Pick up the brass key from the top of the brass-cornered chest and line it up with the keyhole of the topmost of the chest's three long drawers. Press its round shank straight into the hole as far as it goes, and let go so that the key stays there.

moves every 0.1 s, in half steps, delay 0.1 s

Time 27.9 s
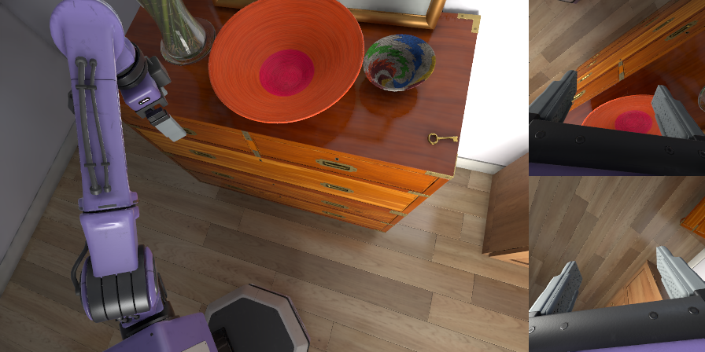C568 R568654160500600500455500589094e505625111 L431623327500600500455500589094e429605251

hold
L500500500500480500500
L500500500500450500500
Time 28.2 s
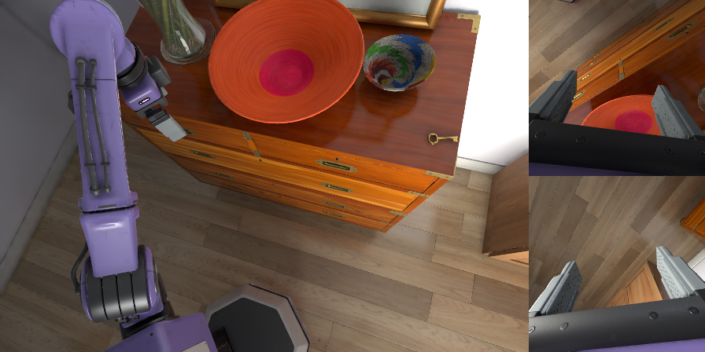C568 R568653160500600500455500589094e505625111 L431623327500600500455500589094e429605251

R500500500 L500500500500414500500e502502501
L500500500500384500500
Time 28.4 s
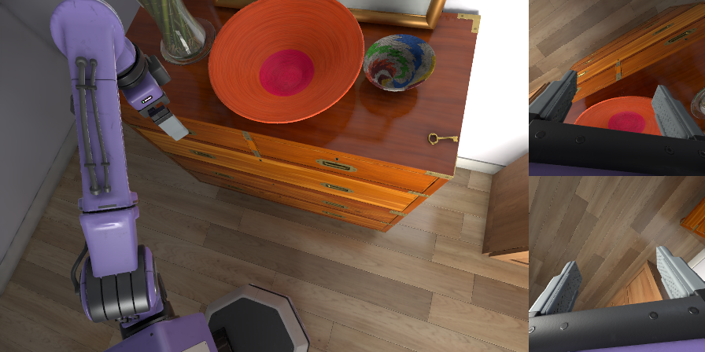C568 R568654160500600500455500589094e505625111 L431623327500600500443500582094e428605251

L500500500500366500500e506504502
L500500500500358500489
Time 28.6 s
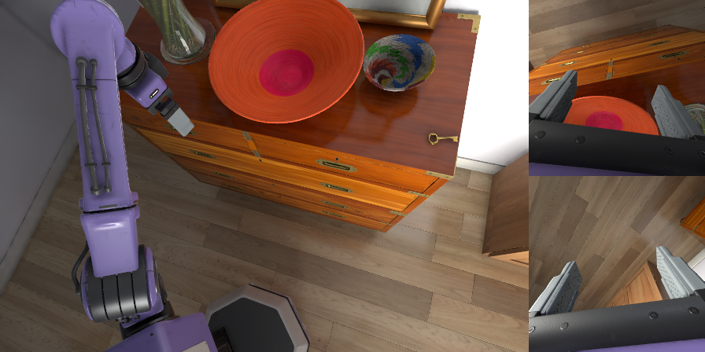C568 R568654160500600500455500589094e505625111 L431623327500600500419500559094e429605251

L513504500499378496500
L534512500499414491484e511504497
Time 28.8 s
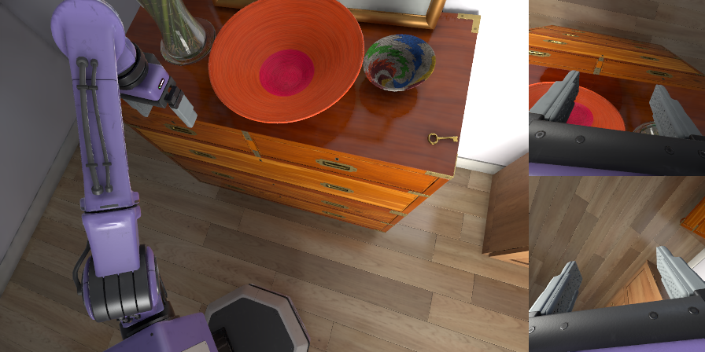C568 R568654160500600500455500589094e505625111 L431623327500600500403500523083e429605251

L561524500498444487500e520508496
L585534502497460482489e526512496
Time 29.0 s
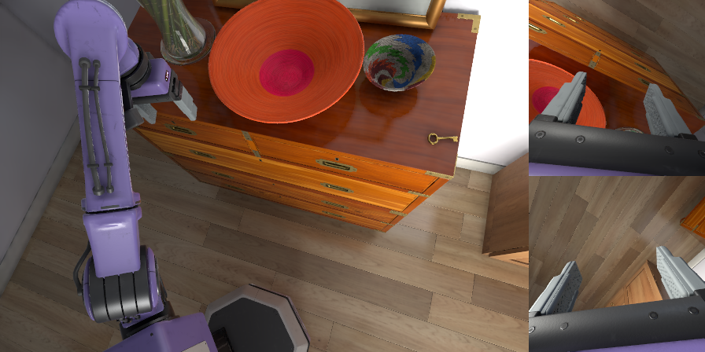C568 R568653160500600500455500589094e505625111 L433624327502600500400502499073e429605251

L604540503496462478500e527514494
L612544504495462475489e530516493
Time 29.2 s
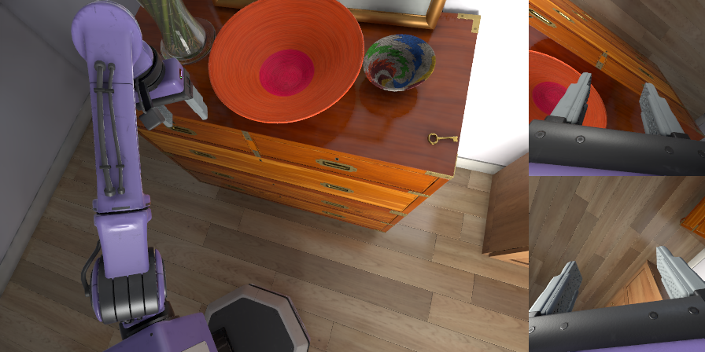C568 R568653160500600500455500589094e505625111 L440627327507600500401507488062e431606251

L615544502496460474500e535520490
L616546503496458474497
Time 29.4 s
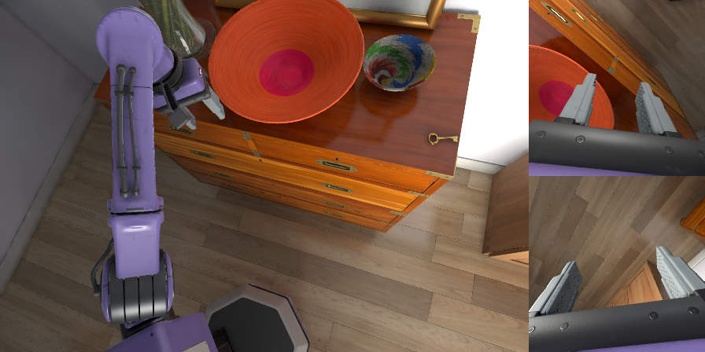C568 R568654160500600500455500589094e505625111 L450630327514599500404513477051e434607250

L618546504496458474500
L620546504494458473500
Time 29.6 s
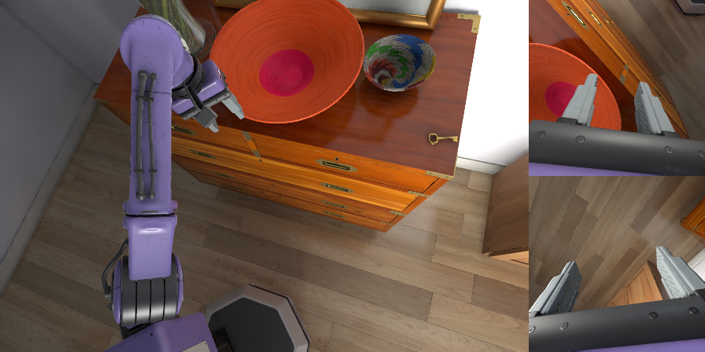C568 R568654160500600500455500589094e505625111 L459634328521598501408520466048e437609249

L618546504491460474500e511508491
L618544504489460474500e506504495
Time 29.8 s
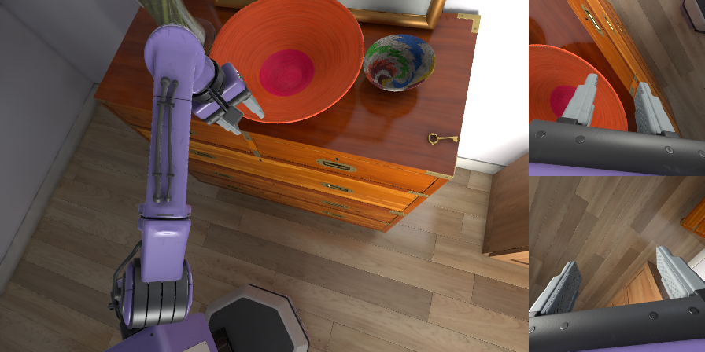C568 R568654160500600500455500589094e505625111 L469638328527596502414525455048e439611249

L616544503488462473500e502500501
L618542504486462472500e508506502
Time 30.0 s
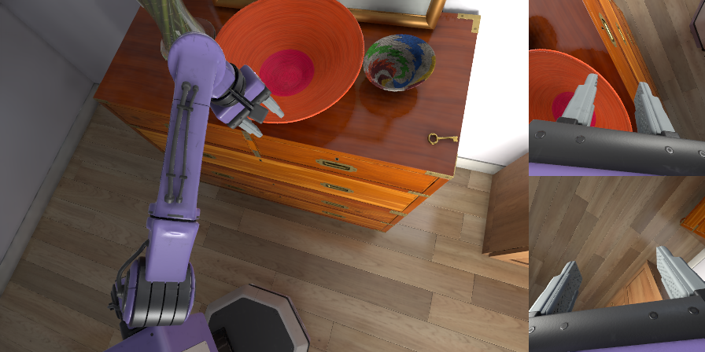C568 R568654160500600500455500589094e505625111 L478642328534594502422529445048e440611248

L619544502484462472500e513510504
L619544502484462472500e515512507
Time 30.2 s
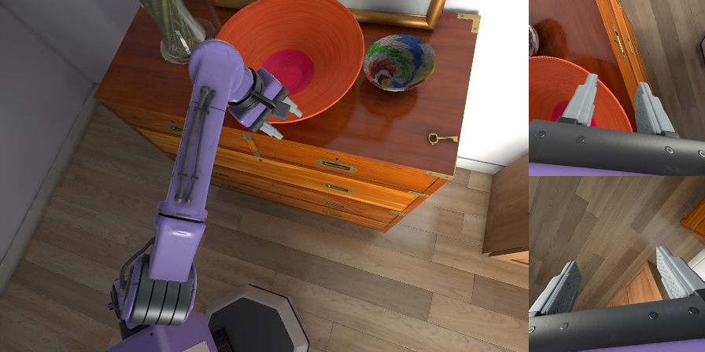C568 R568653160500600500455500589094e505625111 L487645328540592502430532436048e440612249

L618544504484462472500e510510509
L618542506484462472500e503504516
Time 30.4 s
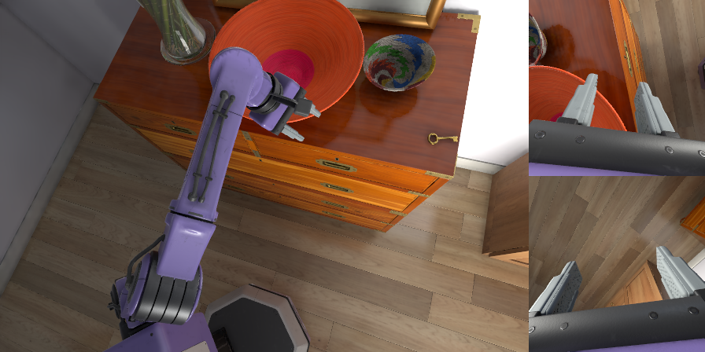C568 R568654160500600500455500589094e505625111 L497649328547588502440533427048e442613249

L616542505484462472500e506508521
L616542503482464471500e514514523
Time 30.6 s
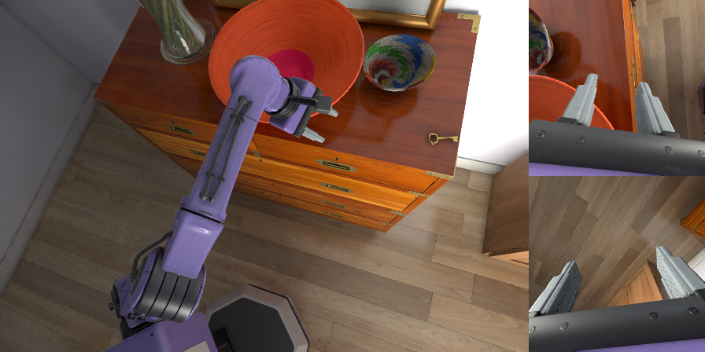C568 R568654160500600500455500589094e505625111 L507652329553585503451534420048e442613251

L616542503479466473500e516518528
L618542504475468471500
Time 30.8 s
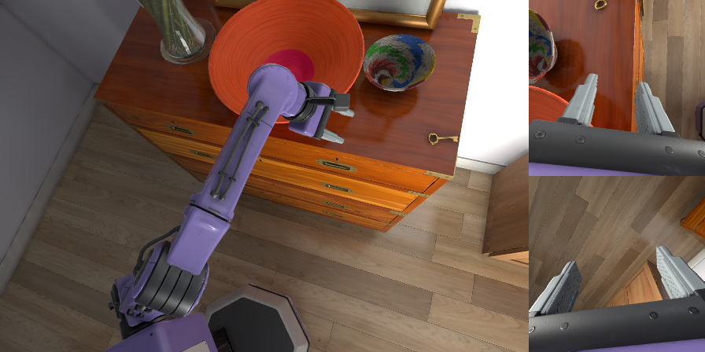C568 R568653160500600500455500589094e505625111 L516656329559581504462532413048e443614252

L618542504475468471500
L618542504474470469500
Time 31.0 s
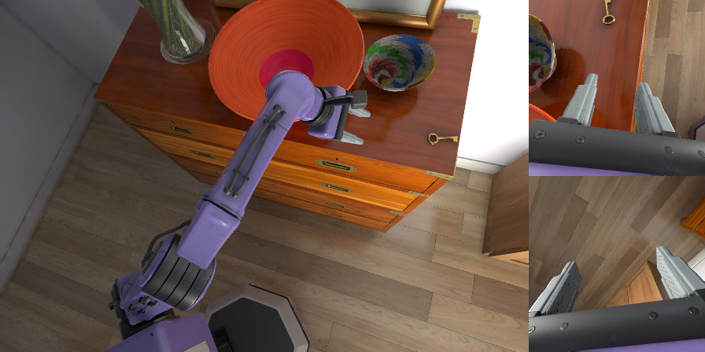C568 R568654160500600500455500589094e505625111 L526659329564577504472528408048e445616255

L616542503474470471500
L615542502474470471500
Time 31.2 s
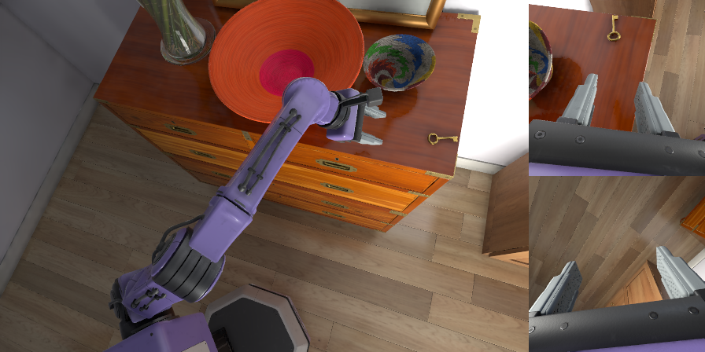C568 R568653160500600500455500589094e505625111 L535663329569572505482523404048e447619258

L608546504474470471500e540556525
L601550506474472471500
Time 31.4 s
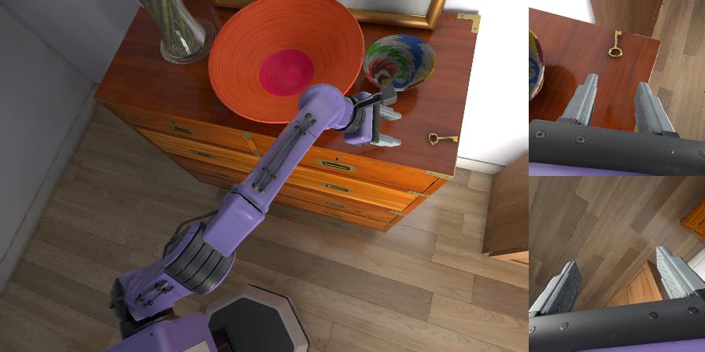C568 R568654160500600500455500589094e505625111 L544666329574567505492516402048e450623261

L584552506477476474500
L567548506480480477500
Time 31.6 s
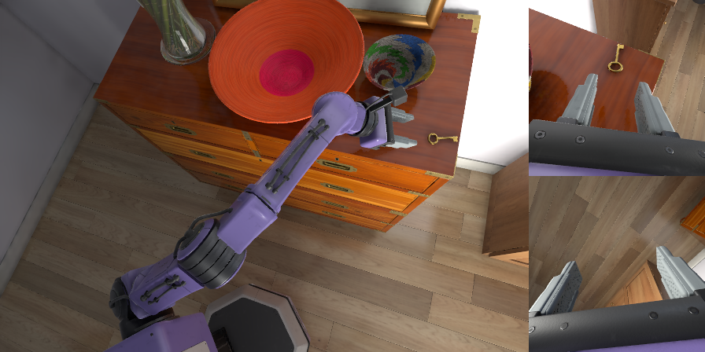C568 R568654160500600500455500589094e505625111 L552670330579561506501509400048e453627263

L544536506485484483500
L524520503
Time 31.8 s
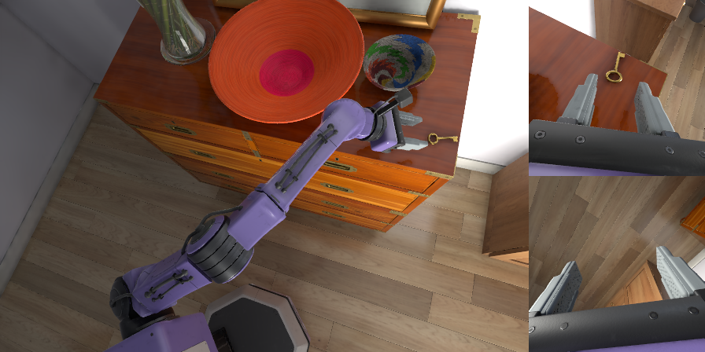C568 R568654160500600500455500589094e505625111 L558674330582557507507503400048e456632265

hold
hold
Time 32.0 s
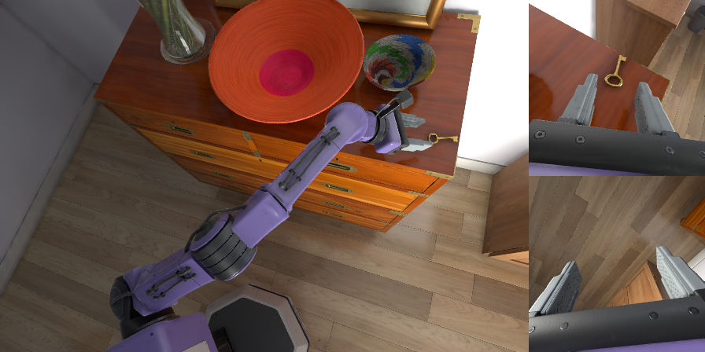C568 R568654160500600500455500589094e505625111 L560676330583555508510500400048e456634266

hold
hold
L514514502
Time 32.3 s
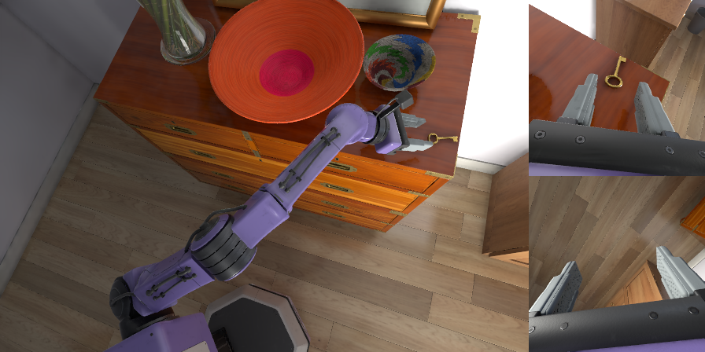C568 R568654160500600500455500589094e505625111 L560676330583555508510500400048e457634266

L527526506500498500494
L541538509500496500500
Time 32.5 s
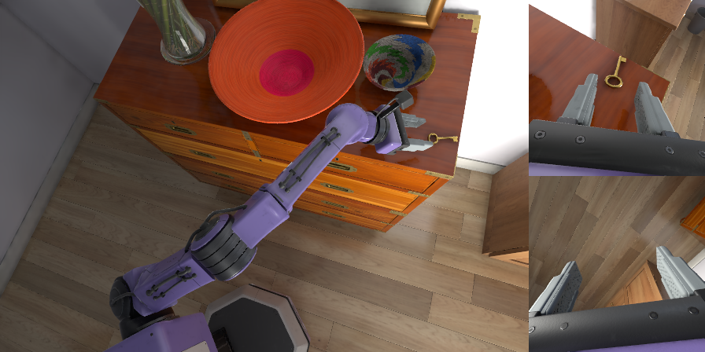C568 R568654160500600500455500589094e505625111 L560676330583554508510500400048e457634266

L547538511500494500492
L541532509
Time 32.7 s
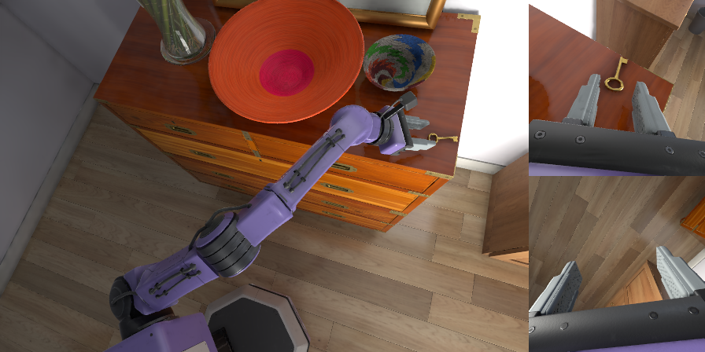C568 R568653160500600500455500589094e505625111 L563679331583555509510500401042e458638268

L530522505
L516512501
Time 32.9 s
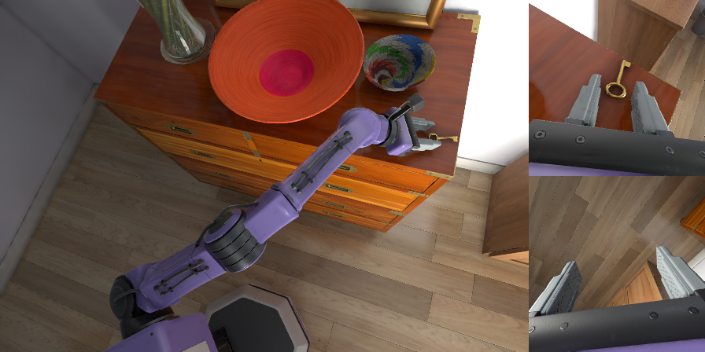C568 R568654160500600500455500589094e505625111 L567682332583555510512500401040e460643270

hold
L503502499
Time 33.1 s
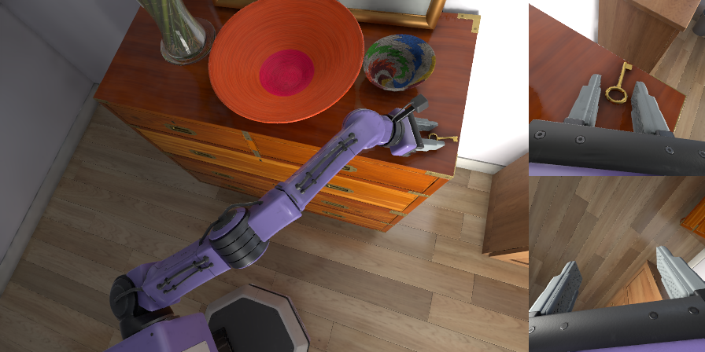C568 R568654160500600500455500589094e505625111 L569684332583555510513500401040e460645271

hold
hold
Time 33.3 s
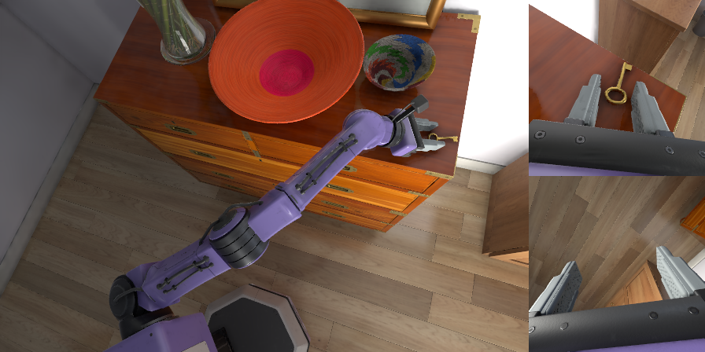C568 R568653160500600500455500589094e505625111 L569684332583555511513500401040e460646271

hold
L502502501500500500495
L504502501500500500460
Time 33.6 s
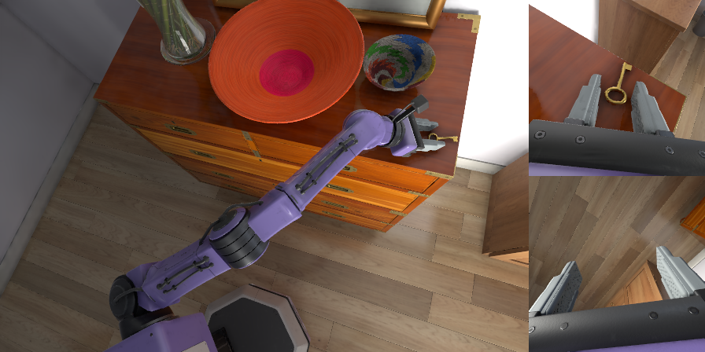C568 R568653160500600500455500589094e505625111 L569684332583554511513500401040e460646271

hold
hold
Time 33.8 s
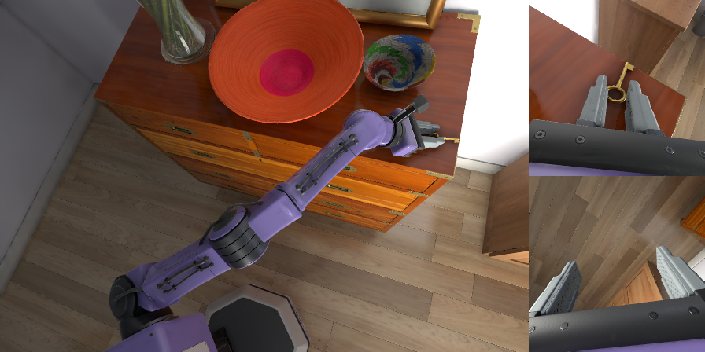C568 R568653160500600500455500589094e505625111 L569684332583554511513500401025e460646271

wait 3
L502502501500500500513
hold
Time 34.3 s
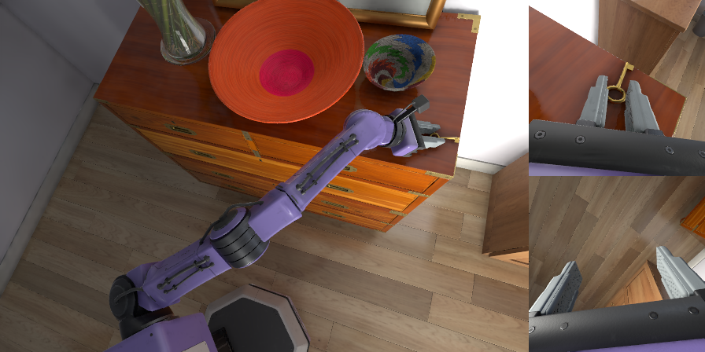C568 R568653160500600500455500589094e505625111 L569684332583554511513500401025e460646271

hold
hold
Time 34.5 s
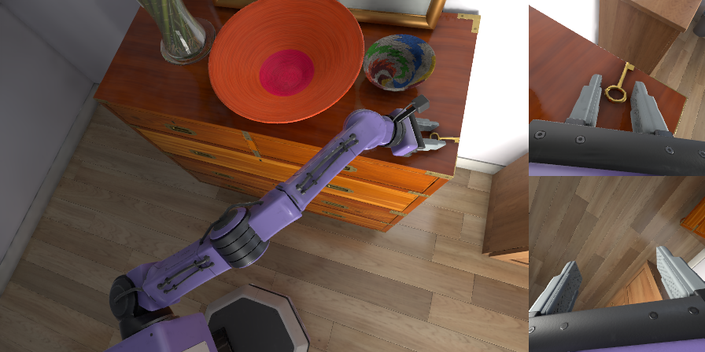C568 R568653160500600500455500589094e505625111 L569684332583554511513500401038e460646271

L503500499500504500500
L504500499499512502500
L506500500499518502500
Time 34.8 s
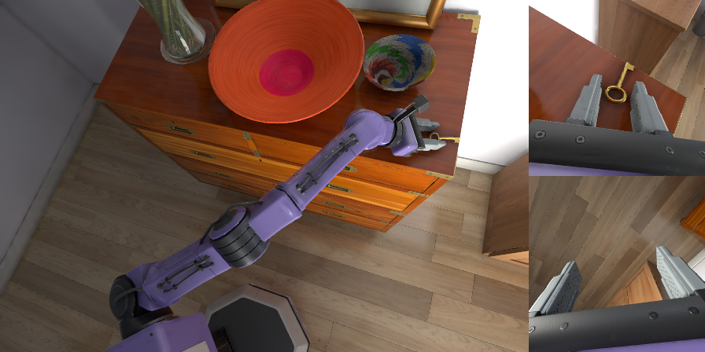C568 R568653160500600500455500589094e505625111 L569684332583554510512500401038e460646272

L506500502499518502500
L506500502500516500500
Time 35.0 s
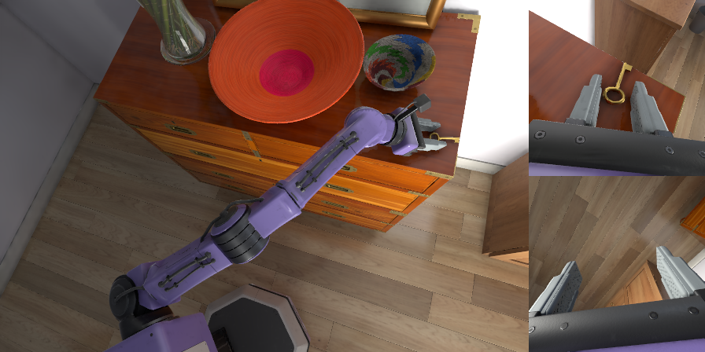C568 R568654160500600500455500589094e505625111 L570684332583555507508500400038e460648274

L502502501
hold
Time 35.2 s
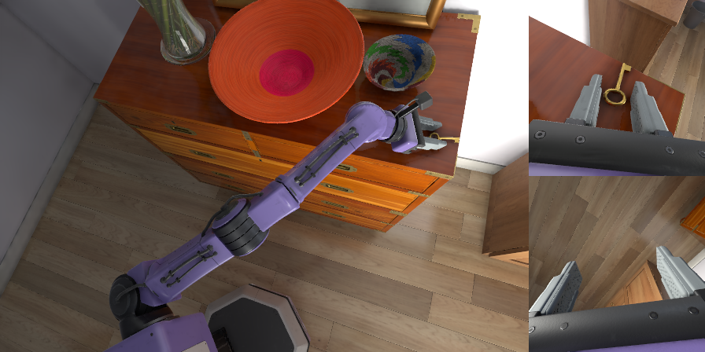C568 R568653160500600500455500589094e505625111 L570684332583555503503500400038e459652278

hold
hold
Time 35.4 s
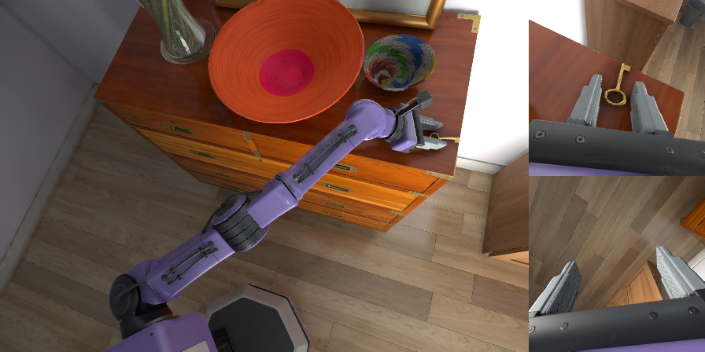C568 R568653160500600500455500589094e505625111 L570684332583555501501500400038e459653279

L500502500499500502462
hold
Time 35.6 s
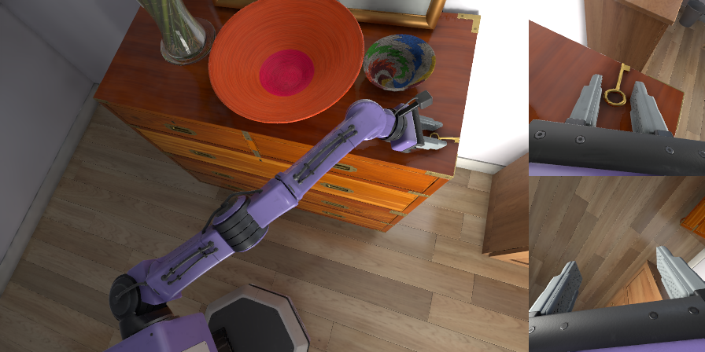C568 R568653160500600500455500589094e505625111 L570684332584555501501500400038e459653279

hold
L499502502500500500500
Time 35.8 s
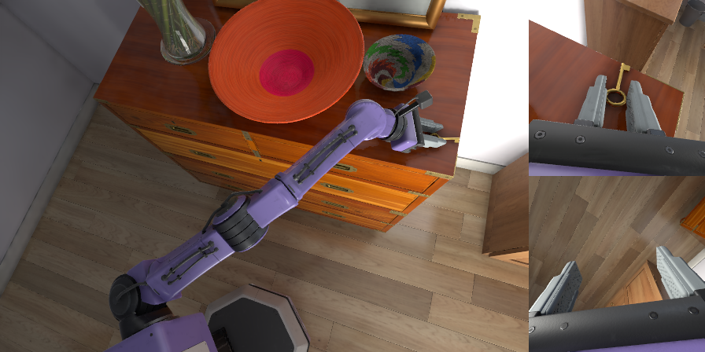C568 R568653160500600500455500589094e505625111 L570684332583555501501500400027e459653279

hold
hold
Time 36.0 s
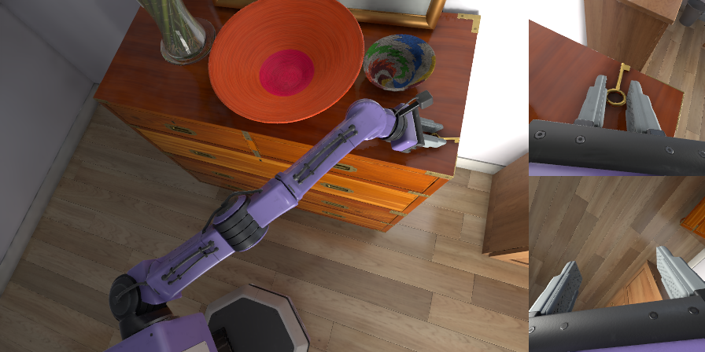C568 R568653160500600500455500589094e505625111 L570684332583555501501500400027e459653279

hold
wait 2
Le496496507
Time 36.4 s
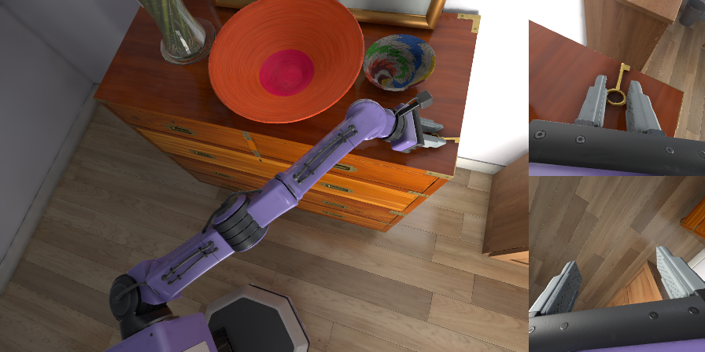C568 R568653160500600500455500589094e505625111 L570684332583555501501500400027e459653279

L502502501
Le487494515
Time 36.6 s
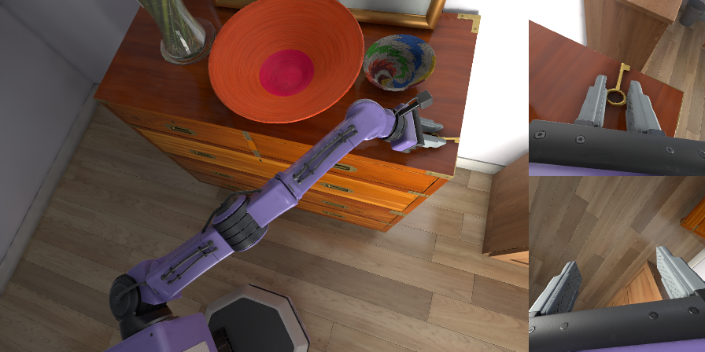C568 R568653160500600500455500589094e505625111 L570684332583555501501500400027e459653280

hold
Le486494517
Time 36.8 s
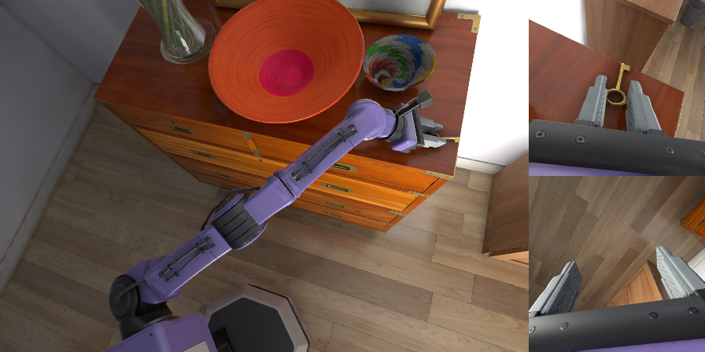C568 R568653160500600500455500589094e505625111 L570684332583555501501500400027e458653280

L498494499
L492482500500500500500
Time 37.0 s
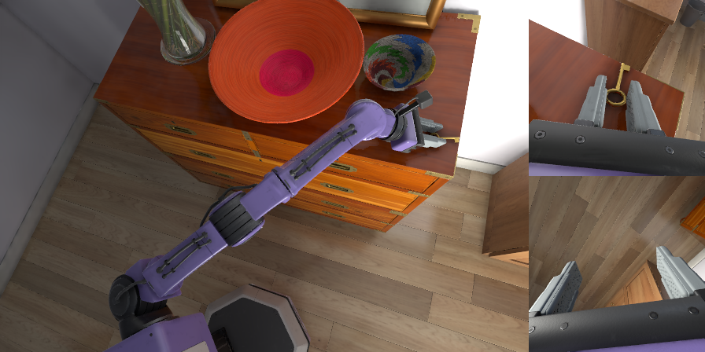C568 R568653160500600500455500589094e505625111 L570684332583555501501500400027e457652282

L480464496503498499500e477432493
L462450488505496497500
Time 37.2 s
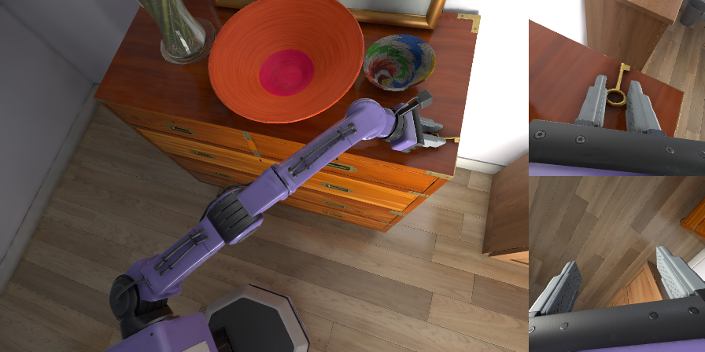C568 R568654160500600500455500589094e505625111 L570683332583555501501500400027e456651282

L438444476509492499500
L415444465511490497500
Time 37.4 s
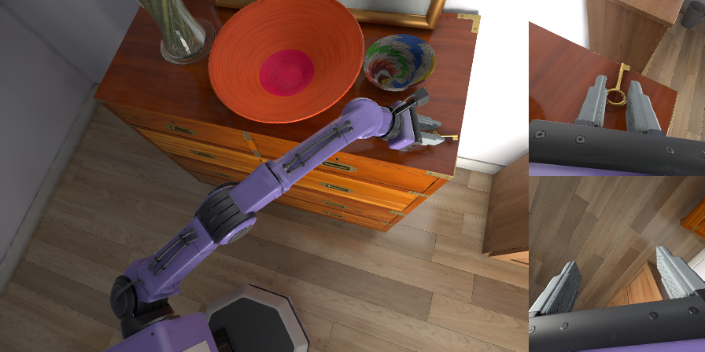C568 R568654160500600500455500589094e505625111 L567679332584554503503501400027e454644281

L396452457515486498500
L385462451520484498500
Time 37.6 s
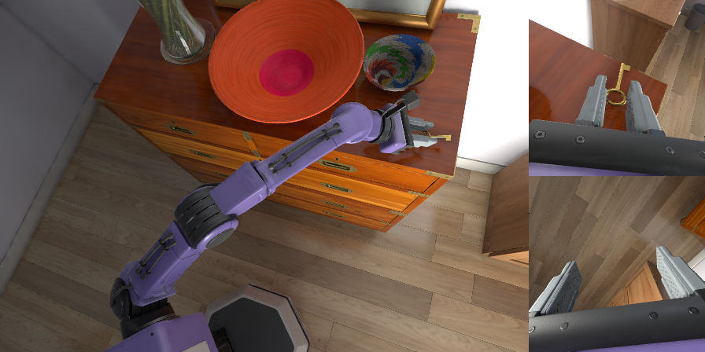C568 R568654160500600500455500589094e504625111 L560674329584553507506505400027e449631278

L380476448525484500500
L376490448531484501500
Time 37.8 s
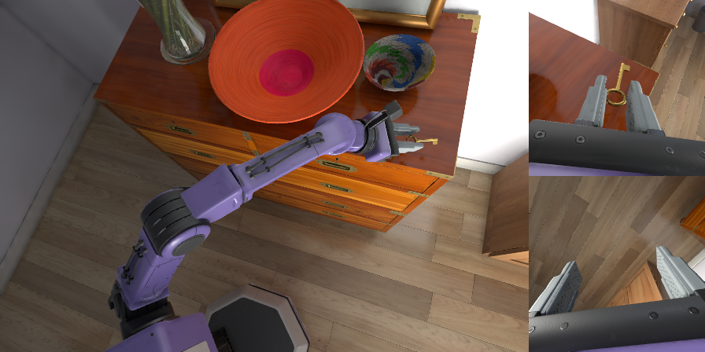C568 R568654160500600500455500589094e504625111 L551671325585551514511510401027e440620274

L376506446536484505500
L375516444539484508500
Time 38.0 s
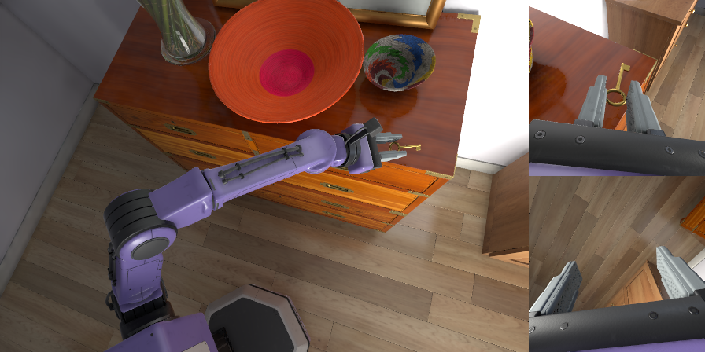C568 R568654160500600500455500589094e505625112 L541670321584550523515519403027e429611273

L378518443541486509500
L381516446544486507500
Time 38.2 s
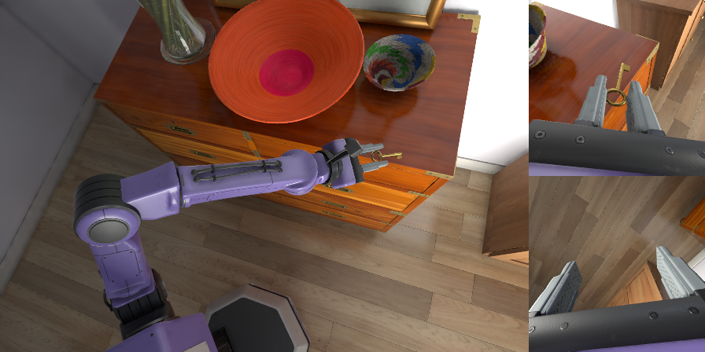C568 R568654160500600500455500589094e505625112 L531671316581548532519530406027e416609279

L387520452541484509500
L395530461541480511500e451492497
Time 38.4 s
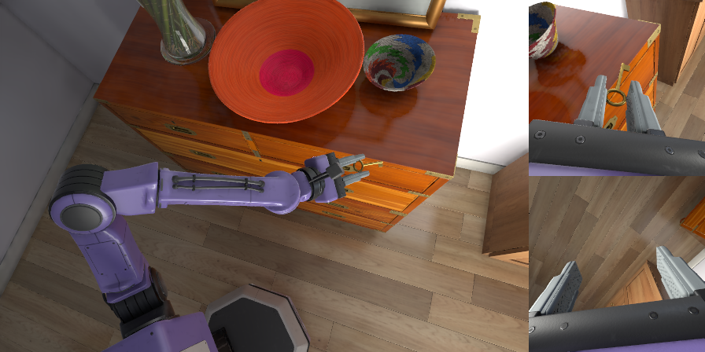C568 R568653160500600500455500589094e505625112 L521672312579546540521541411027e405609283

L405544476534476517500e478494497
L412558493529472520500e506492487
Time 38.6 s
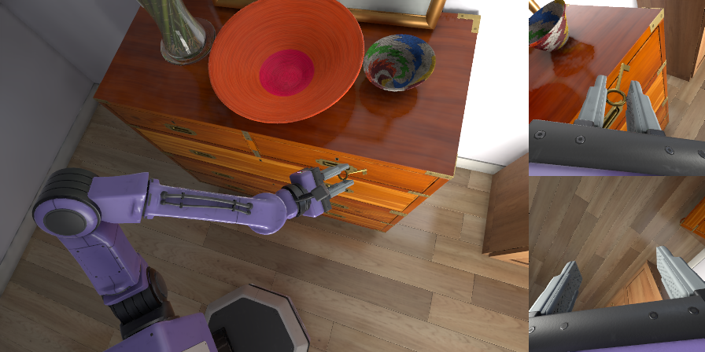C568 R568654159500600500455500589094e505625111 L513675308576543549524552418027e400608282

L418568508526468525500e536482465
L421574513523466526500
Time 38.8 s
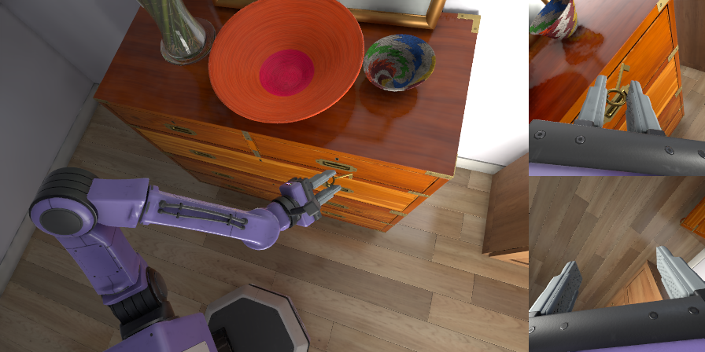C568 R568653160500600500455500589094e505625111 L506679308570542558527559424027e399608282

L423576511523466528500
L425576512523464528500
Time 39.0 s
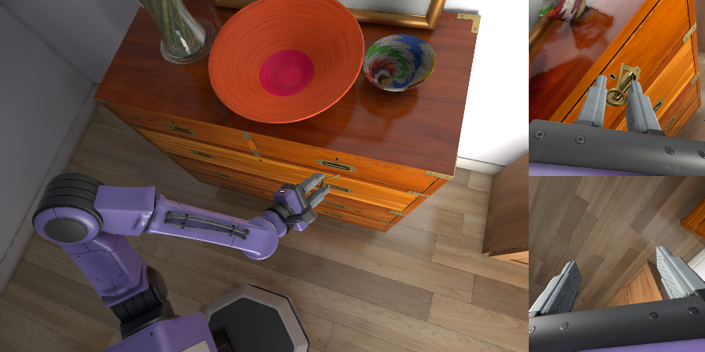C568 R568653160500600500455500589094e505625111 L500685308561543567529566431027e403606279

L424576514521464527500
L424576516521464527500
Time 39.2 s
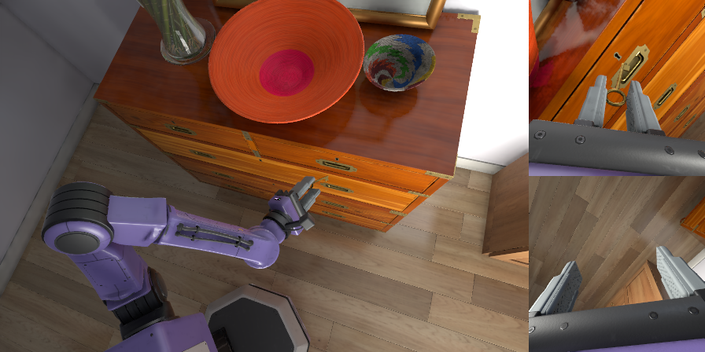C568 R568654160500600500455500589094e505625111 L494691309551543575530573438027e408605275

L422574513521466527500
L423574511523466528500
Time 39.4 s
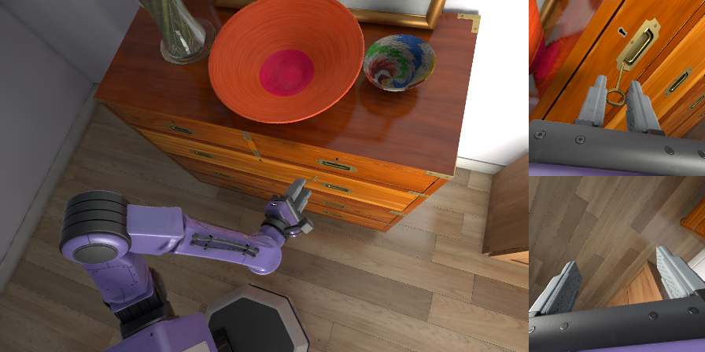C568 R568654160500600500455500589094e505625111 L488697310541542581530578445027e416605271

L424574510523466528500
L424574510523466528500
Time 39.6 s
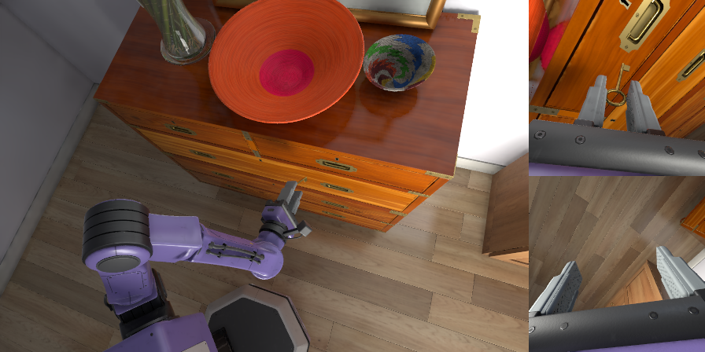C568 R568653160500600500455500589094e505625111 L481703311530539587528584453027e424606268

L427574513523466526500e613564468
L427574519524468524500e611576472
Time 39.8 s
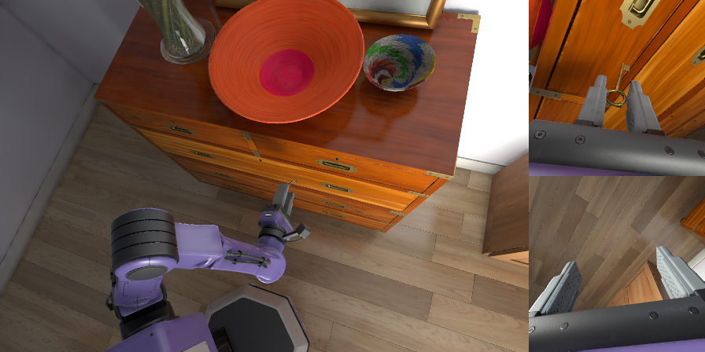C568 R568654160500600500455500589094e505625111 L475709312519535592525588461027e433610265

L429576526526468523500
L429576532529470522500
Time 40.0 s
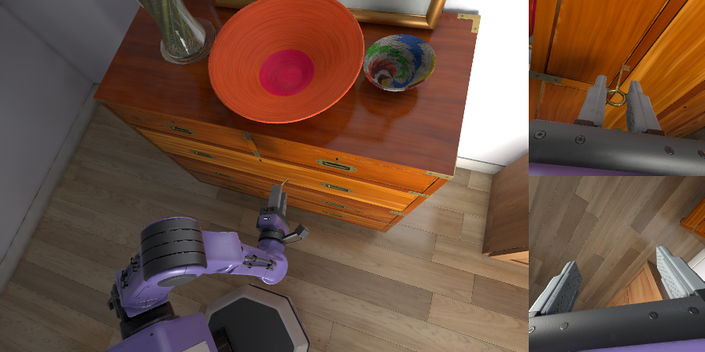C568 R568654160500600500455500589094e505625111 L470715314508530595523592469027e442616262

L431580539531470522500e593624510
L432580544533472521500
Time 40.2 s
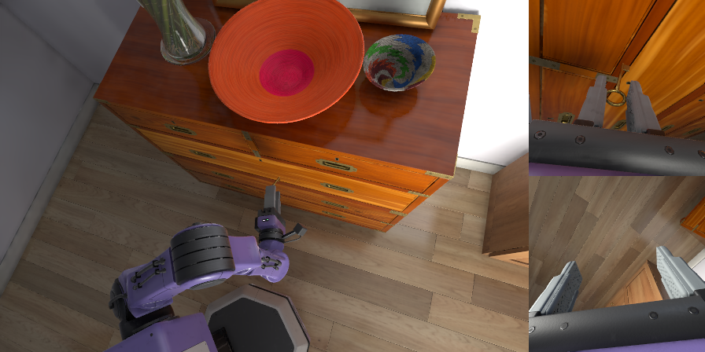C568 R568654160500600500455500589094e505625111 L464721316498522598519596479027e451624261

L433580546533472521500
L435578547532474518500
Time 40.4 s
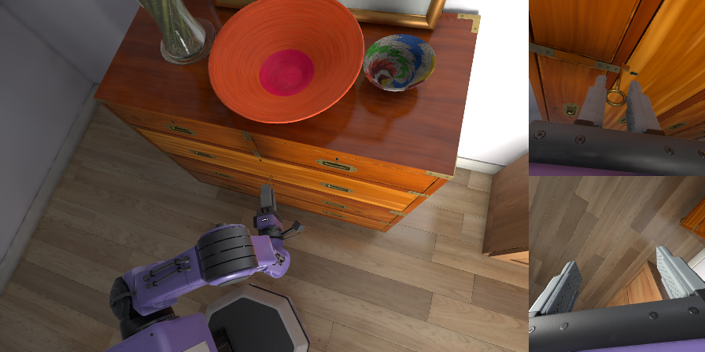C568 R568654160500600500455500589094e505625111 L458728320489512599515598489027e458634262

L445570548528478517500
L456560547523482514500
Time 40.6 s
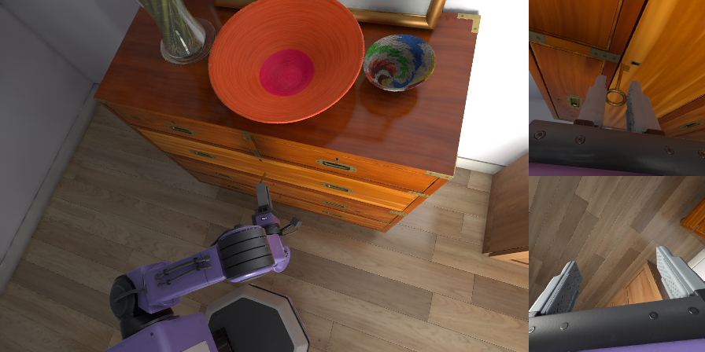C568 R568654160500600500455500589094e505625111 L453734324481502598510600499027e463646264

L473542546516488509500
L485526539511492506500
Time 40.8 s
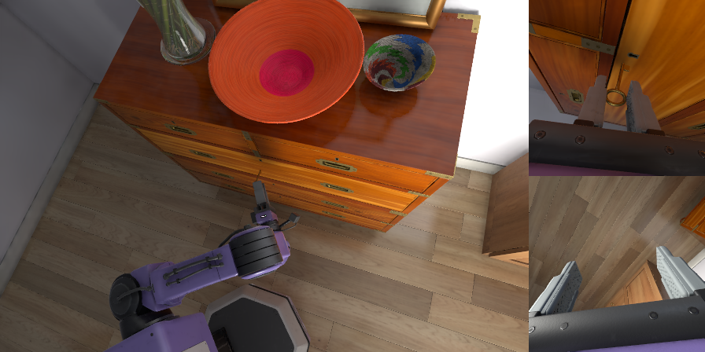C568 R568654160500600500455500589094e505625111 L450739328476495597505600507027e466656265

L495514530
L499506516
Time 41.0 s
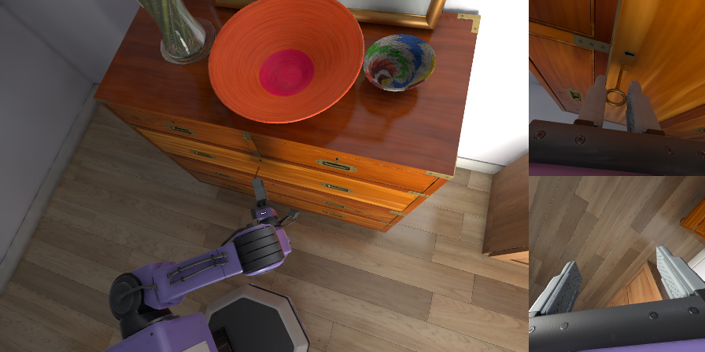C568 R568654160500600500455500589094e505625111 L449741331474492596504599510027e466662267

hold
L501500503
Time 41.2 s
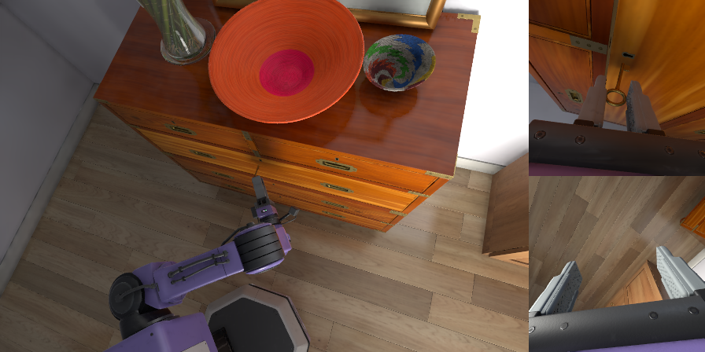C568 R568654160500600500455500589094e505625111 L449741332474491596504599510027e466663268

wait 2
L500500506
L501500511
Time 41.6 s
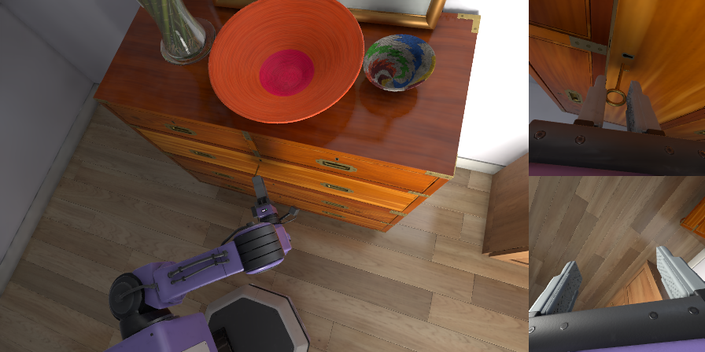C568 R568654160500600500455500589094e505625111 L449741333474491596504599510027e466663268

L503500516
L505500518
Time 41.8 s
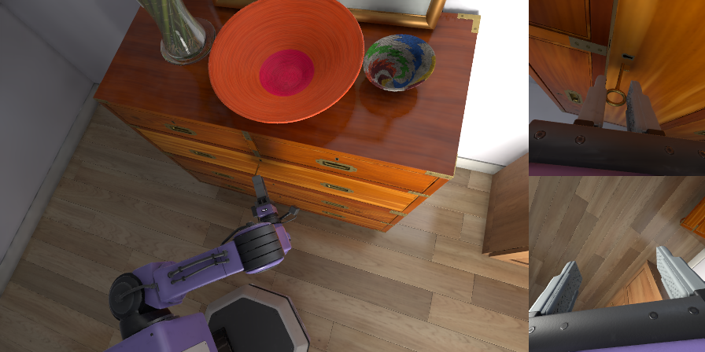C568 R568654160500600500455500589094e505625111 L449741333474491596504599510027e466663268

L505500518
L505500518
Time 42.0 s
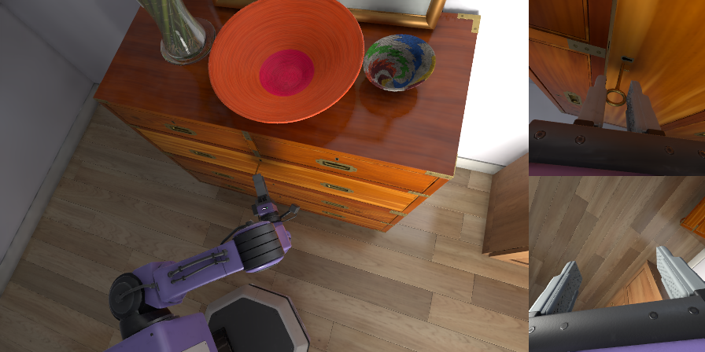C568 R568654160500600500455500589094e505625111 L449741335474491596504599510027e465663269

L505500516
L504500514
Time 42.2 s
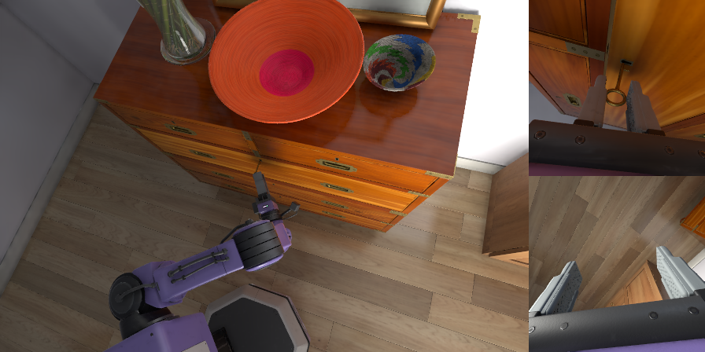C568 R568654160500600500455500589094e505625111 L450741336474491596504599510027e465664269

L503500509
hold
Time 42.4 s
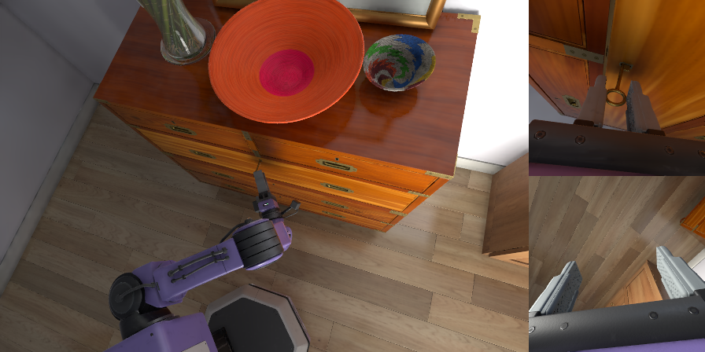C568 R568654160500600500455500589094e505625111 L450741337474491596504599510027e465664270

hold
hold
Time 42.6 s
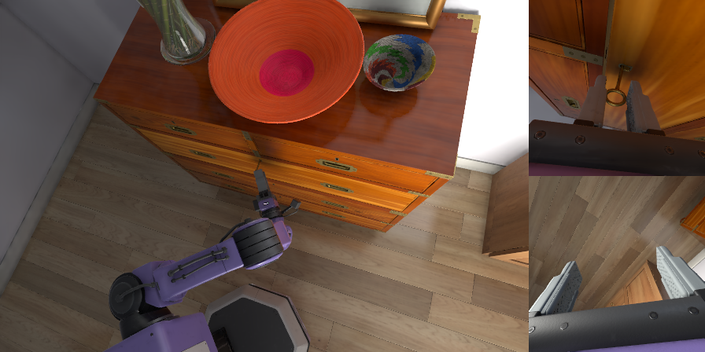C568 R568654160500600500455500589094e505625111 L450742338474491596504599510027e465664270

L502500507
L505500512
L505500518
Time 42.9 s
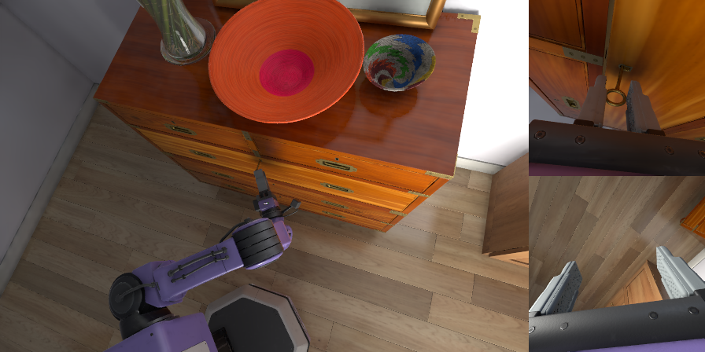C568 R568654160500600500455500589094e505625111 L450741338474491596504599510027e465664270

L506500521
L506500521
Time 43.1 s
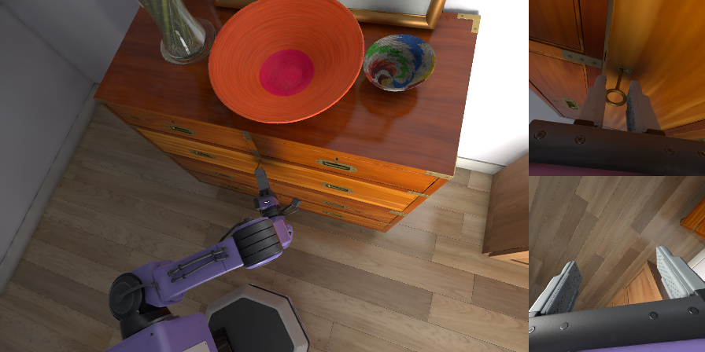C568 R568654160500600500455500589094e505625111 L451742340474491596504599510027e465664271

L507500519
L504500514
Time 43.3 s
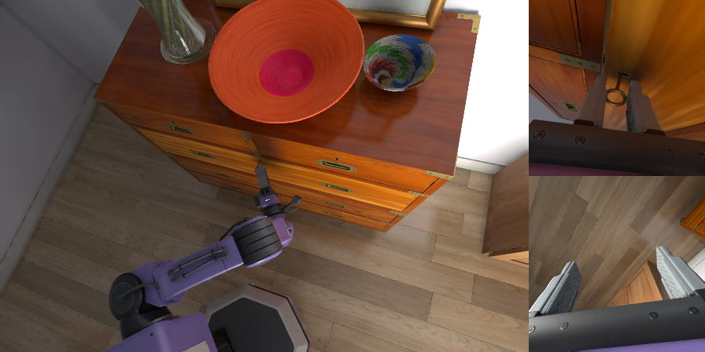C568 R568654160500600500455500589094e505625111 L451742341474491596504599510027e464664272

hold
hold
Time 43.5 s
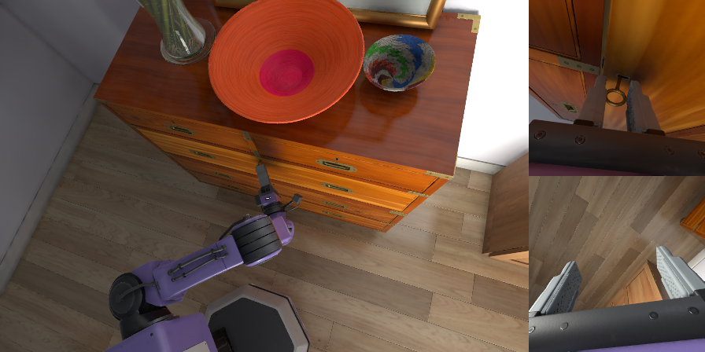C568 R568654160500600500455500589094e505625111 L452742342473491596503599510027e464664272

hold
L502500507500500500528
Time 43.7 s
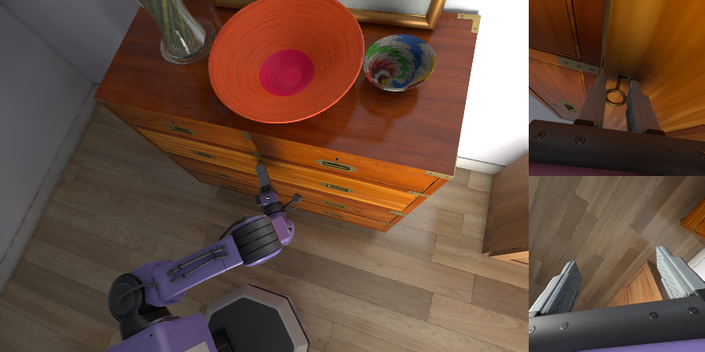C568 R568654159500600500455500589094e505625111 L452742342473491596504599510027e464664272

hold
hold
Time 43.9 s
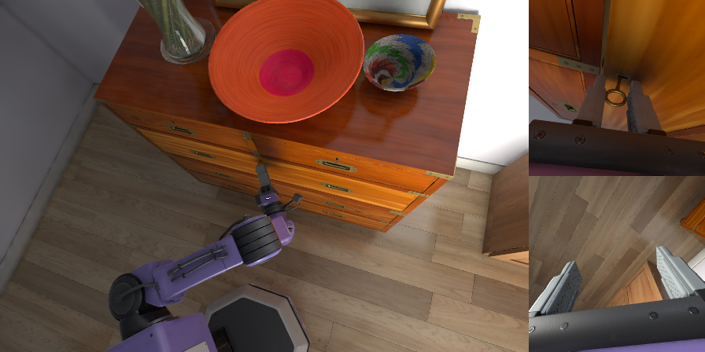C568 R568654159500600500455500589094e505625111 L452741342473491596504599510045e464664272

hold
L499498496
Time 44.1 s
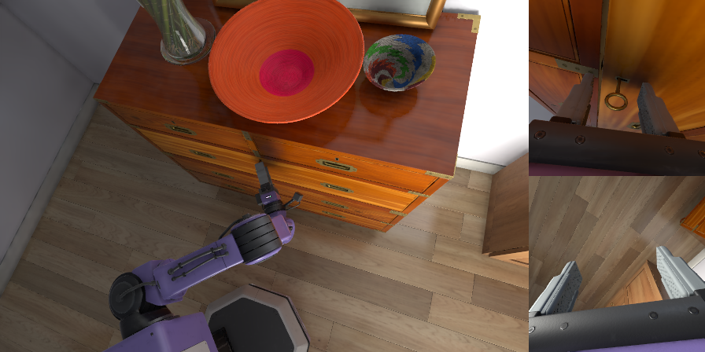C568 R568654160500600500455500589094e505625111 L452742343473491596503599510055e464664273

L497498484
L494500471500500500517
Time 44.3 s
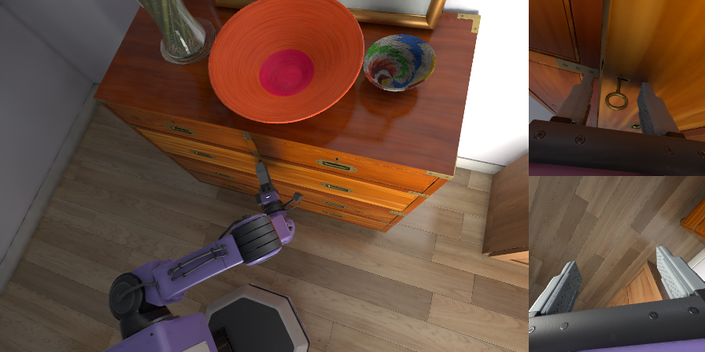C568 R568654160500600500455500589094e505625111 L452741343473491596504599510055e464664272

L493502450
L493502429500500500523
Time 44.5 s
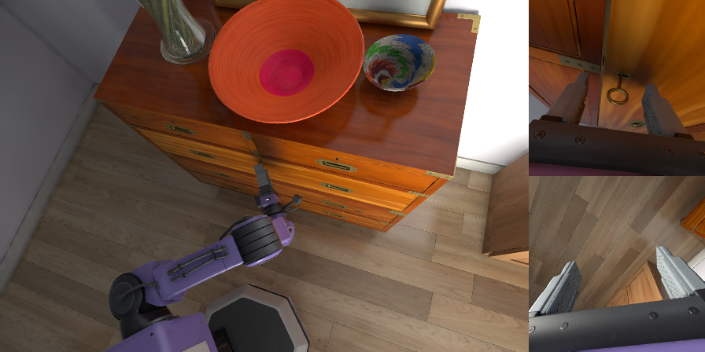C568 R568654160500600500455500589094e505625111 L451742340473491596503599510073e464664272

L498504407
L501504396500500500504
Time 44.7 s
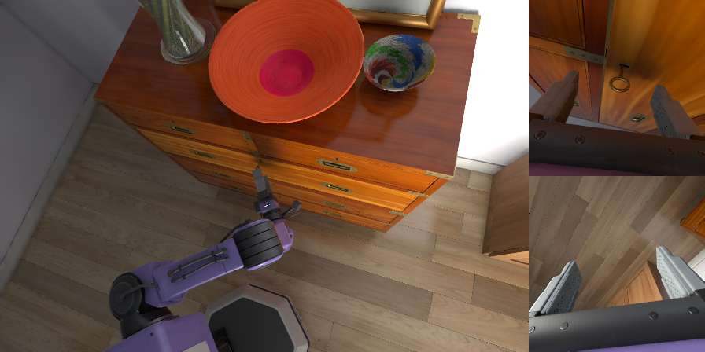C568 R568654160500600500455500589094e505625111 L451742335473492596504599510090e465664270

L502506400e511502466
L502504415e505502485
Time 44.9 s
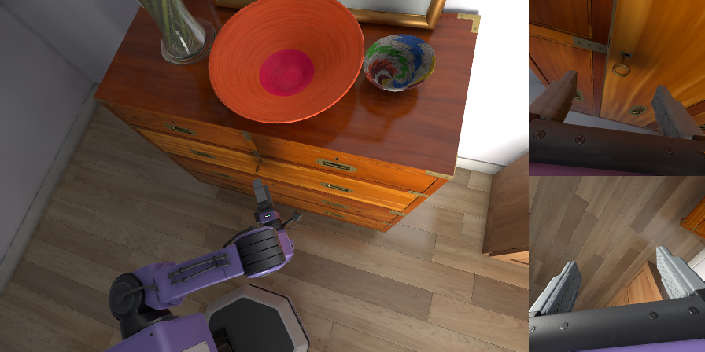C568 R568654160500600500455500589094e505625111 L451742326474492596504599510094e466663266

L501504444
hold
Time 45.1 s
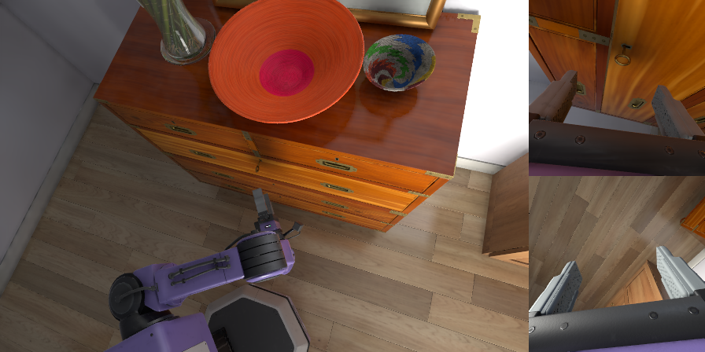C568 R568654160500600500455500589094e505625111 L451742319474492596504599510094e467663264

hold
hold
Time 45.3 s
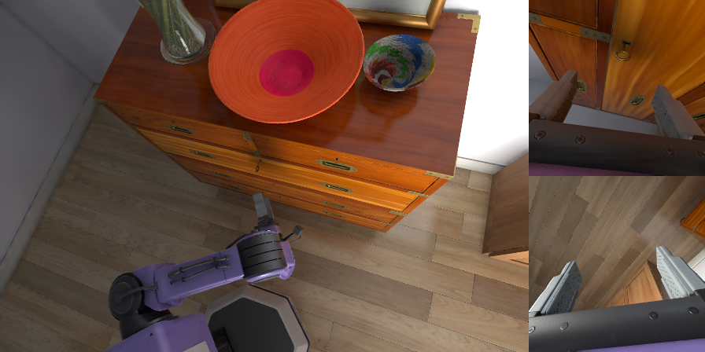C568 R568654160500600500455500589094e505625111 L451743317473492596504599510094e467663264

hold
hold
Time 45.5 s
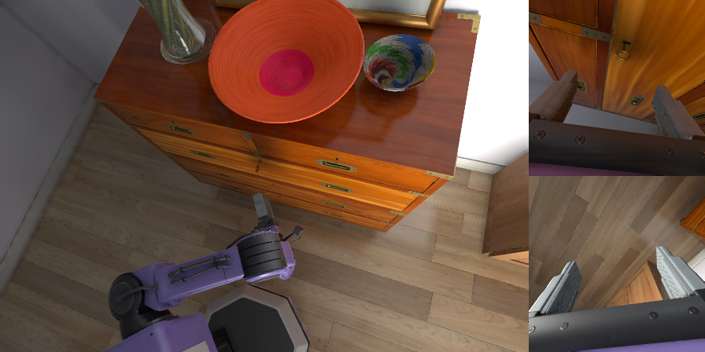C568 R568654160500600500455500589094e505625111 L451743317473492596504599510094e467663264

hold
hold
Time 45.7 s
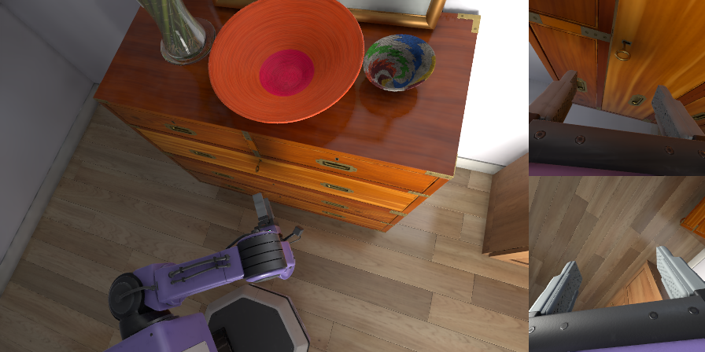C568 R568654160500600500455500589094e505625111 L451743317473491596503599510094e467663264

hold
hold
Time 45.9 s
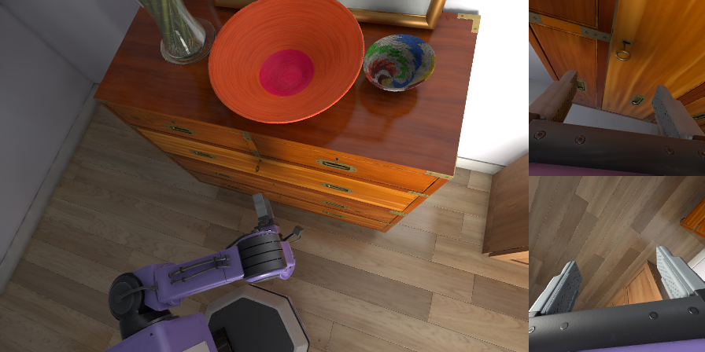C568 R568654160500600500455500589094e505625111 L451743317473491596503599510094e467663264

hold
hold
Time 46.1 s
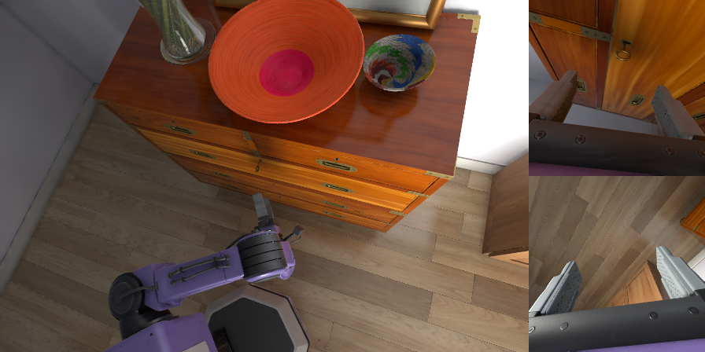C568 R568654160500600500455500589094e505625111 L451743317473491596503599510094e467663264

done
